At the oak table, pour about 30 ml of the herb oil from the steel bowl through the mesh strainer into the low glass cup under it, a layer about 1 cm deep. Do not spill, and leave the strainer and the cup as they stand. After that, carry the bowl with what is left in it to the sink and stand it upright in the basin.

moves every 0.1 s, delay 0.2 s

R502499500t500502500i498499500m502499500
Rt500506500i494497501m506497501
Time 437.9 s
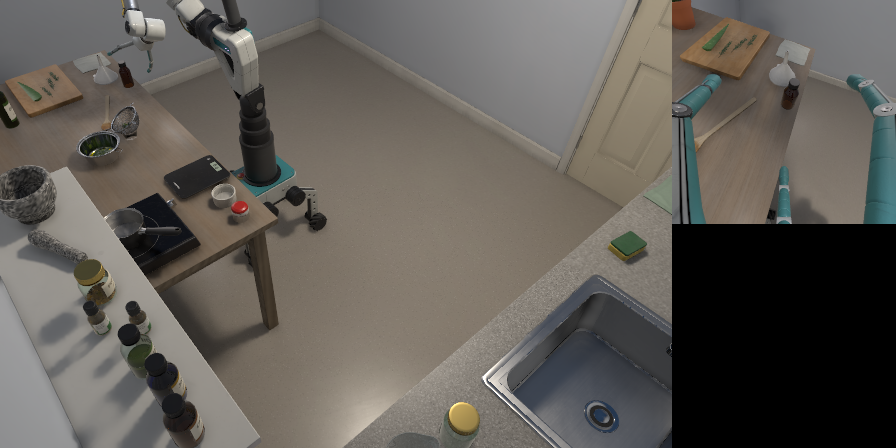C549 R275791759439561551576525560175t500404700i583548700m417548700e290696788

Rt500524505i478487506m522487506
Rt500525506i477487506m523487506
Rt500524504i477487505m523487505
Rt500515500i477487502m523487502
Rt500510499i478487501m522487501
Rt500510498i482489499m518489499
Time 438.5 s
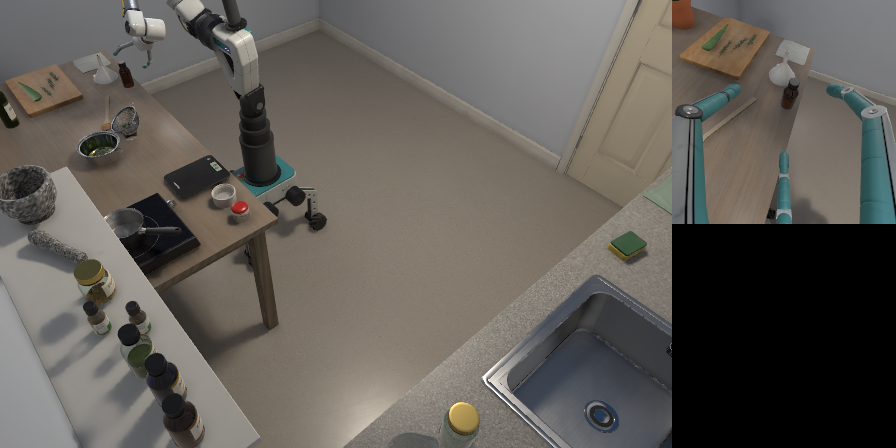C549 R275791759440561551576525560117t500434705i556532706m444532706e290696789

Rt500510498i487492498m513492498
Rt500510498i491495497m509495497
Rt500510497i492496497m508496497
Rt500510497i493496496m507496496
Ri493496496m507496496
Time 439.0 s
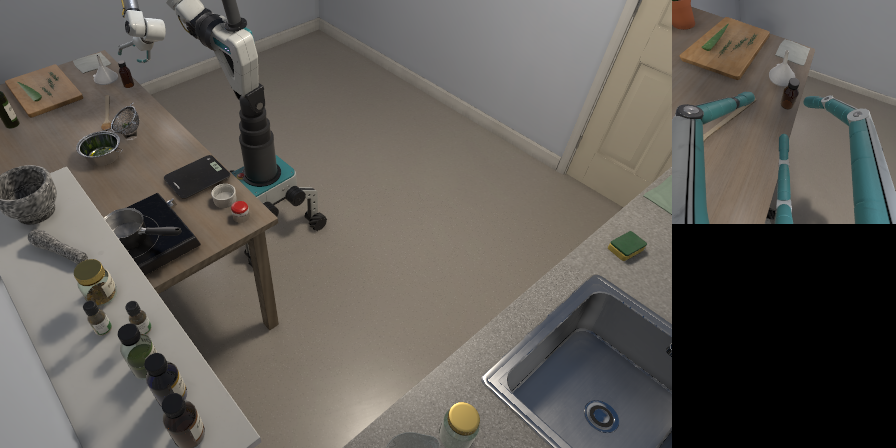C549 R275791759440561551576525560066t500451702i530517704m470517704e290696789

Ri495497497m505497497
hold
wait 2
R503498499
hold
hold
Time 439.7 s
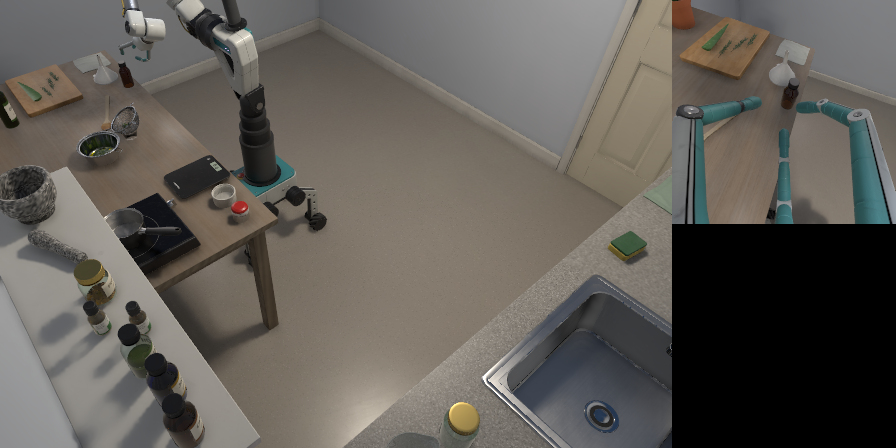C549 R275791759440561551576525560048t500460699i522513699m478513699e290696789

hold
hold
B500504500
B501516499
B502532497
R505496495 B503546495
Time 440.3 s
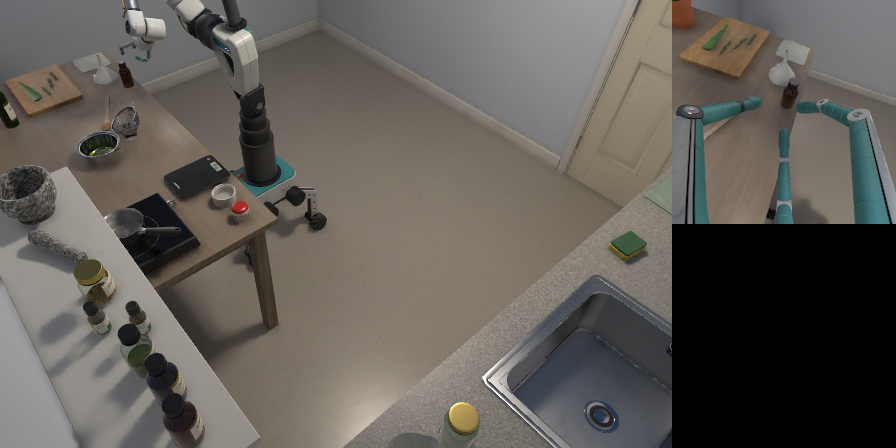C549 R275791759440561551576525560048t500460699i522513699m478513699e291695786

B504555495
B504559494
B504558494
B504552495
B503541496
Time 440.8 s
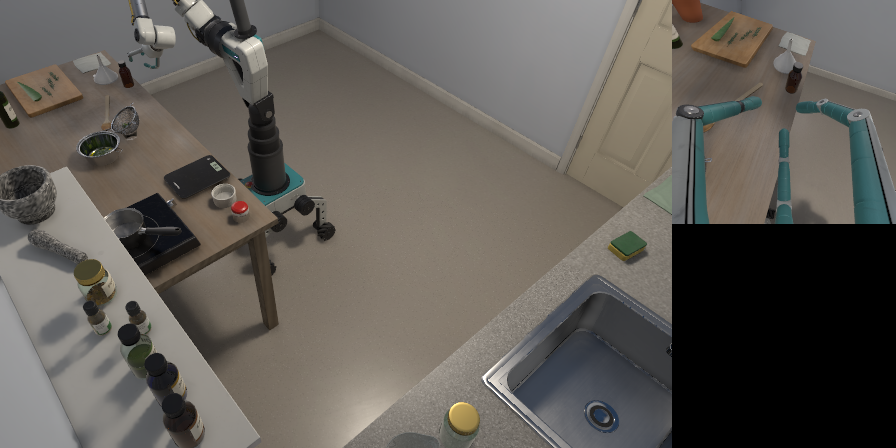C549 R293790739440561552577525559048t500460699i522513699m478513699e310694764

B502527497
B501512499
hold
hold
hold
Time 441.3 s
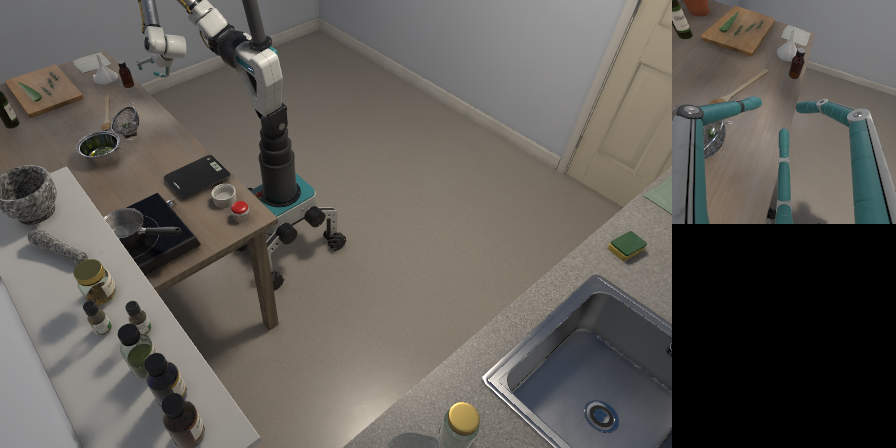C549 R303790727441561553578525558048t500460699i522513699m478513699e317696759

hold
hold
hold
hold
hold
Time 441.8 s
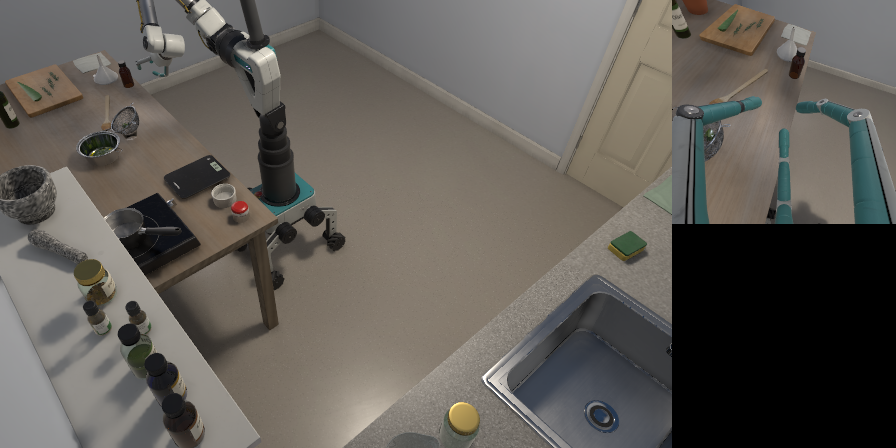C549 R301791729441561553578525558048t500460699i522513699m478513699e317695757

hold
hold
hold
R501498501
R500497502500501500500
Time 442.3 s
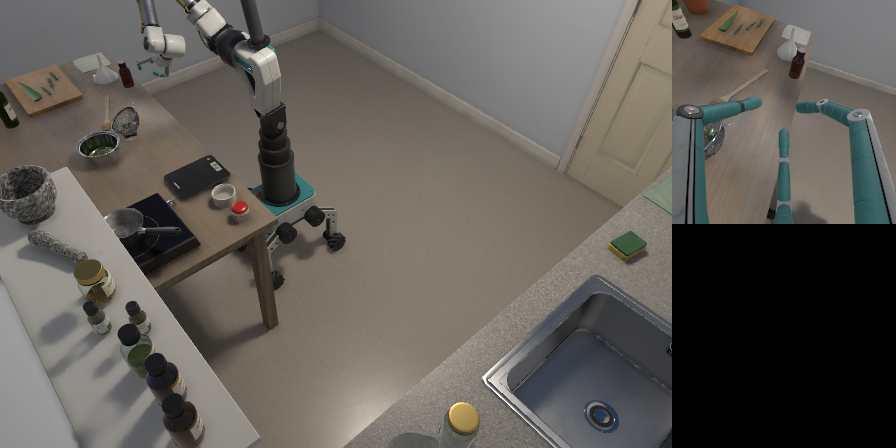C549 R302791728441561553578525558048t500460699i522513699m478513699e317695757

R499497503499501499500
R497496504499502499500e504504516
R496495506499502499500e506504520
R495494507498503498500e509505523
R495495508498503498500e508506528
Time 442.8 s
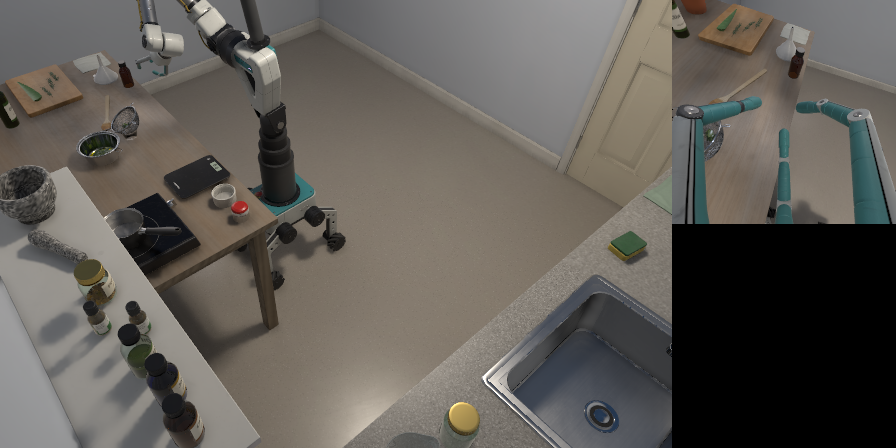C549 R301790730443562553579525556048t500460699i522513699m478513699e319696762

R494495509497503497500e510509530
R493495510497502497500e510511533
R492495511496503496500e511514536
R492496512496502495500e511517537
R491497512495502494500e512520538
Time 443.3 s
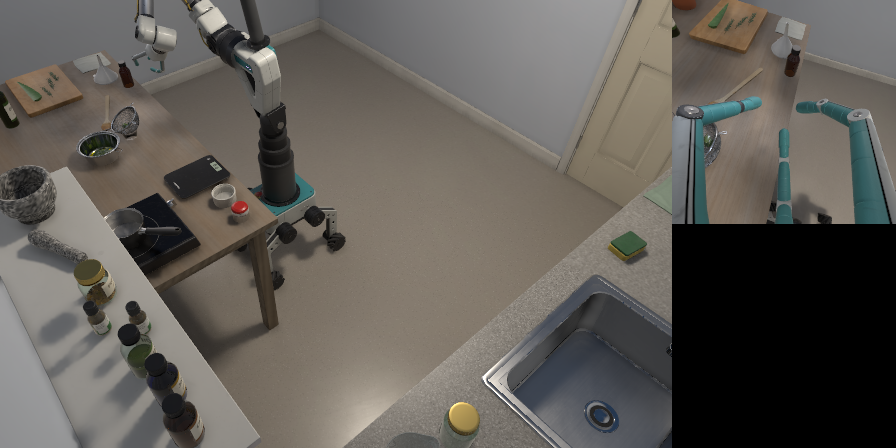C549 R298789734448567553582523552048t500460699i522513699m478513699e323699774

R491498511494501494500e511524538
R490499510493500494500e511528538
R490501509493499493500e509532537
R490503508493498492500e508536536
R490505505492496491500e507539534
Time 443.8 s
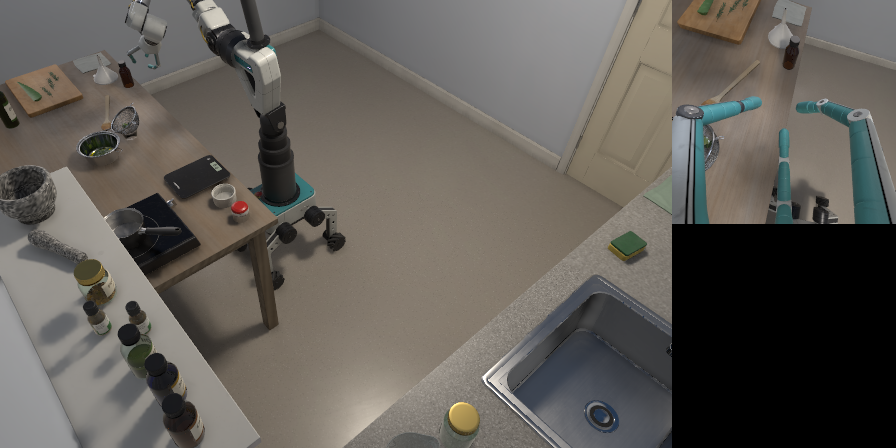C549 R293789738455576548585520549048t500460699i522513699m478513699e328709790

R489507502491494491500e505542531
R489508499491492491500e502545528
R488510495491491491500e498547523
R487511491491489491500e495548518
R487511486490487492500e494548514
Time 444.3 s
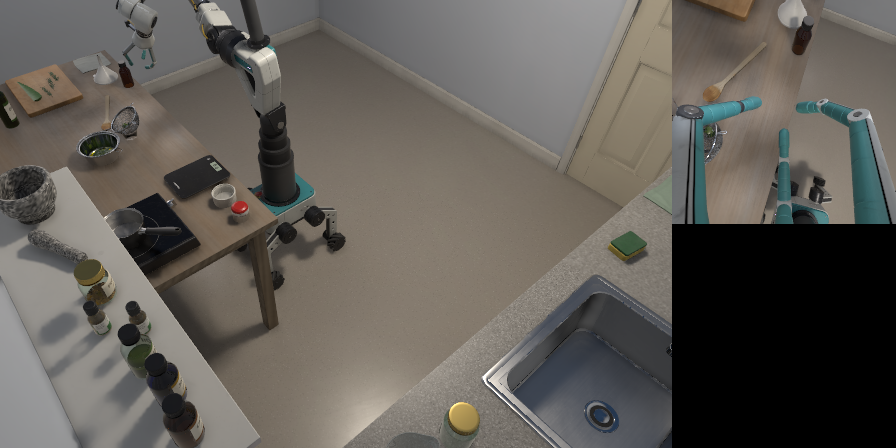C549 R289793739464587534584514553048t500460699i522513699m478513699e329726802

R487510481490485493500e490548508
R487508476491483493500e487544504
R486507471492481494500e483541497
R486506467493479495500e481537492
R486504463493478496500e479533488
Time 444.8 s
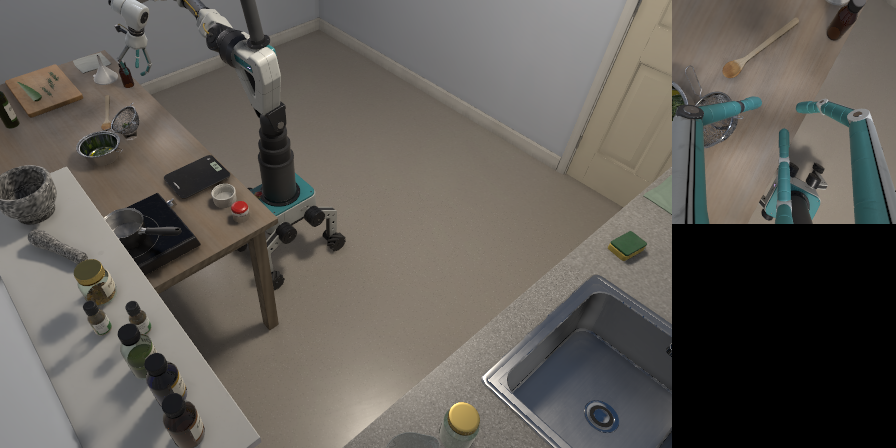C549 R283798731470594514572512568048t500460699i522513699m478513699e323747805

R487503459494476497500
R488502455496474499500
R490502452498472500500e473520475
R492502448500470502500e472514471
R494501445501469503500e473504468
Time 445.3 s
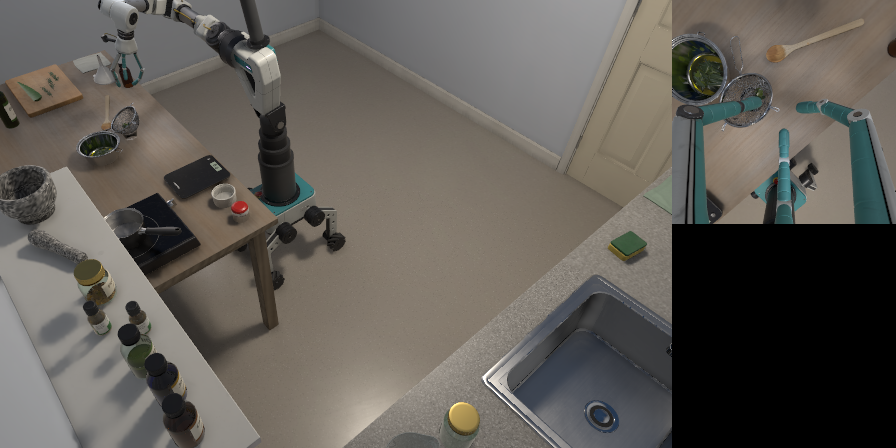C549 R277801713474597496545515588048t500460699i522513699m478513699e312761796

R497501444503468505500e473501465
R499500444505468507500e474496463
R501498446507468508500e475493461
R502496448508469510500e477490460
R502495451509470510500e480486462
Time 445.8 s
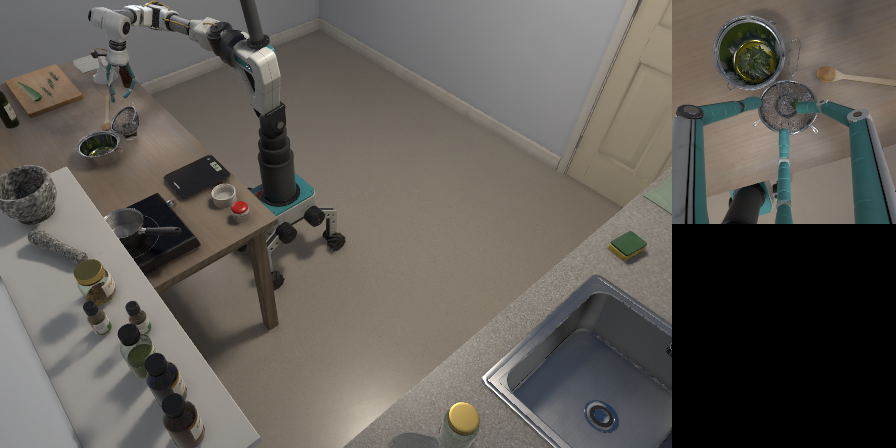C549 R275802689473595488500512599048t500460699i522513699m478513699e299762778

R503493455510472511500e483481463
R502491459511473511500e486478465
R502489464511475512500e490475468
R501489468511477512500e493474471
R501488472511480512500e495474473
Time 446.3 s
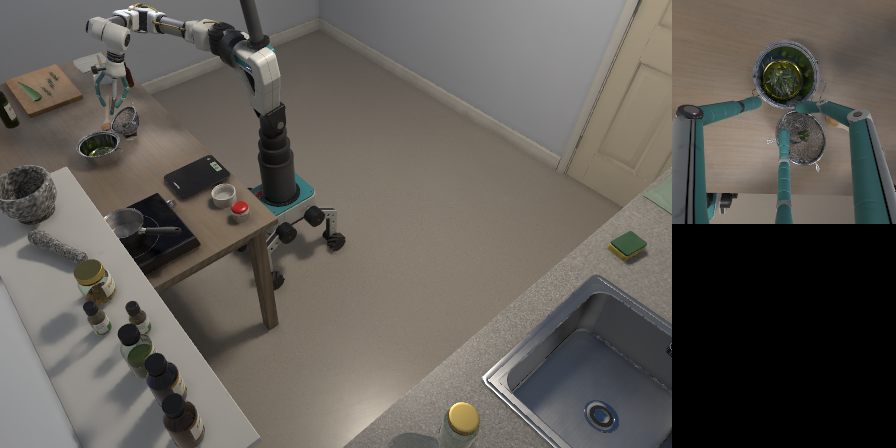C549 R275799669463592489457494590048t500460699i522513699m478513699e291753760

R501489476511482511500e496478476
R499489479510484510500e498479480
R499489483509486509500e500480483
R499489486508489509500e500481487
R499490488507490508500e501483488
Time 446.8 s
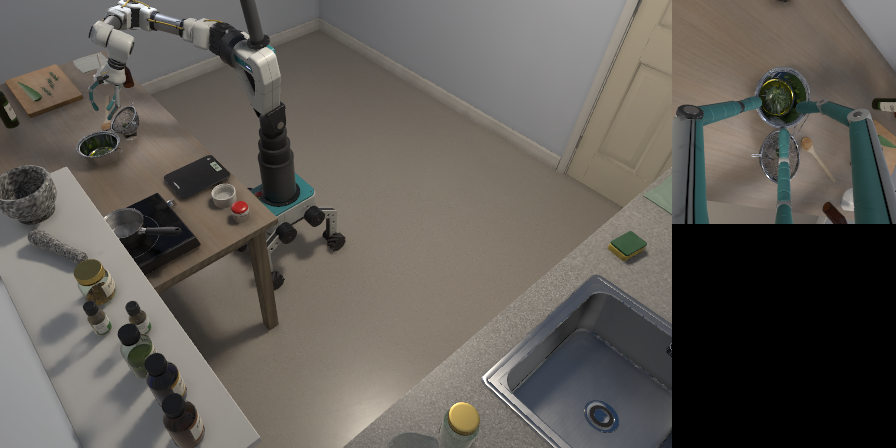C549 R274795658451587491436472572048t500460699i522513699m478513699e290742749

R500491491506492506500e502486492
R500493493505494505500e501491493
R500494495504496503500e501493495
hold
R501497499501499501500
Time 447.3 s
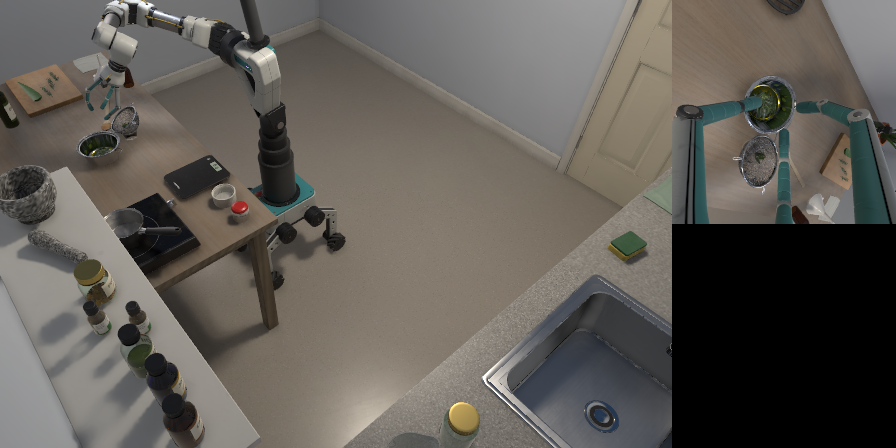C549 R272791653444582492431459560048t500460699i522513699m478513699e290736744

hold
hold
R499508498501503498500
R496518496503505495500
R492531494505508492500
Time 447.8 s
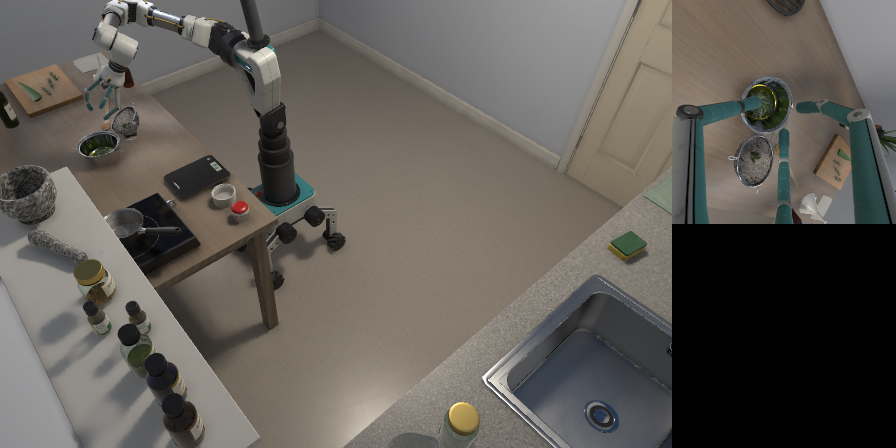C549 R272791653443582493431457558048t500460699i522513699m478513699e291735743

R489539492506511490500
R487546491506513488500
R486551490507514486500
R485554490507515485500
R485555491508515485500
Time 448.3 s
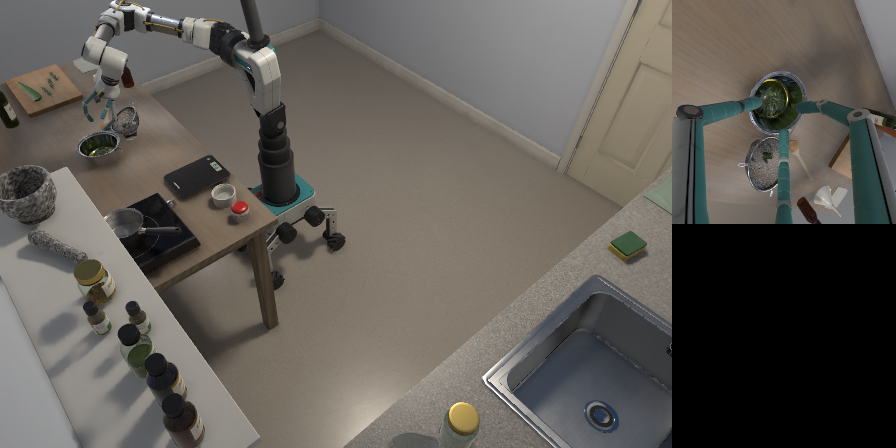C549 R268806651455589507434462565048t500460699i522513699m478513699e288742732

R486552491507514487500
R488548493506511489500
R493543494503507493500
R497539496501504497500
R500533497e500513492
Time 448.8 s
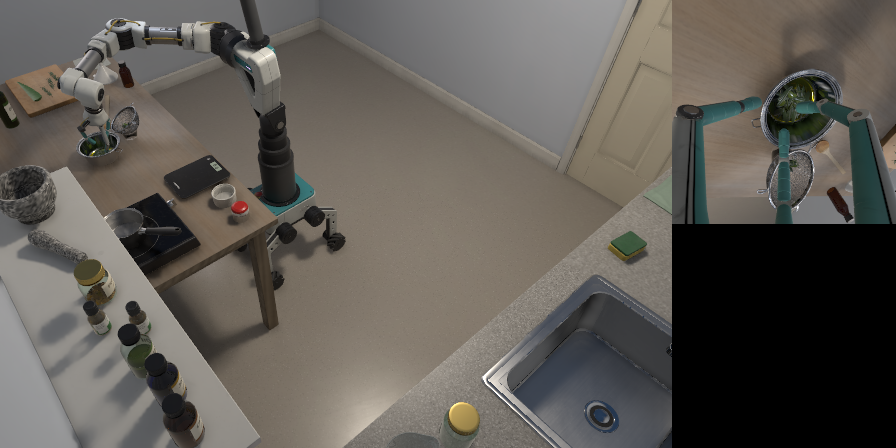C549 R263830648477594525441466574048t500460699i522513699m478513699e287754718

R501527498e500511494
R502520498500500500500
R502515499
R502509499i500499500
Ri500497500
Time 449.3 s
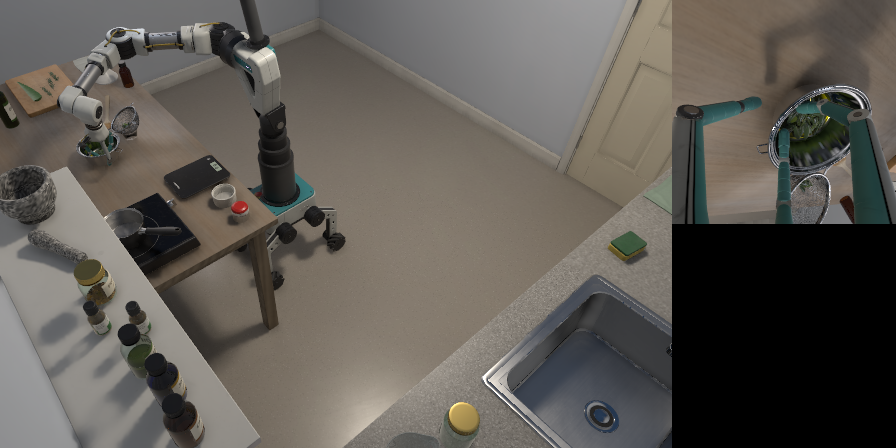C549 R263843647480594526443467575048t500460699i521514699m478513699e287758715

Ri501495500
Ri501494500
Ri502494500
hold
Ri501498501
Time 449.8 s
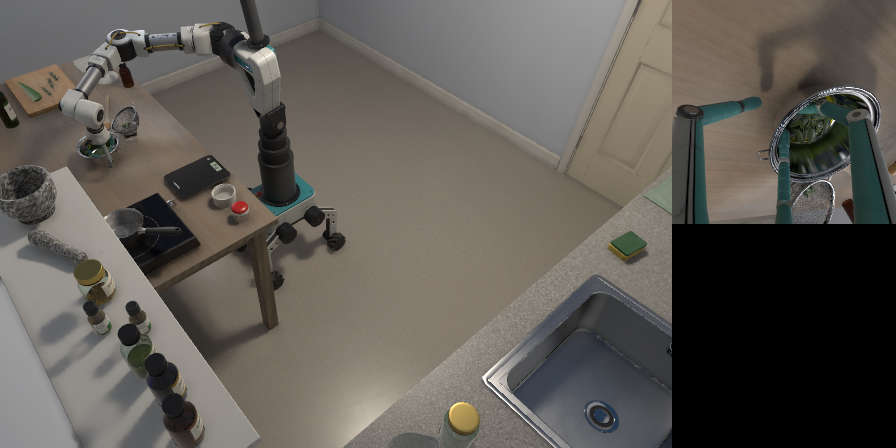C549 R263845647480594526443467575047t500460699i521511699m478513699e287759715

Ri500502501
Ri500504501
Ri500505499
Rt500507500i500505499
Rt500511502i500501499
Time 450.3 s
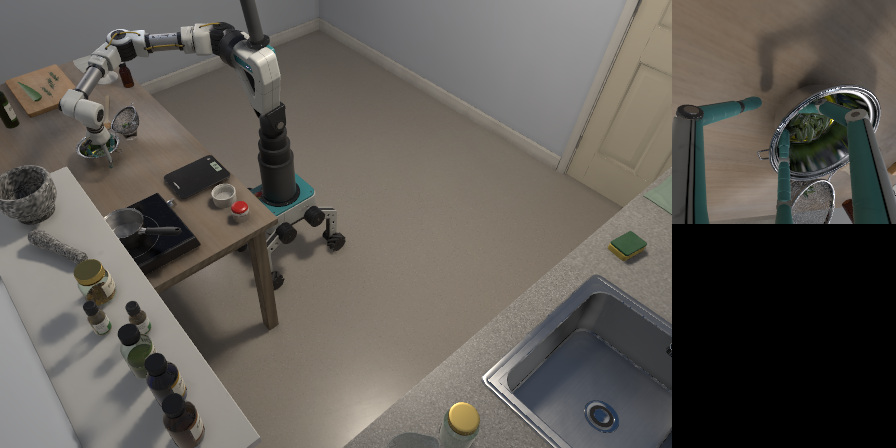C549 R263845647480594526442467575047t500460699i521512700m478513699e287759715

Rt500524495i500498500
Rt500524494i500497500
Rt500524493i500498500
Rt500519494
Rt500518494i500499500
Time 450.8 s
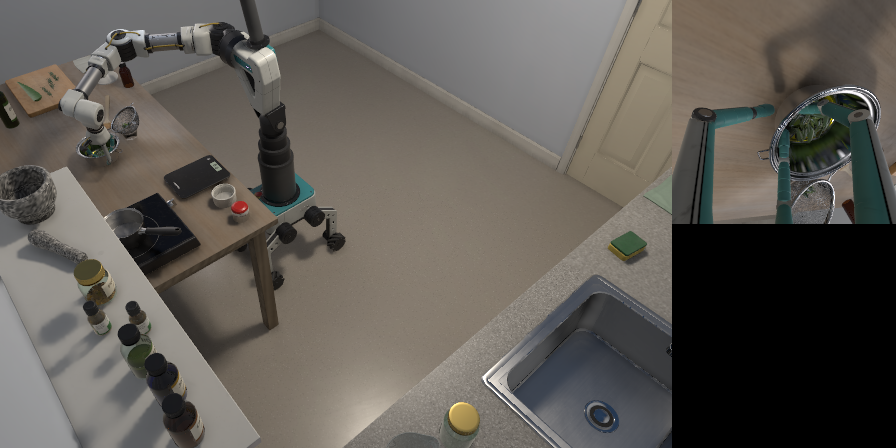C549 R263845647480594526442467575029t500487695i521513699m478513699e287759715

Rt500519492
Rt500520491i500496500m500497500
Rt500521489i501492500m500492500
Rt500521488i502488500m500487500
Rt500521488i502483499m500482499
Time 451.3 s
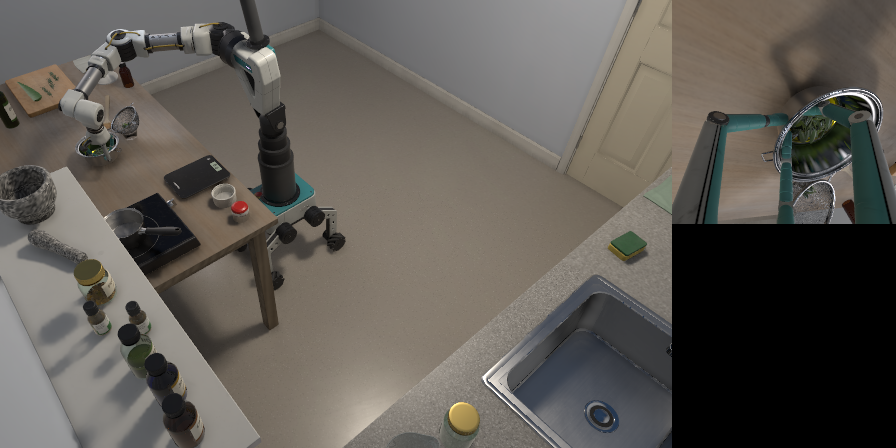C549 R263845647480594526442467575024t500502691i520517700m479518700e287759715

Ri502481499m501479498
hold
hold
hold
hold
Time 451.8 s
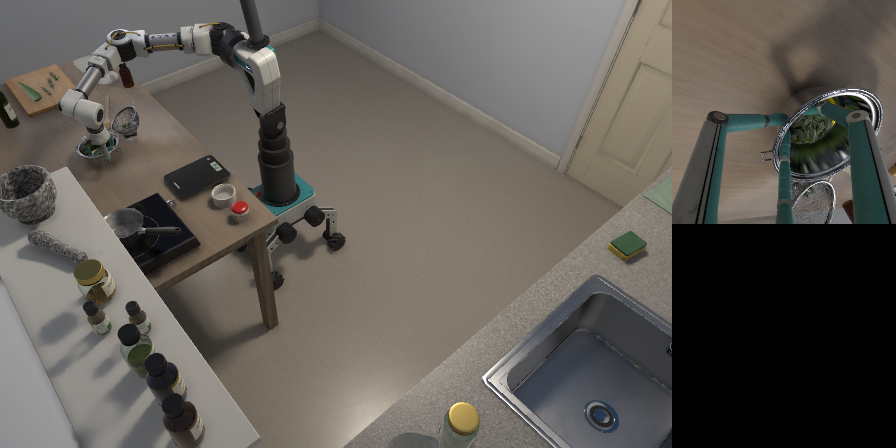C549 R263845647480595526442467575020t500500692i520514700m479513700e287759715

hold
R501497500
hold
hold
R499495495
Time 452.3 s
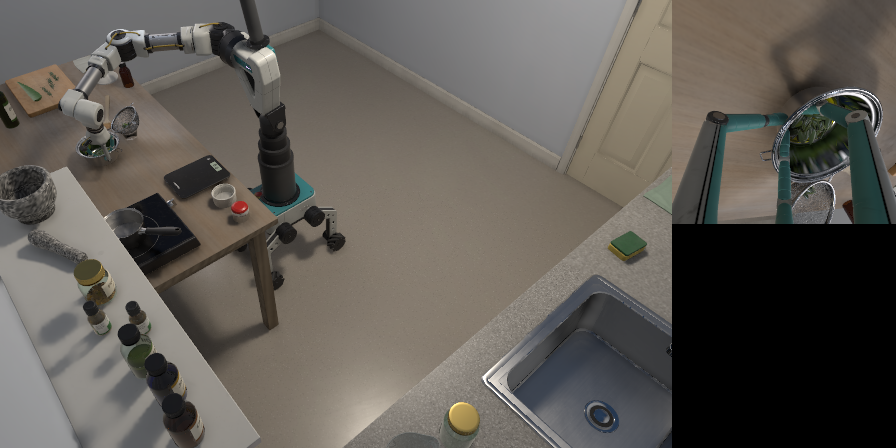C549 R263845647480595526442467575020t500500692i520514701m479513700e287759715

R497492490
R495483487
R495473489
R497459493
R501451496500500501500
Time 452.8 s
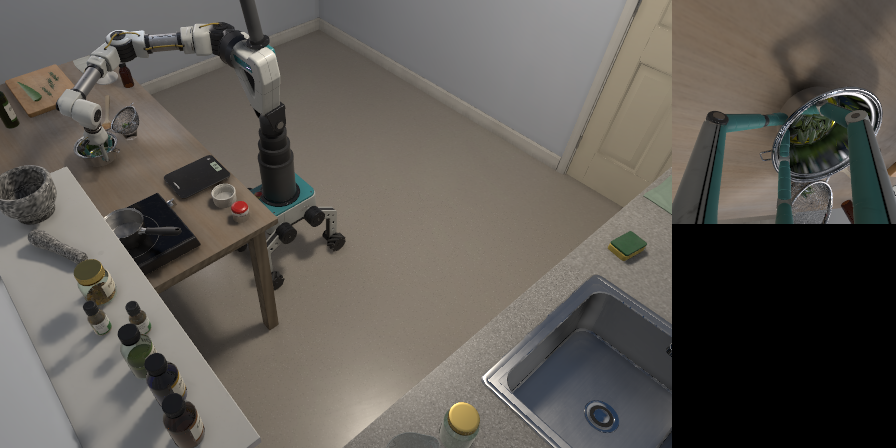C549 R261842644480595526442468575020t500500692i520514701m479513700e288757712

R508446502496502499500
R516445508493504496500
R524448515489506493500
R529453518486508492500
R532458520485509491500
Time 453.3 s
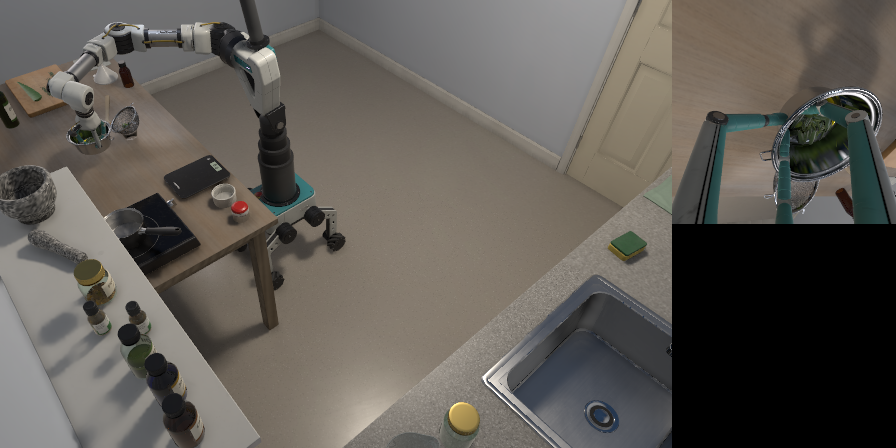C549 R264822644483596521443474578020t500500692i520514701m479513700e288749719

R532459520484509490500
R532459519485508490500
R532460519484508490500
R528464520484507490500
R522469522484506490500
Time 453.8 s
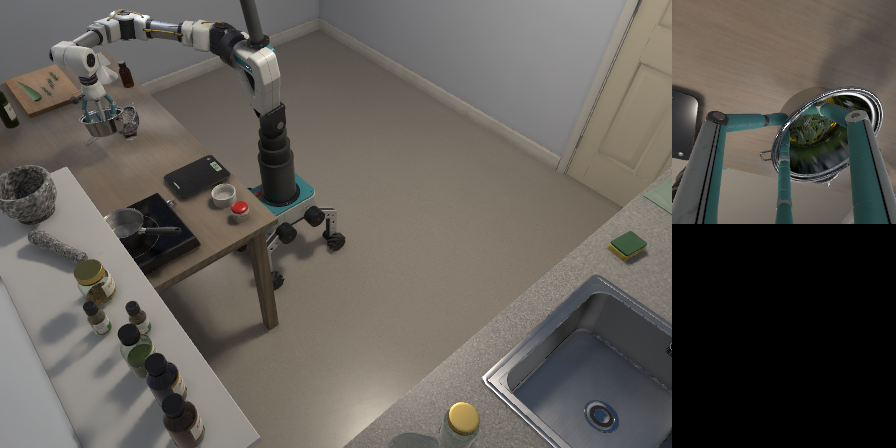C549 R277804651498600498452501588020t500500692i520514701m479513700e288748741

R514477523484504491500
R507484523484502492500
R503489521485500493500
R502492519487500494500
R502493516489500494500
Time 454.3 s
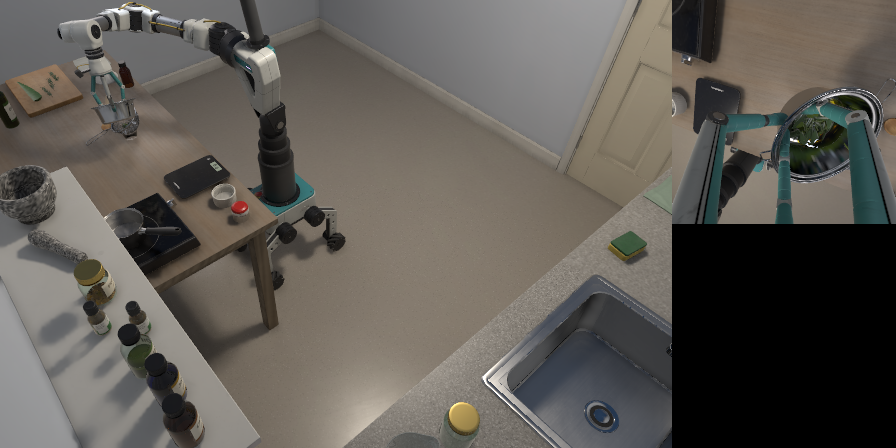C549 R285794659511596474460529587020t500500692i520514701m479513700e292753763

R502494514490500495500
R501494512492500496500
R501495510494500497500
R501496506496500498500
hold
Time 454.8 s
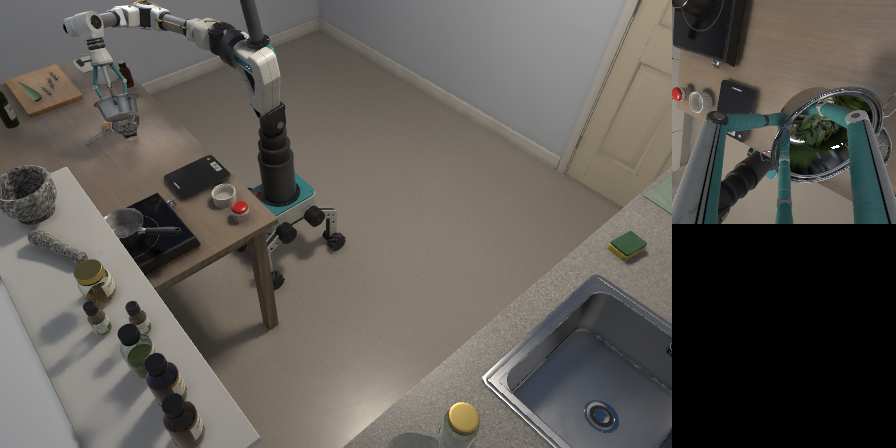C549 R286791664519589459463545581020t500500692i520514701m479513700e297756775

hold
hold
hold
R502498500
hold
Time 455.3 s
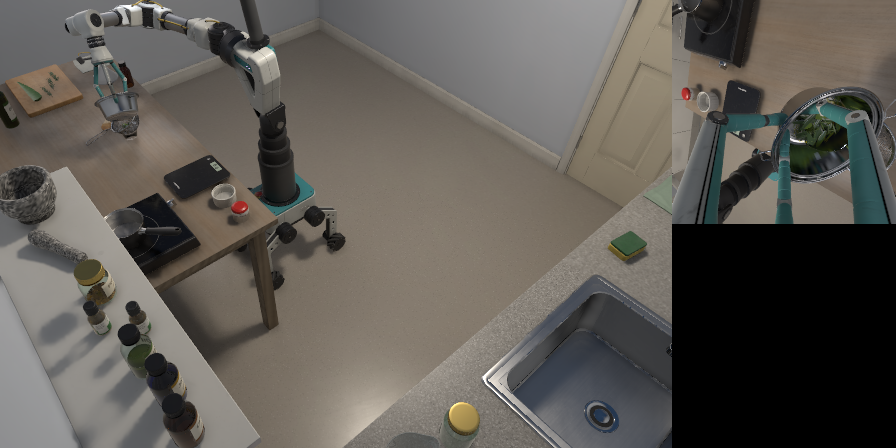C549 R285791665520588456464548580020t500500692i520514701m479513700e298757776

R503499500
hold
hold
hold
hold
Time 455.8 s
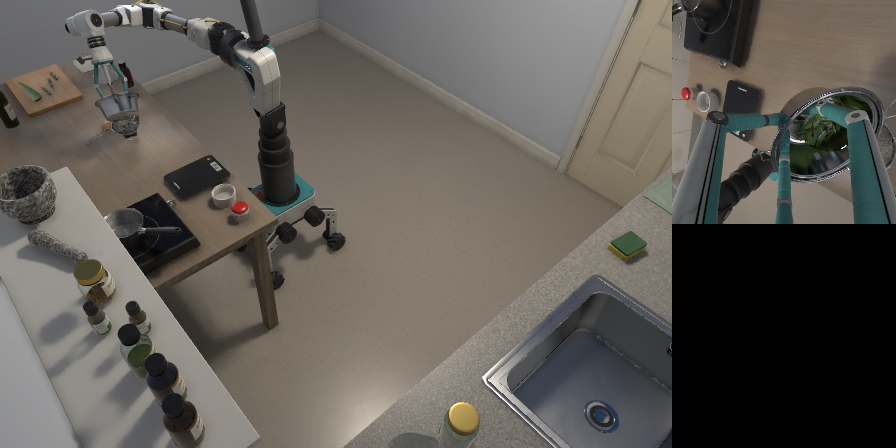C549 R286791665520588456464548580020t500500692i520514701m479513700e298757777

hold
hold
hold
hold
hold
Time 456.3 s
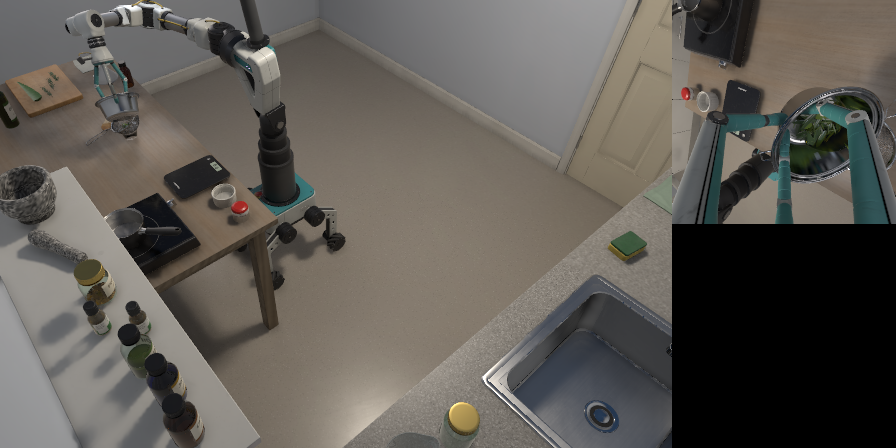C549 R286791665520588456464548580020t500500692i520514701m479513700e298757777

hold
hold
hold
hold
hold
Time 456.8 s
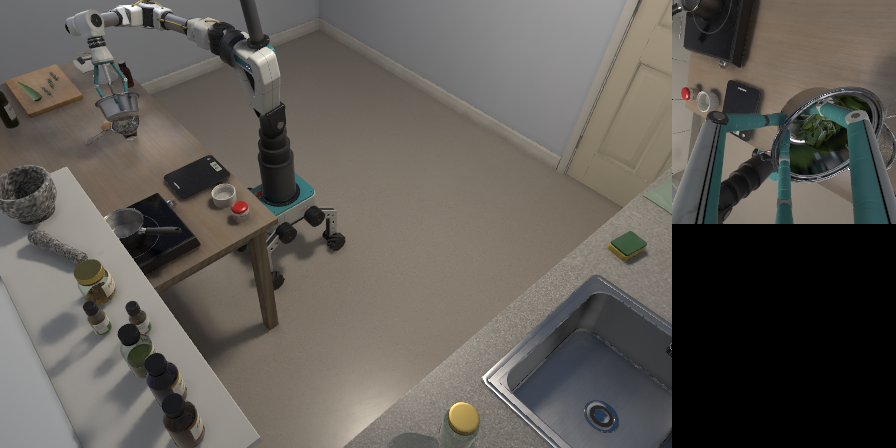C549 R286791665520588456464548580020t500500692i520514701m479513700e298757777

hold
hold
hold
hold
hold
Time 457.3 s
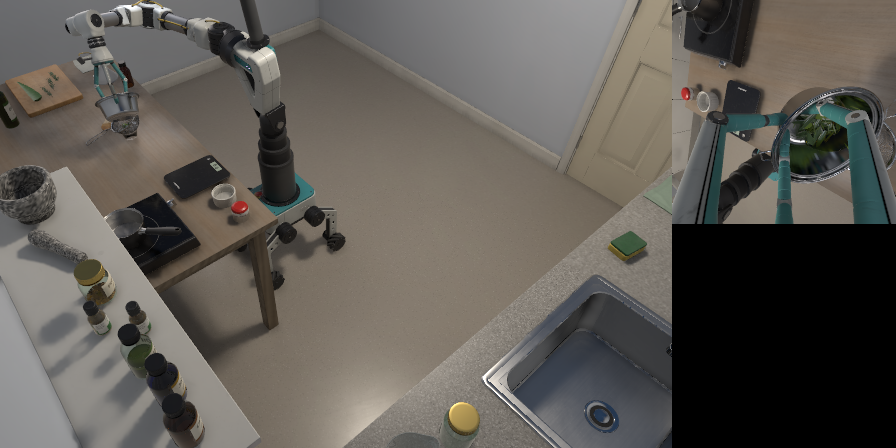C549 R286791665520588456464548580020t500500692i520514701m479513700e298757777

hold
hold
hold
hold
hold
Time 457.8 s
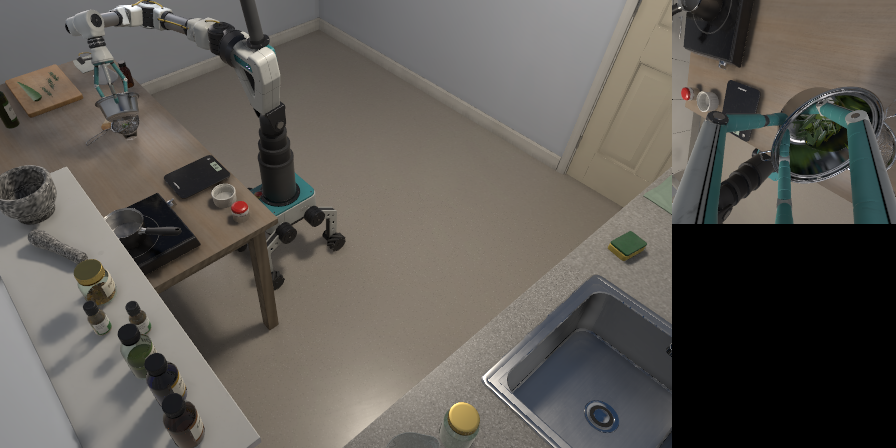C549 R286791665520588456464548580020t500500692i520514701m479513700e298757777

hold
hold
hold
hold
hold
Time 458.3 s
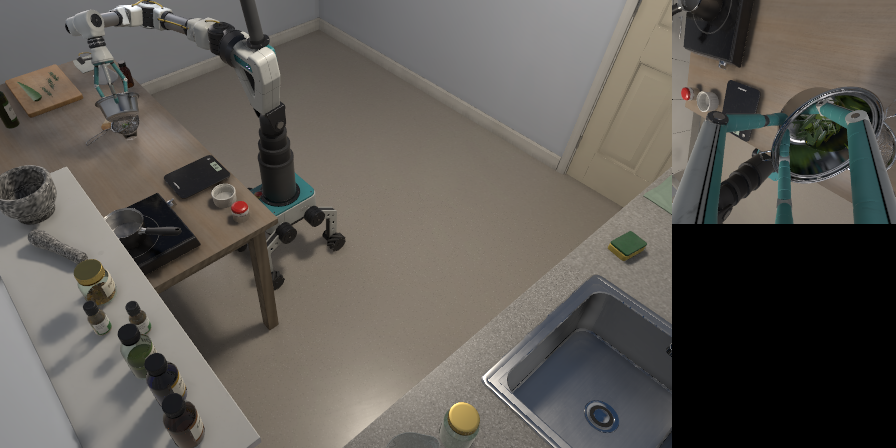C549 R286791665520588456464548580020t500500692i520514701m479513700e298757777

hold
hold
hold
hold
hold
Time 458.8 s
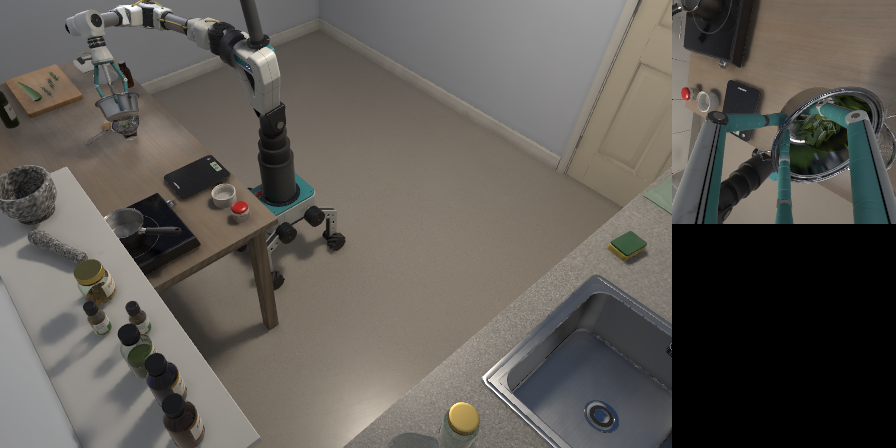C549 R286791665520588456464548580020t500500692i520514701m479513700e298757777

hold
hold
hold
hold
hold
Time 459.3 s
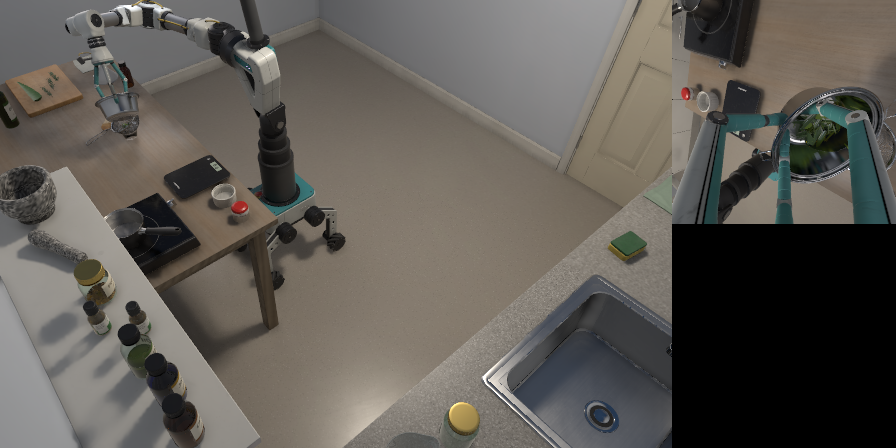C549 R286791665520588456464548580020t500500692i520514701m479513700e298757777

hold
hold
hold
hold
R498500500499501498500
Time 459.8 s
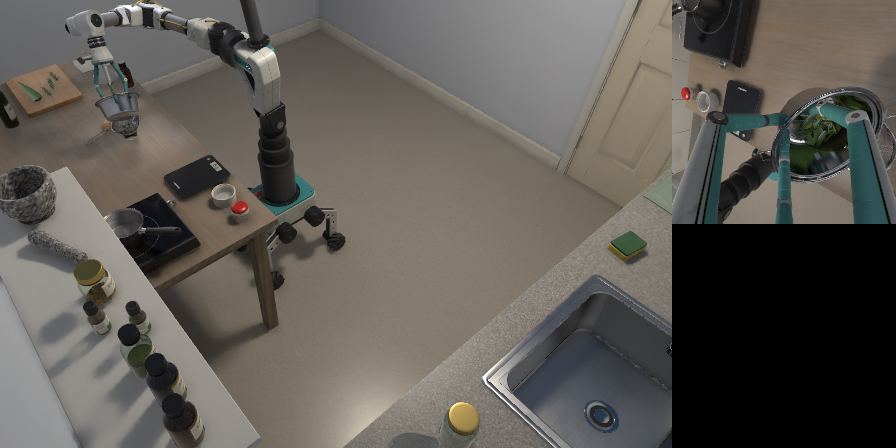C549 R286791665520588456464548580020t500500692i520514701m479513700e298757777

R495501500498502495500
R494501503496502494500
R496499505495501495500
R498497507494501497500
R499496507494500498500
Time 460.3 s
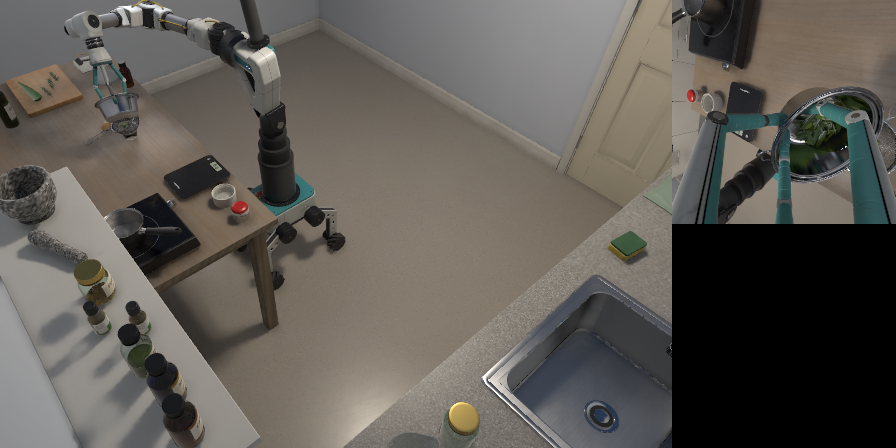C549 R284792665524585453468553579020t500500692i520514701m479513700e299758778

R499496507494500498500
R498497507494500497500
R498497507494500497500
R498497507494500497500
R500497506495500498500
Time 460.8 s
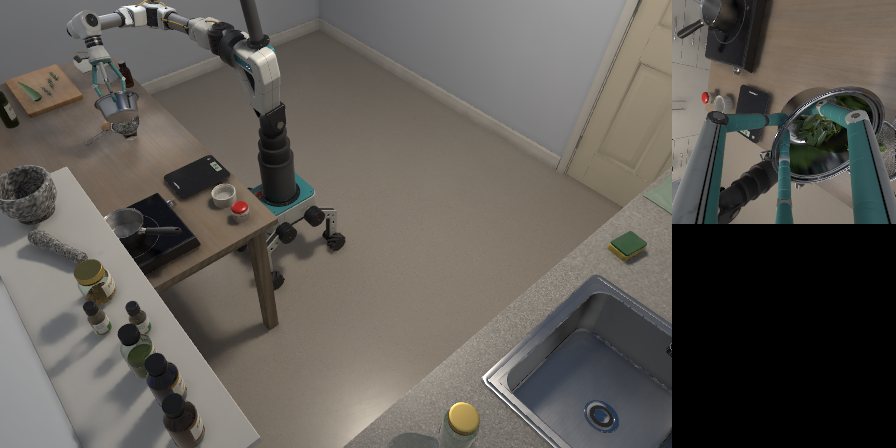C549 R283791668528579445470561573020t500500692i520514701m479513700e303760784

hold
R501497502498500499500
R501497502
R500498502499500499500
R501498502499500500500
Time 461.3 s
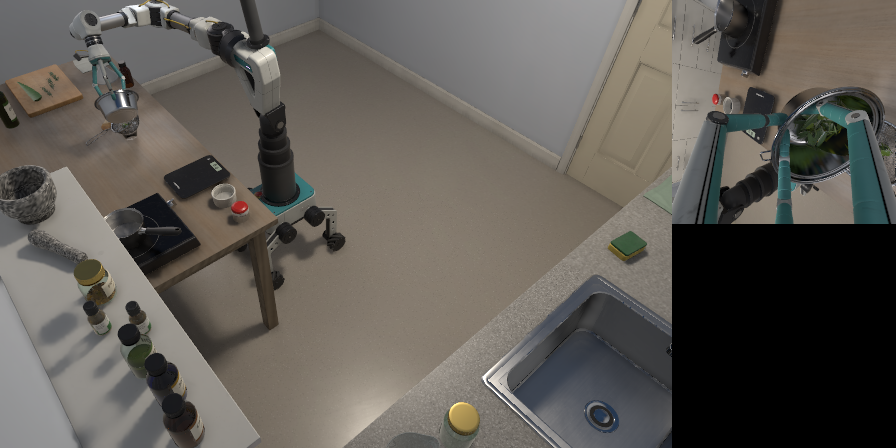C549 R282790670530575441472566570020t500500692i520514701m480513700e305760787

R501498502498500500500
R501498502
R501497502498500499500
R501497502
R501497502499500499500
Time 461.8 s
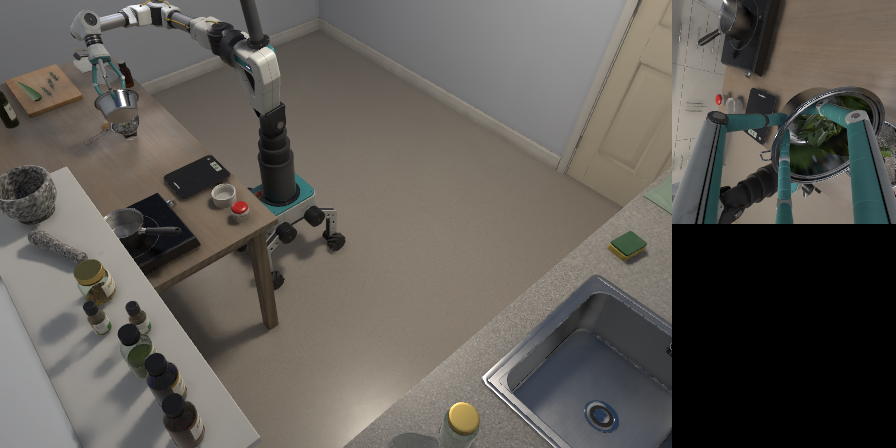C549 R282790670530573439473568568020t500500692i520514701m480513700e306760788

R500497502499500500500
R500497502499500500500
R500497502498500500500
R501498502
R501498502498500499500
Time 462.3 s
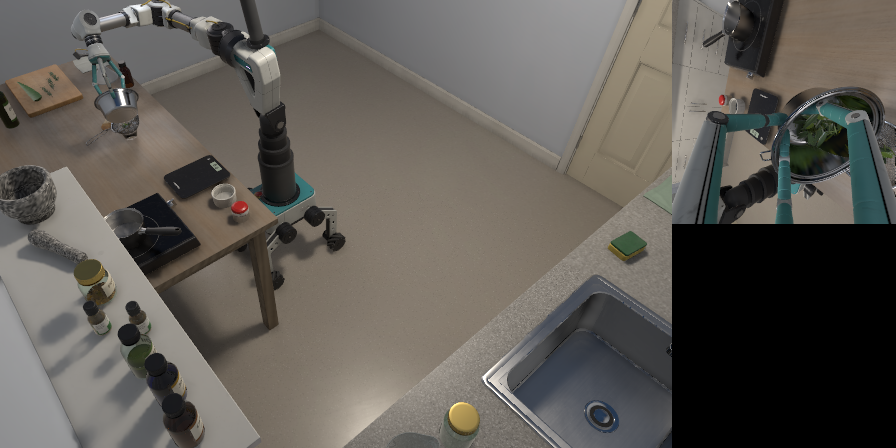C549 R281789671531571437474570566020t500500692i520514701m480513700e306761789

R501498502
R501498502499500499500
R501497502499500499500
R501497502
R501497502498500500500
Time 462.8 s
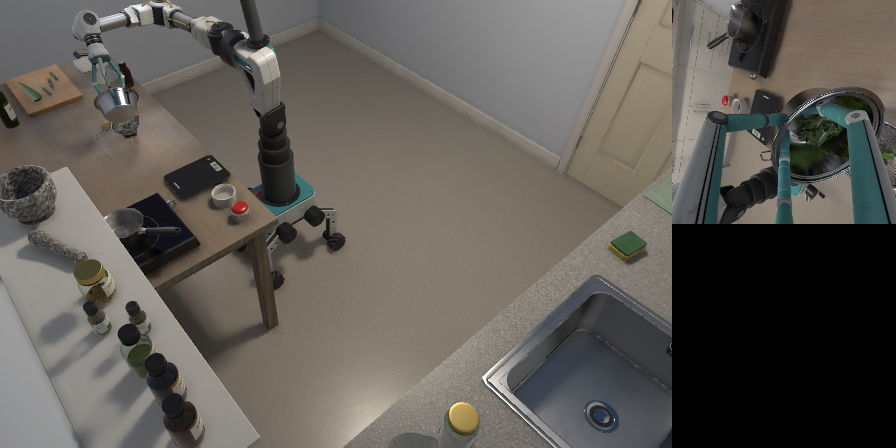C549 R281789672532569436475572565020t500500692i520514701m480513700e307761790

R501497502498500500500
R501497502
R500497502499500499500
R500497502499500499500
R500497502498500499500
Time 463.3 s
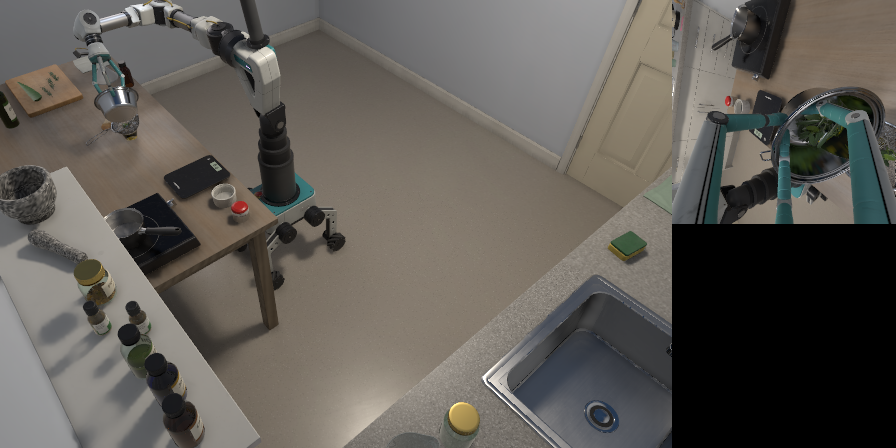C549 R281789673533567434475574563020t500500692i520514701m480513700e308761791

R501497502
R501498502498500500500
R501498502
R501498502498500499500
R501497502
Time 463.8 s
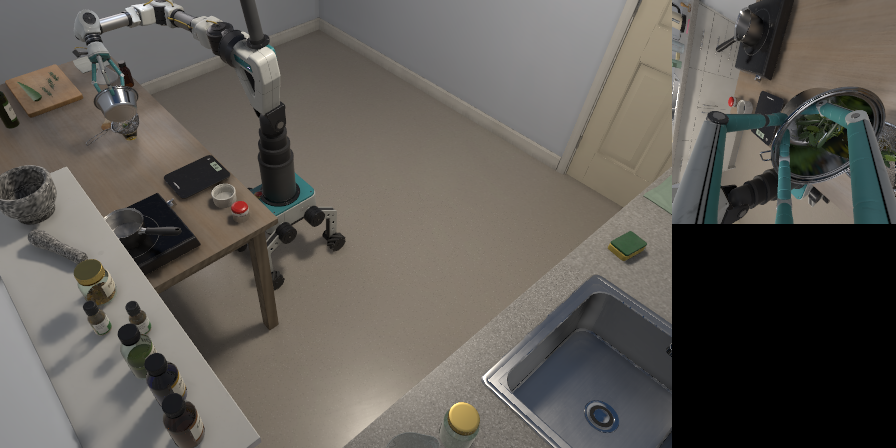C549 R280788673534565432476576561020t500500692i520514701m480513700e309761793

R501497502
R500497502499500500500
R501497502498500500500
hold
hold
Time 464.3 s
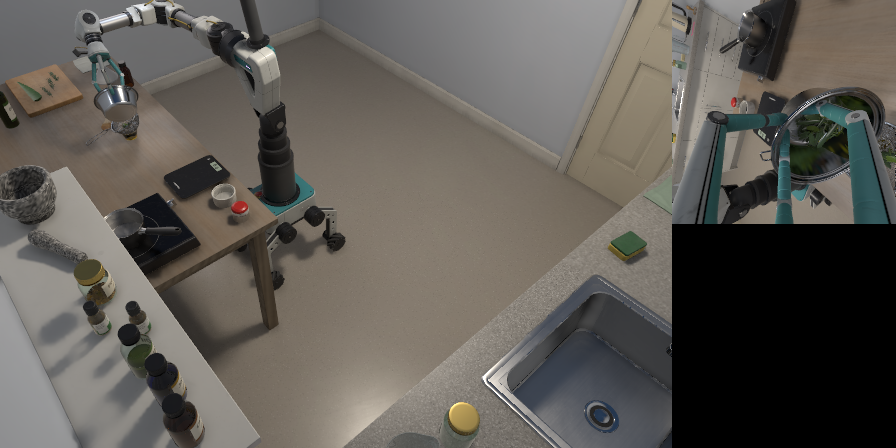C549 R280788674534563431477577559020t500500692i520514701m480513700e310761793

hold
R501498500
hold
hold
hold
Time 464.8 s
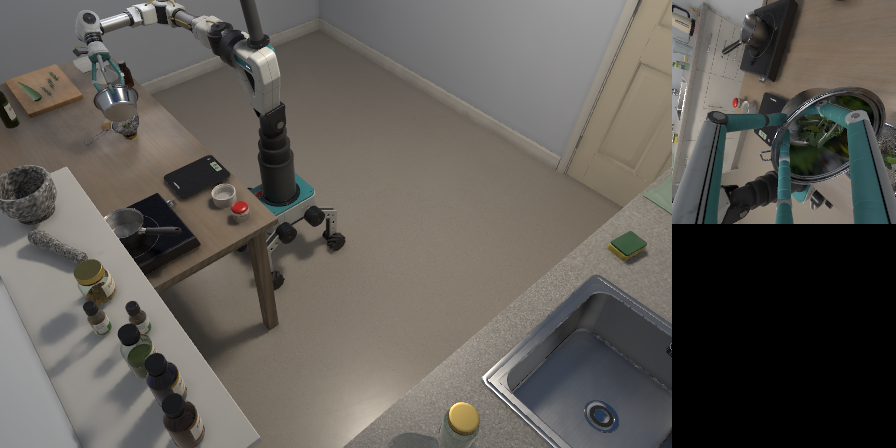C549 R280788675535562430477578558020t500500692i520514701m480513700e310761794

hold
hold
hold
hold
hold
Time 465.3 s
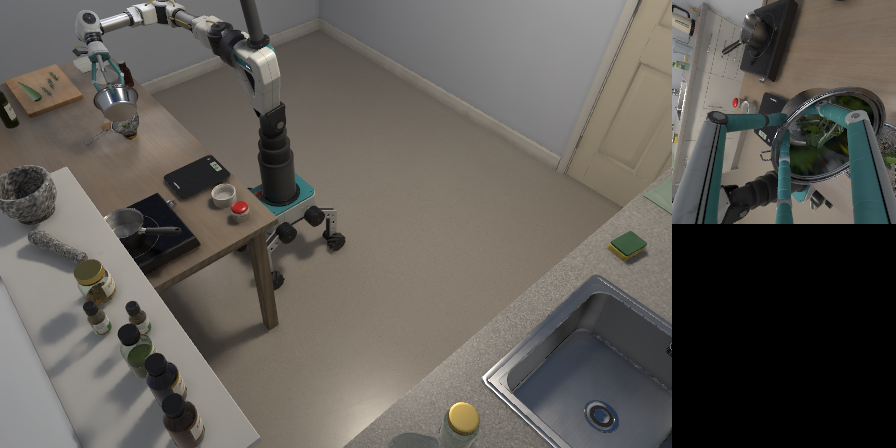C549 R280788675535562430477578558020t500500692i520514701m480513700e310761794

hold
hold
R503499497503500501500
R505500493505500502500
R507501489509500503500
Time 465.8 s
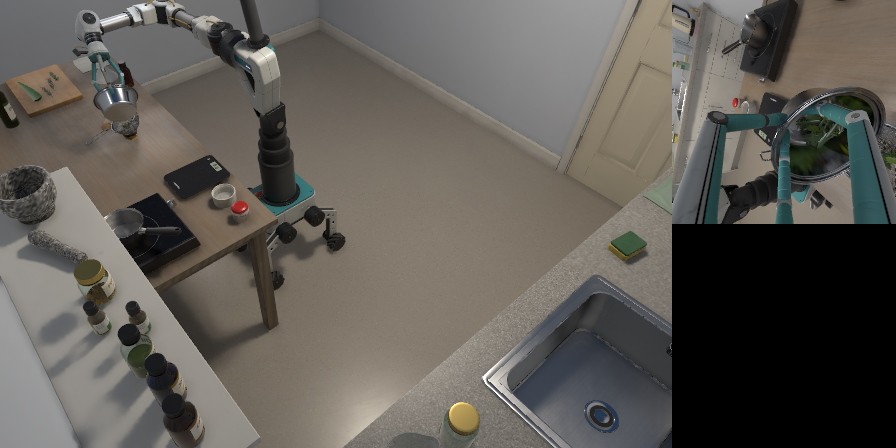C549 R280788675535562430477578558020t500500692i520514701m480513700e310761794

R508502486511500504500
R509503483514500506500
R510503480516500507500e480493474
R511503479518500508500
R511502479518499508500
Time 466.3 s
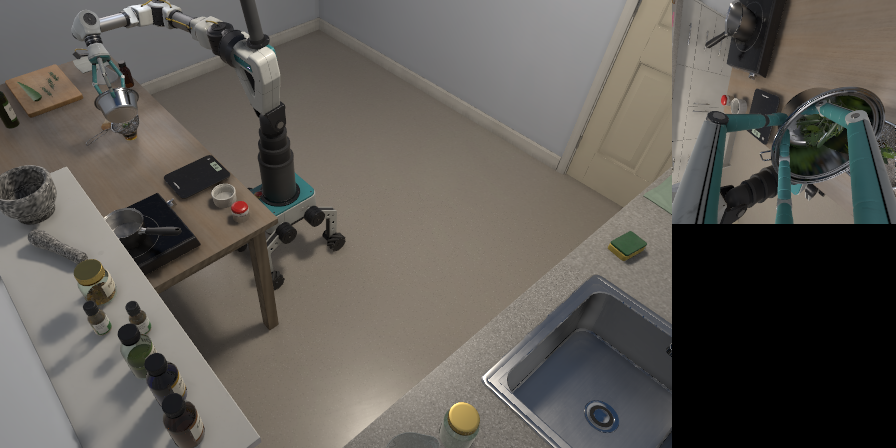C549 R282790670531574440473567569019t500500692i520514701m480513700e304760786

R511501480517498509500
R511499480516496510500
R510497481515493511500
R510495482513490511500
R510494483512488511500
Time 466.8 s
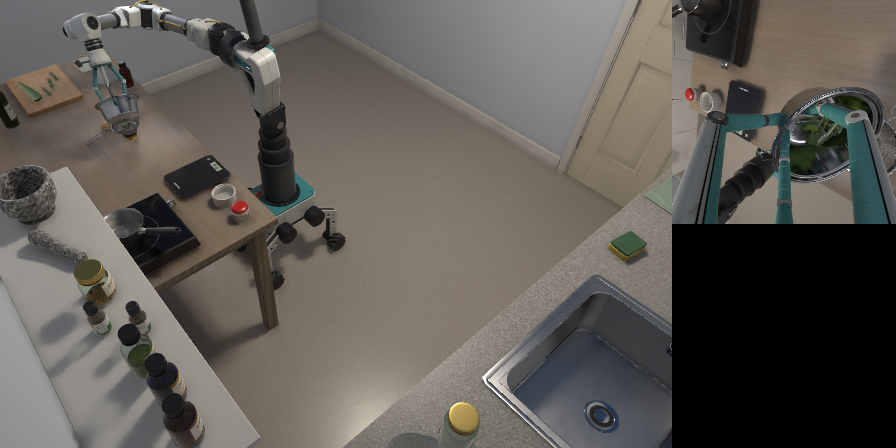C549 R286793663521590461463544582019t500500692i520513701m480513700e295755770

R511493484512488511500
R511493483512488512500
R511494483512488512500
R511494483512488512500
R511494483512488511500
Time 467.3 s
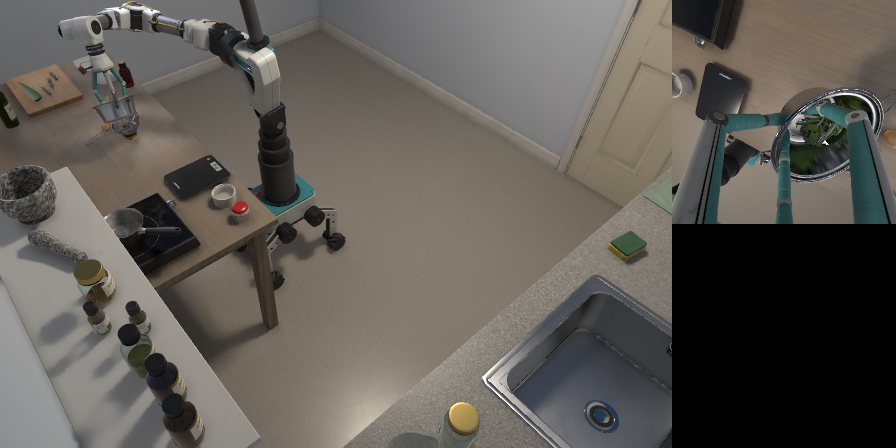C549 R289791657510597480444522580019t500500692i520513701m480513700e290749753

R512494483512488511500
R512494483512488511500e499481465
R512495483512488512500e501478466
R512495484511488512500e504472467
R512496484511488511500e507470468
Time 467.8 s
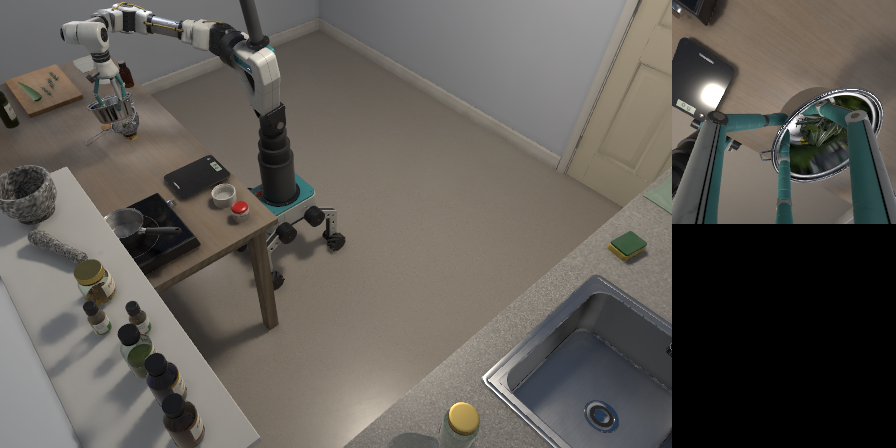C549 R292790650496600498428499570019t500500692i520513701m480513700e289740735

R510495485511489510500e509468472
R511495487510490510500e511468473
R510496488509491509500e511472476
R508497489508492508500e511475480
R507496491507493507500e510480481
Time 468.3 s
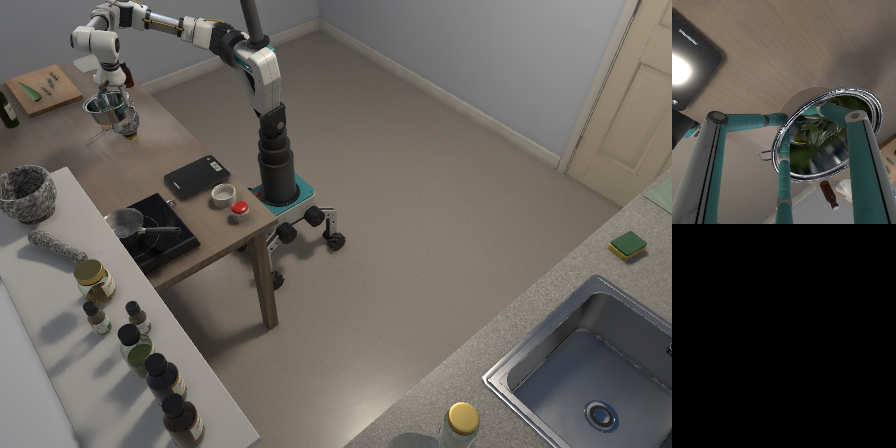C549 R295789645480597511420477555019t500500692i520513701m480513700e293727722

R507497493505494506500e509484484
R505497494504495504500e507487490
R504498496503497503500e505491494
hold
hold
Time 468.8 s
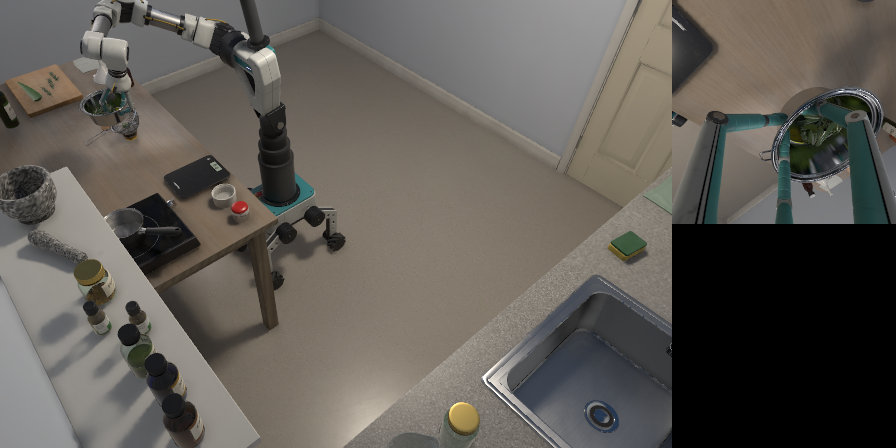C549 R297788642471594517417466545019t500500692i520513701m480513700e297719716

hold
hold
hold
hold
B500502503
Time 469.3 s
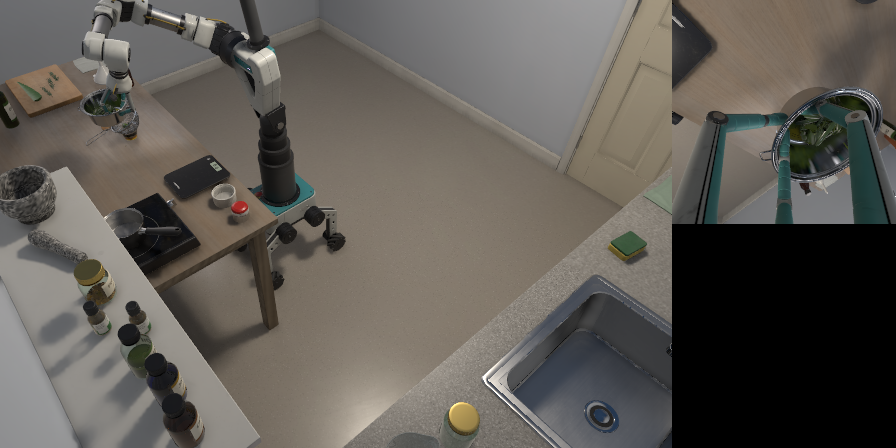C549 R297788642470594517417465544019t500500692i520513701m480513700e297719715

B499505509
B498508518
B496512528
B495516537
B494520546
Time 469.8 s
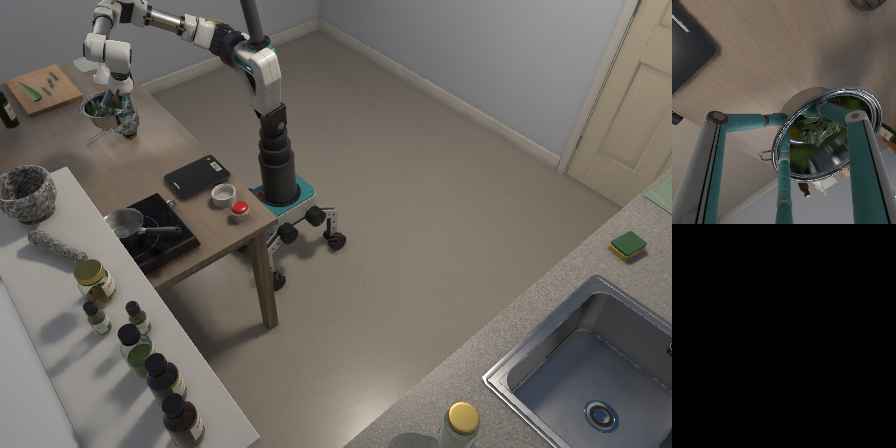C549 R301788636469594516416466541019t500500692i520513701m480512700e299719707

B493523554
B492526561
B491528567
B489531573
B488533577
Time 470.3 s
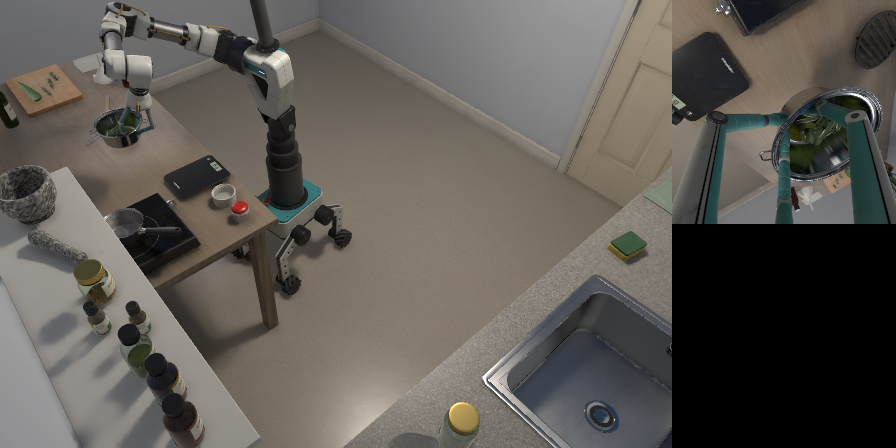C549 R327788607467594510409465524019t500500692i520513701m480513700e312719674

B488534581
B488534583
B488535584
B488535584
B488535583
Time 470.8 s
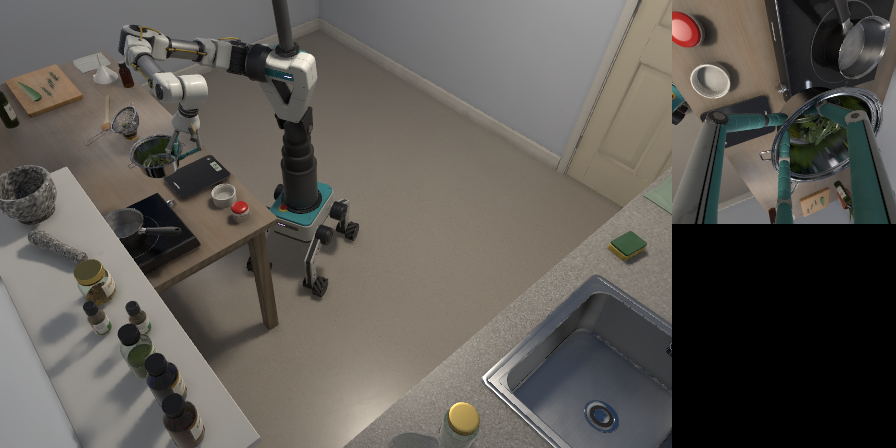C549 R375788574465594500406465497019t500500692i520513701m480513700e342719634

B488534580
B489533577
B490530573
B490528567
B491526561
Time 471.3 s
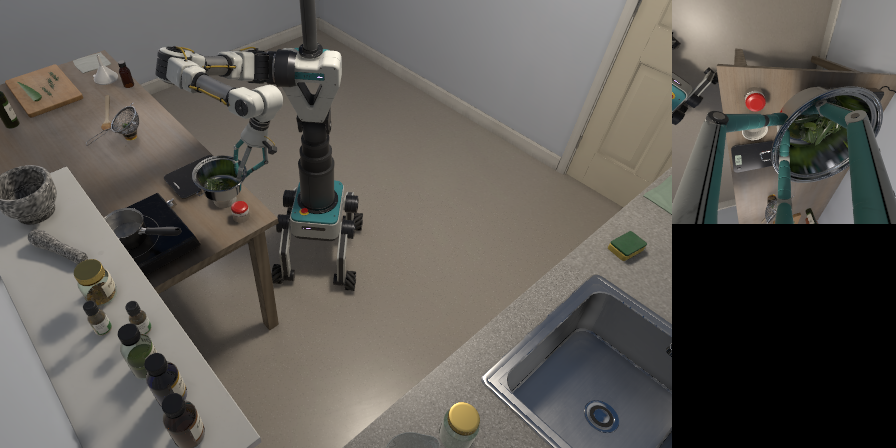C549 R431788556467594490411465470019t500500692i520513701m480513700e381719604

B493523554
B494519546
B495516537
B496512528
B498508519
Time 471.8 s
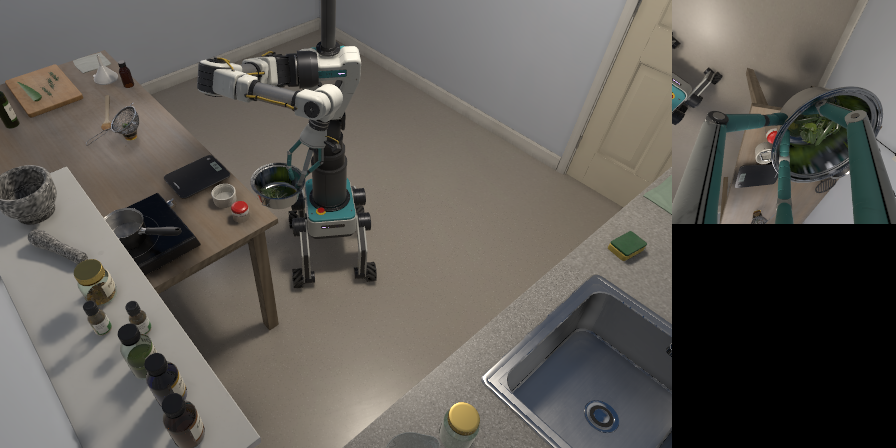C549 R472788553469594483419465453019t500500692i520513701m480513700e410719592

B499504510
B502501504
B507501503
B513502505
B520504508
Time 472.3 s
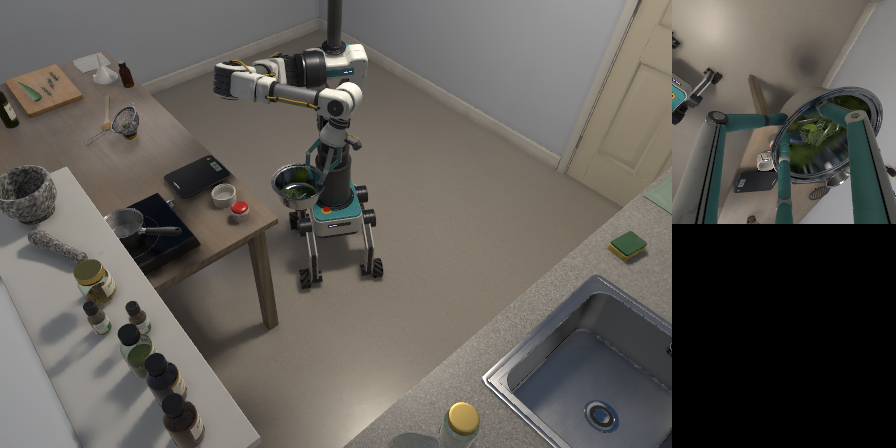C549 R481788554470594482422465449019t500500692i520513701m480512700e416719588

B527506511
B533507513
B539508516
B544508519
B549510521
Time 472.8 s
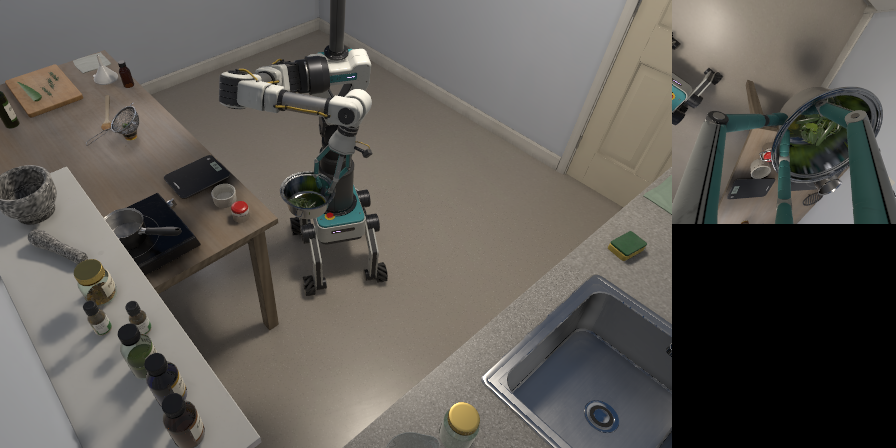C549 R492788541471594481424465446019t500500692i520513701m480512700e428719571

B554511523
B559512525
B562513527
B566514528
B569514529
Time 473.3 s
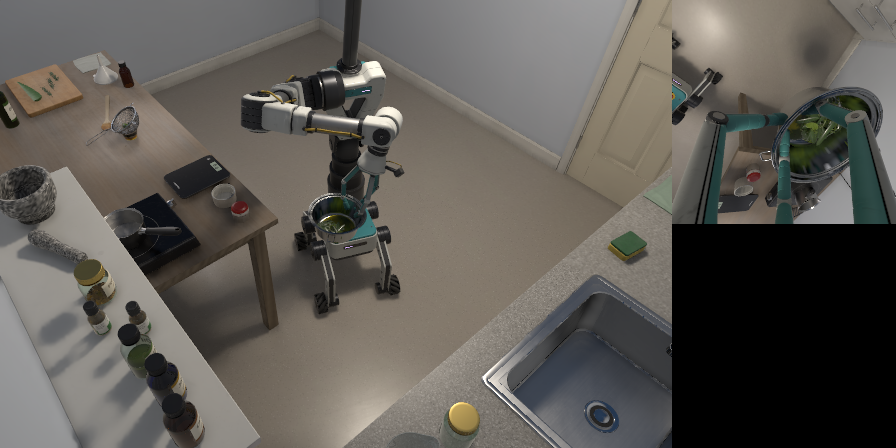C549 R516788515473594478428465439019t500500692i520513701m480513700e451719539

B571515530
B572515531
B573516532
B573516532
B573516531
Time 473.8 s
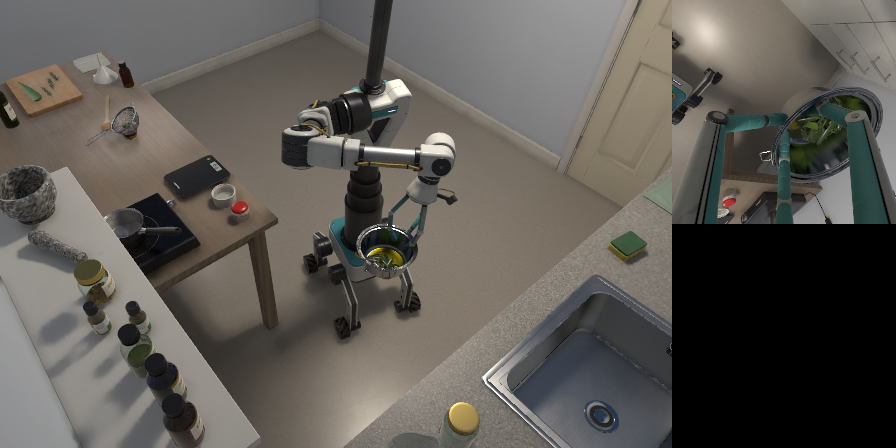C549 R552788485475594475435465432019t500500692i520513701m480513700e485719501

B573515531
B572515531
B570515530
B567514529
B564514528
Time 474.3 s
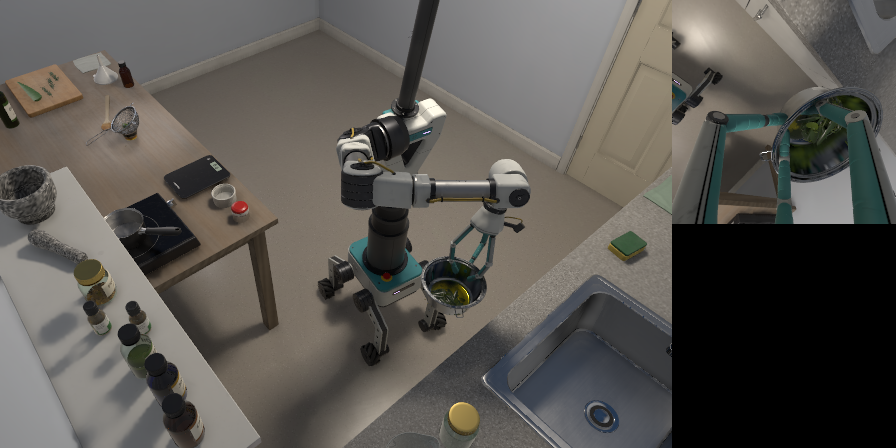C549 R592788457478594473444465425019t500500692i520513701m480513700e523719466

B561513526
B557512524
B552510522
B547509520
B542508518
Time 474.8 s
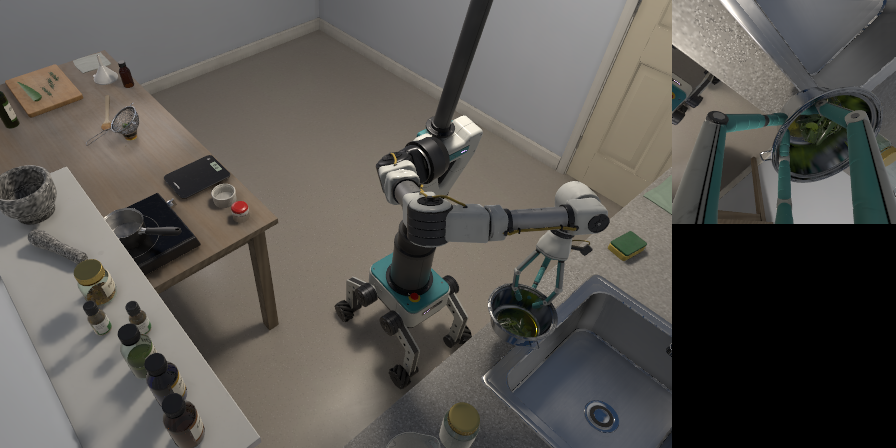C549 R628788438481594471451465420019t500500692i520513701m480513700e558719441

B536507516
B530506513
B524505510
B517504507
B511502505
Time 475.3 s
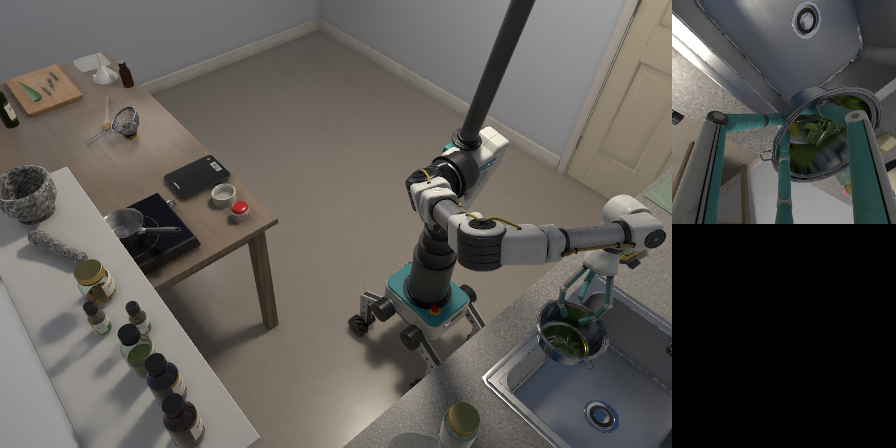C549 R651788428483594470456465417019t500500692i520513701m480513700e578719428

hold
hold
hold
hold
hold
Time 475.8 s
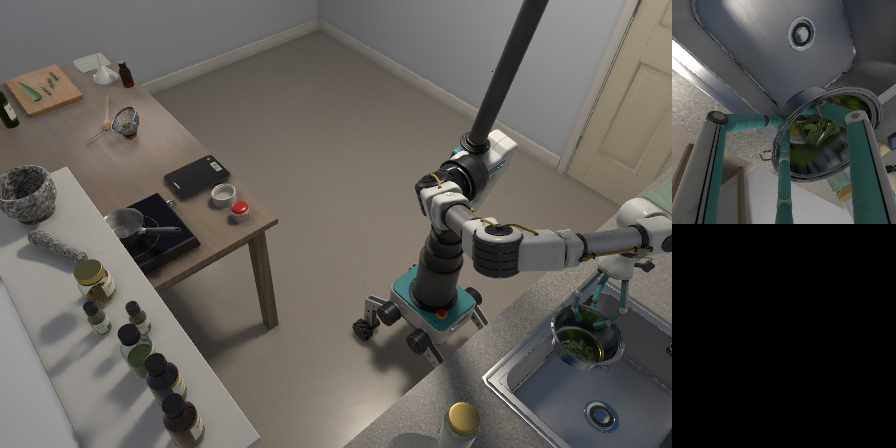C549 R655788426483594470457465417019t500500692i520513701m480512700e581719426

hold
hold
R500498502
hold
hold
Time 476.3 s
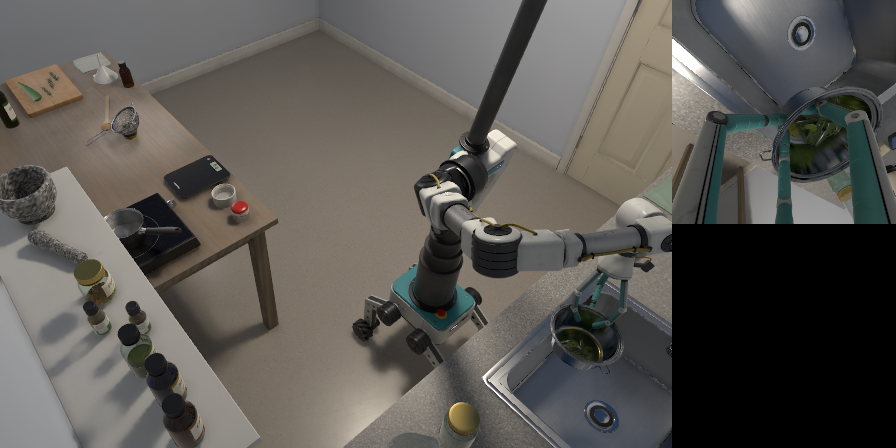C549 R655788426483594470457465417019t500500692i520513701m480513700e582719426

hold
hold
hold
hold
hold
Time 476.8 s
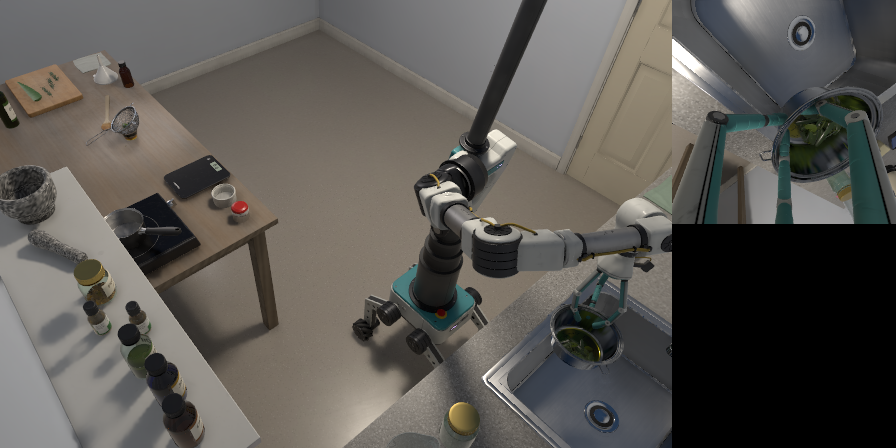C549 R655788426483594470457465417019t500500692i520513701m480512700e582719426

hold
hold
hold
hold
hold
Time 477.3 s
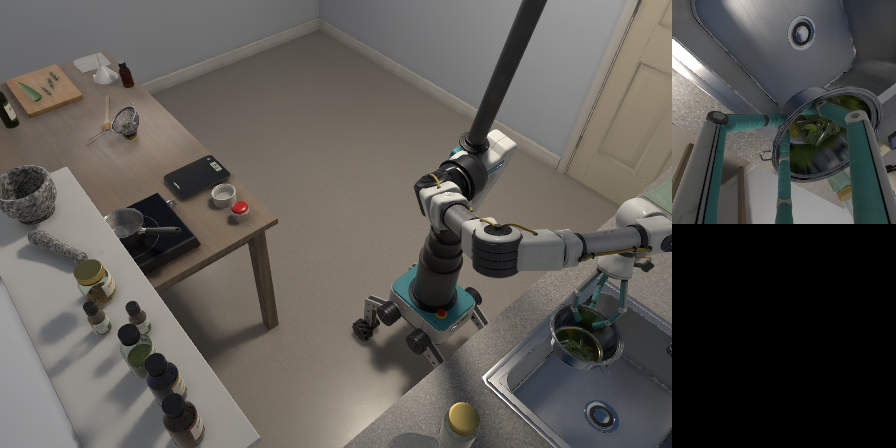C549 R655788426483594470457465417019t500500692i520513701m480512700e582719426

hold
hold
hold
hold
hold
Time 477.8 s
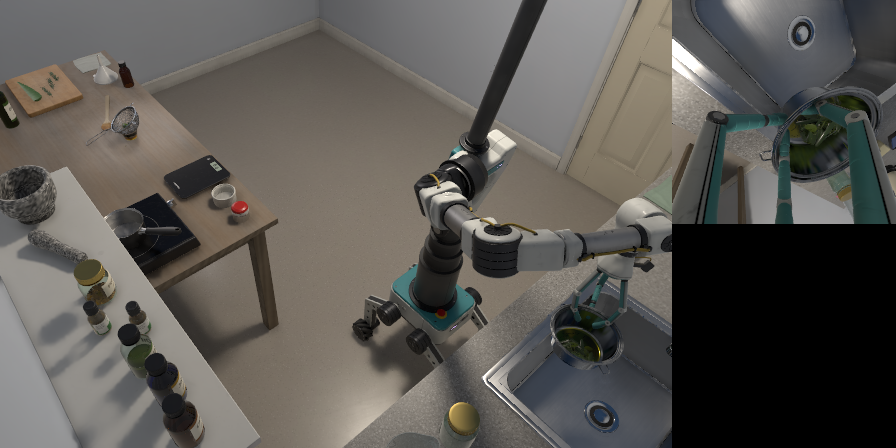C549 R655788426483594470457465417019t500500692i520513701m480512700e582719426

hold
hold
hold
hold
R501503495
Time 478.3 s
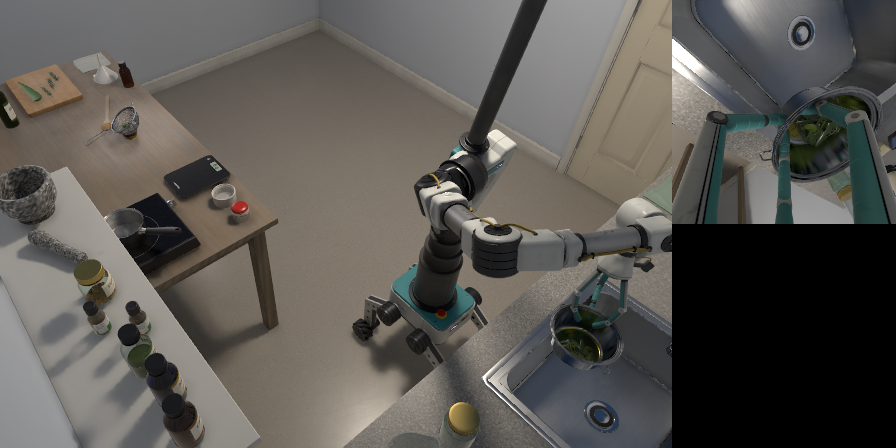C549 R655788426483594470457465417019t500500692i520513701m480512700e582719426

R502510488
R503519479
R505525473500500500500
R506531467
R507537465
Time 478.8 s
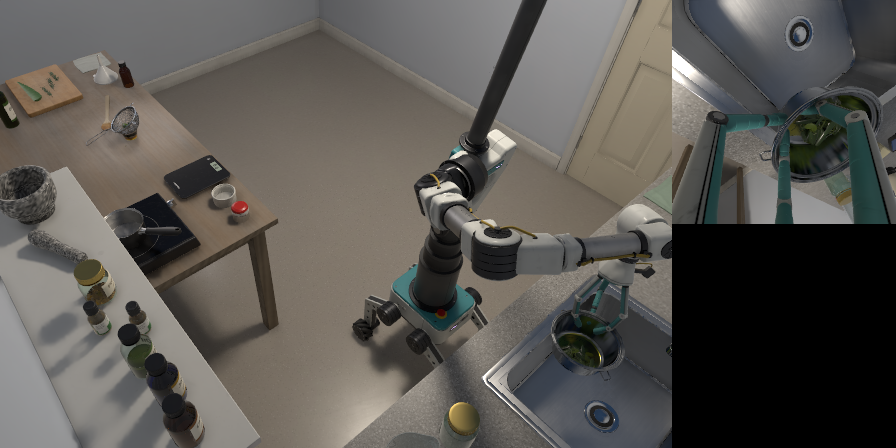C549 R656793421483594470457465417019t500500692i520513701m480512700e582723424

R507545469
R507550477
R507554485e509527493
R507555490e510527494
R506553493e510526495
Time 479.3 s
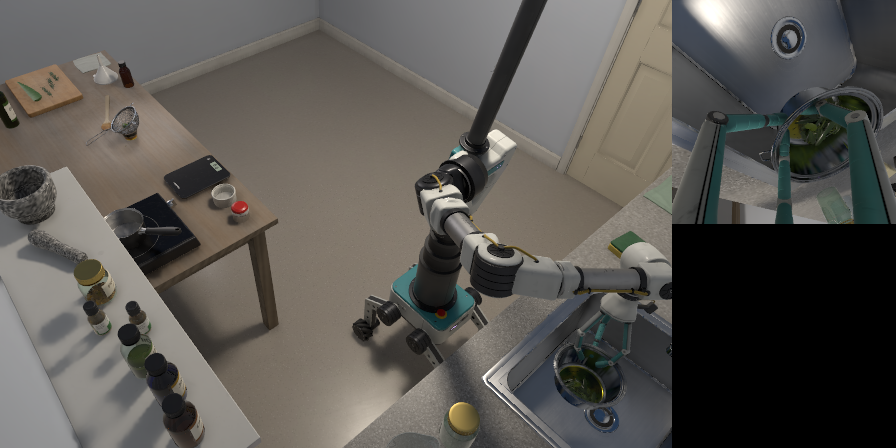C549 R659811408483594471457466417019t500500692i520513701m480512700e584733420

R506550496e510525496
R504545497e509522497
R502540499
R501533500
R500528501
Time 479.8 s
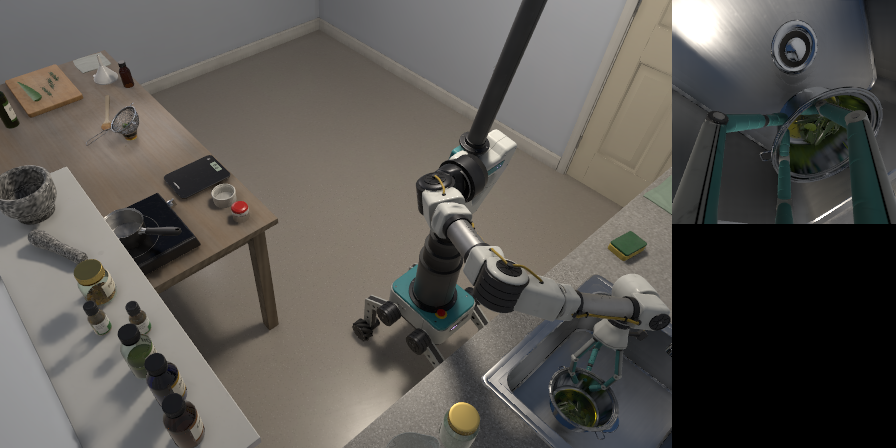C549 R662834405483594470457466417019t500500692i520513701m480512700e589743419

R500521501
R500516502
R500508502
hold
R500499502
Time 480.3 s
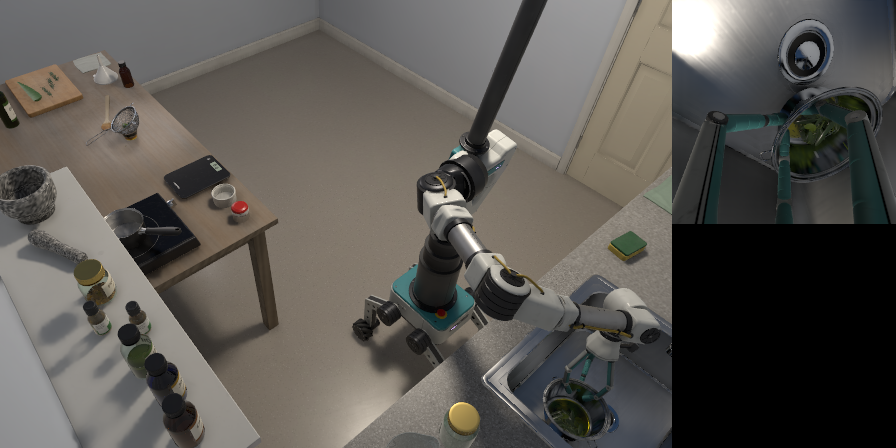C549 R662845405483594470457466417019t500500692i520513701m480512700e590748419

hold
hold
hold
R500498501
R500498500
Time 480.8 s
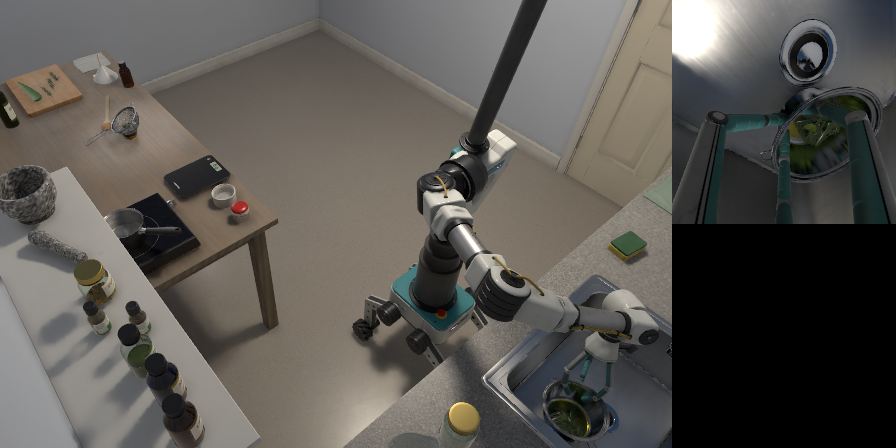C549 R662846405483594470457466417019t500500692i520513701m480512700e590748418

hold
hold
hold
hold
R500498501
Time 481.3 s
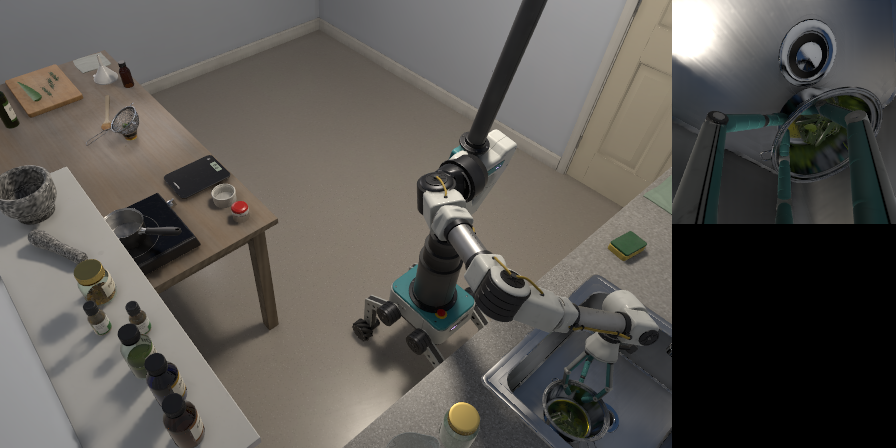C549 R662846404483594470457466417019t500500692i520513701m480512700e590748418

R500499501
R500500501
hold
R500501502
hold
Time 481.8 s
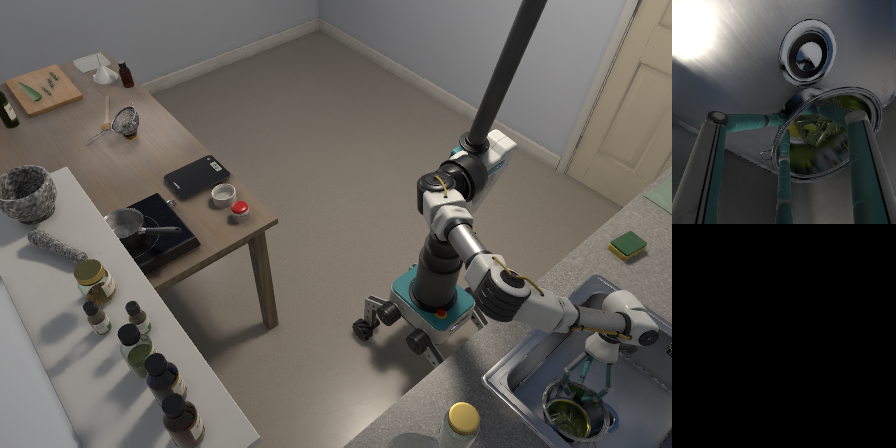C549 R662847404483594470457466417019t500500692i520513701m480512700e590749418

R500501502
R500500501
R500501501
hold
R500501501
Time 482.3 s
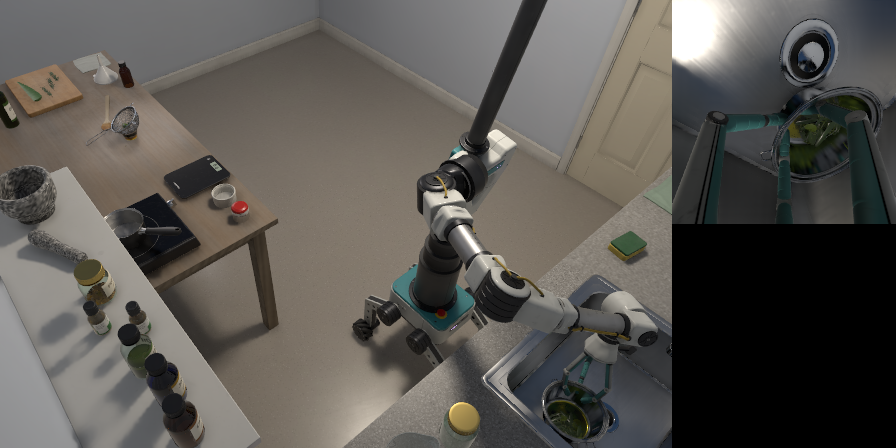C549 R662848404483594470457466417019t500500692i520513701m480512700e590749418

hold
R500501501
R500498501
hold
hold
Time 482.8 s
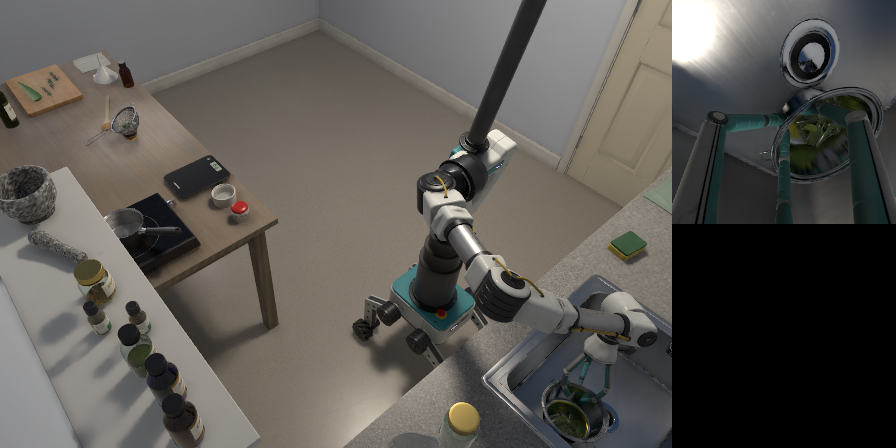C549 R662848404483594470457466417019t500500692i520513700m480512700e590750418

hold
hold
hold
Rt500491500i502498499m498500499
Rt500486502i504497497m497500498
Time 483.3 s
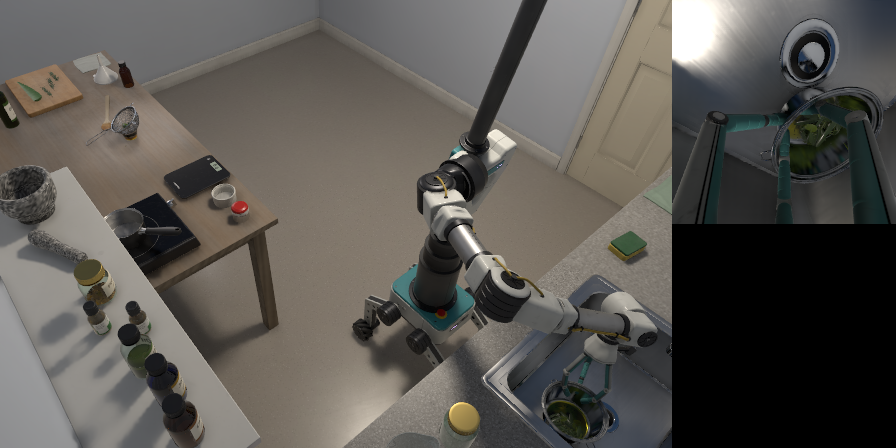C549 R662848404483594470457466417019t500500692i520513701m480512700e590749418

Rt500485502i505497497m496500497
Rt500483503i506498498
R500500501501500500500t500484502i504500500m500500501
R500499501t500484501i501502502m502500502
Rt500485500i496503504
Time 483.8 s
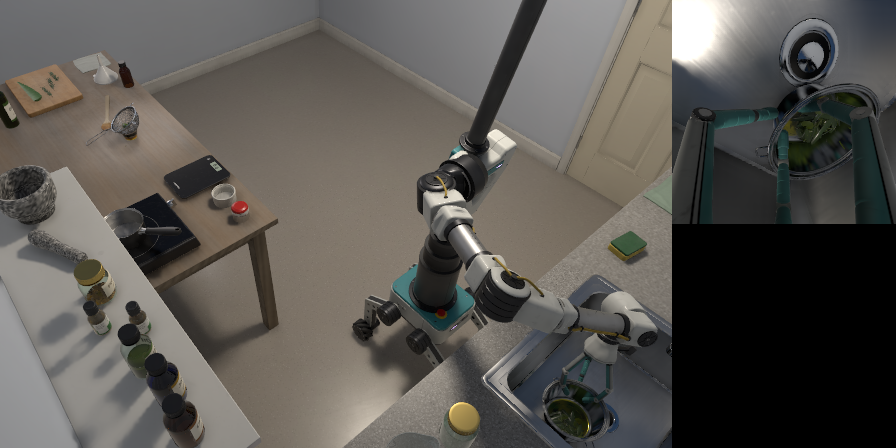C549 R662848404483594470457465417036t500479694i524510697m476512697e590749418

Ri491503504
Rt500490502i496501501
Rt500490503i499499499
Rt500491503i502498498
Rt500493502
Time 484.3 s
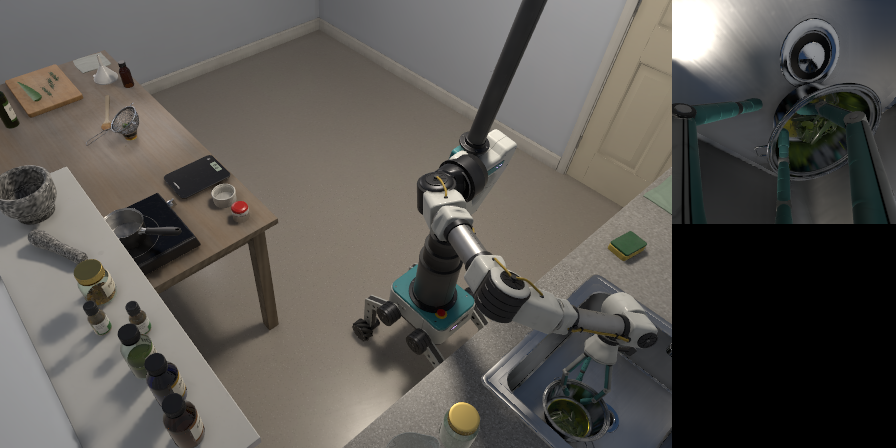C549 R662848404483594471457466416047t500459696i519514701m479512699e590750418

hold
Rt500497501i501500500
R500493501
R500486501
R500475501
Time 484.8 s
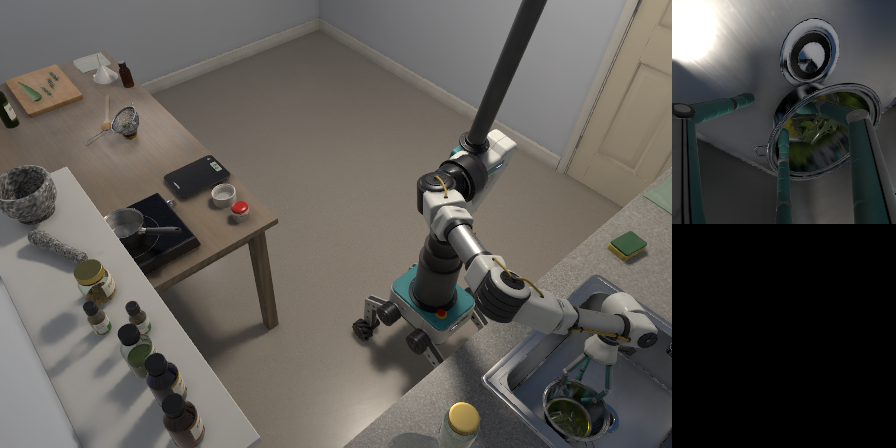C549 R662848404483594471457466416054t500449699i521512700m479512699e590749418

R500466502
R499455503498498501500
R498446505496496501500
R496440508494494502500
R494436510492492503500
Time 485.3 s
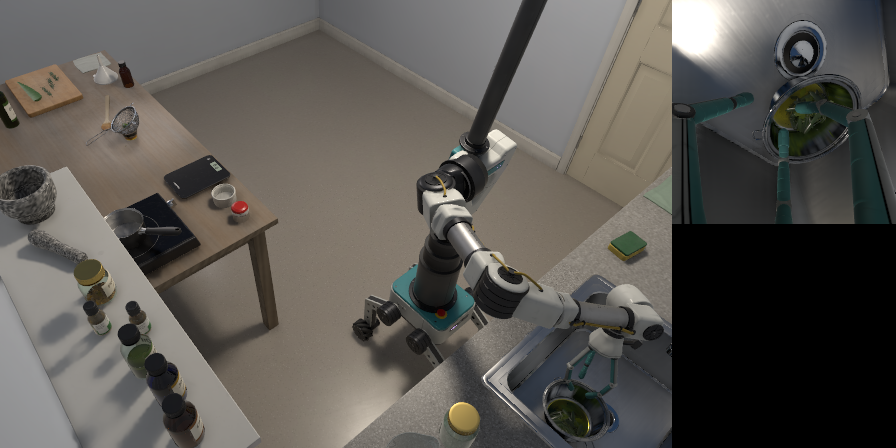C549 R662835404483594469458465416054t500448699i521512700m479512699e588742419

R492438513490491505500
R490442516487490506500e495463511
R489451518486491506500e499466512
R488458519485492505500e500470512
R489466518486493505500e500474511
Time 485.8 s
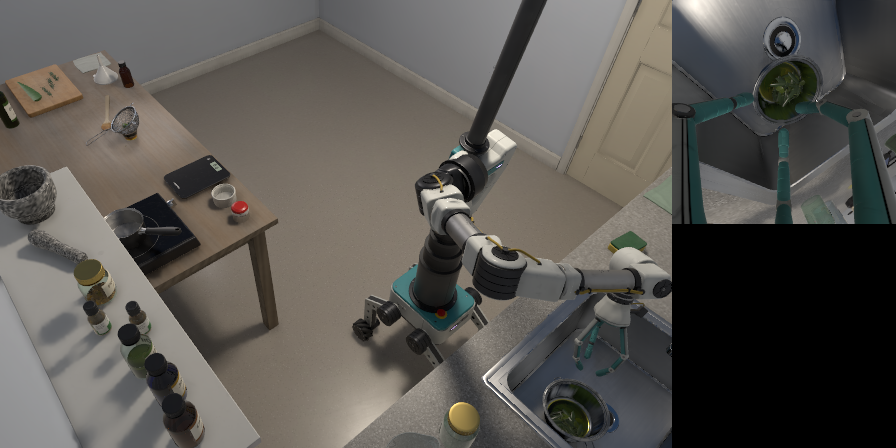C549 R659809408484588454471452418054t500448699i521512700m479512699e585727423

R490472516488494504500
R492476514490495504500
R493480512491496503500e501481510
R495486508494497502500e501484509
Re500491505
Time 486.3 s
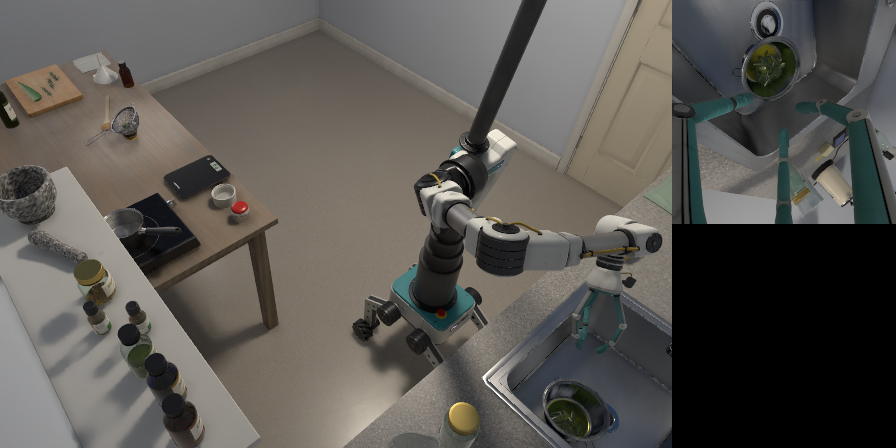C549 R654795413485576437482436426054t500448699i521512700m479512699e585717428

hold
R500499501500500501500
hold
hold
hold
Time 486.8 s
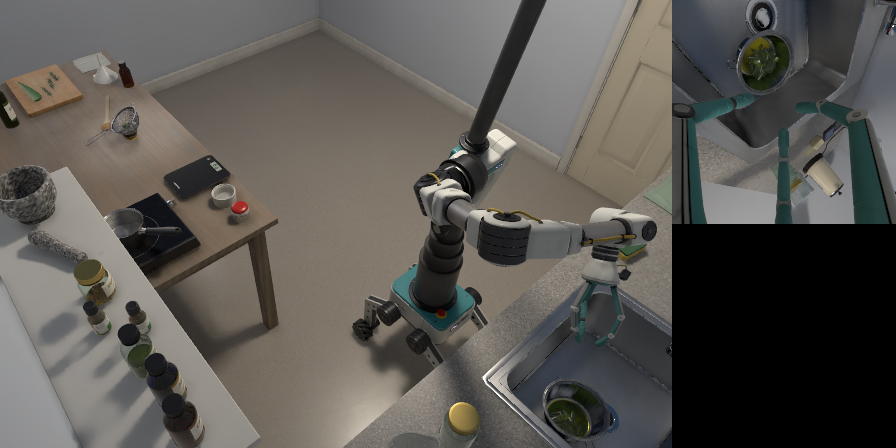C549 R653793414485574434484432428054t500449699i521512700m479512699e585714429

hold
hold
hold
hold
hold
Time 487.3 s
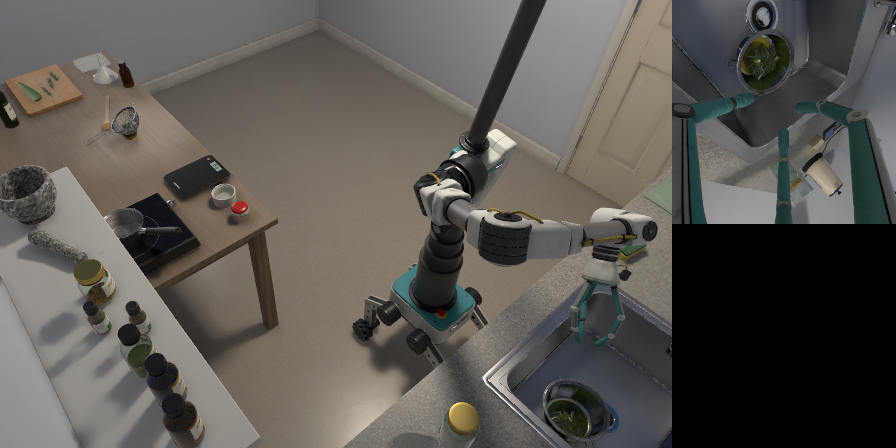C549 R653793414485574434484432428054t500449699i521512700m479512699e585714429

hold
hold
hold
hold
hold
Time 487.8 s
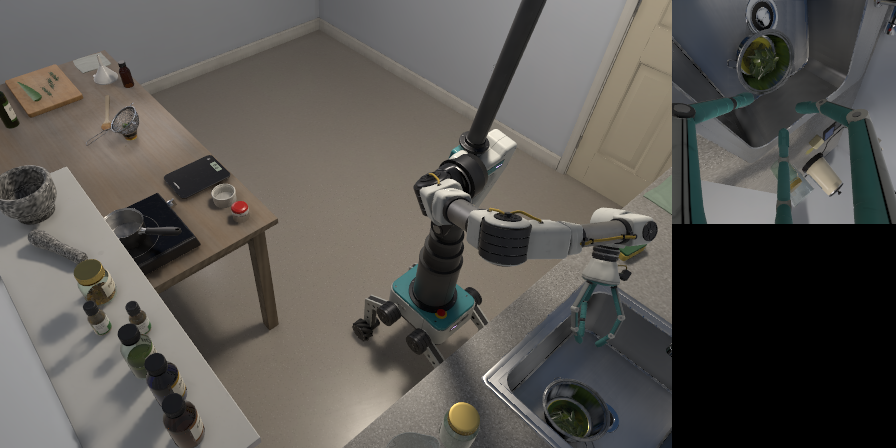C549 R653793414485574434484432428054t500449699i521512700m479512699e585714429

hold
hold
hold
hold
hold
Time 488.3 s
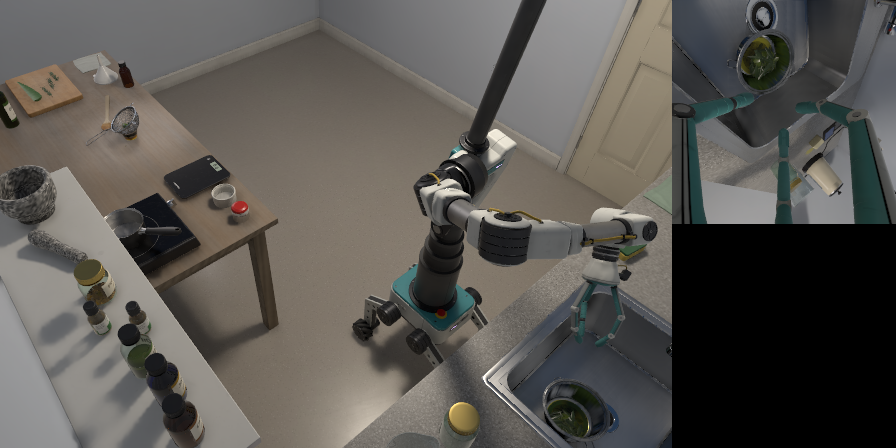C549 R653793414485574434484432428054t500448699i521512700m479512699e585714429

done
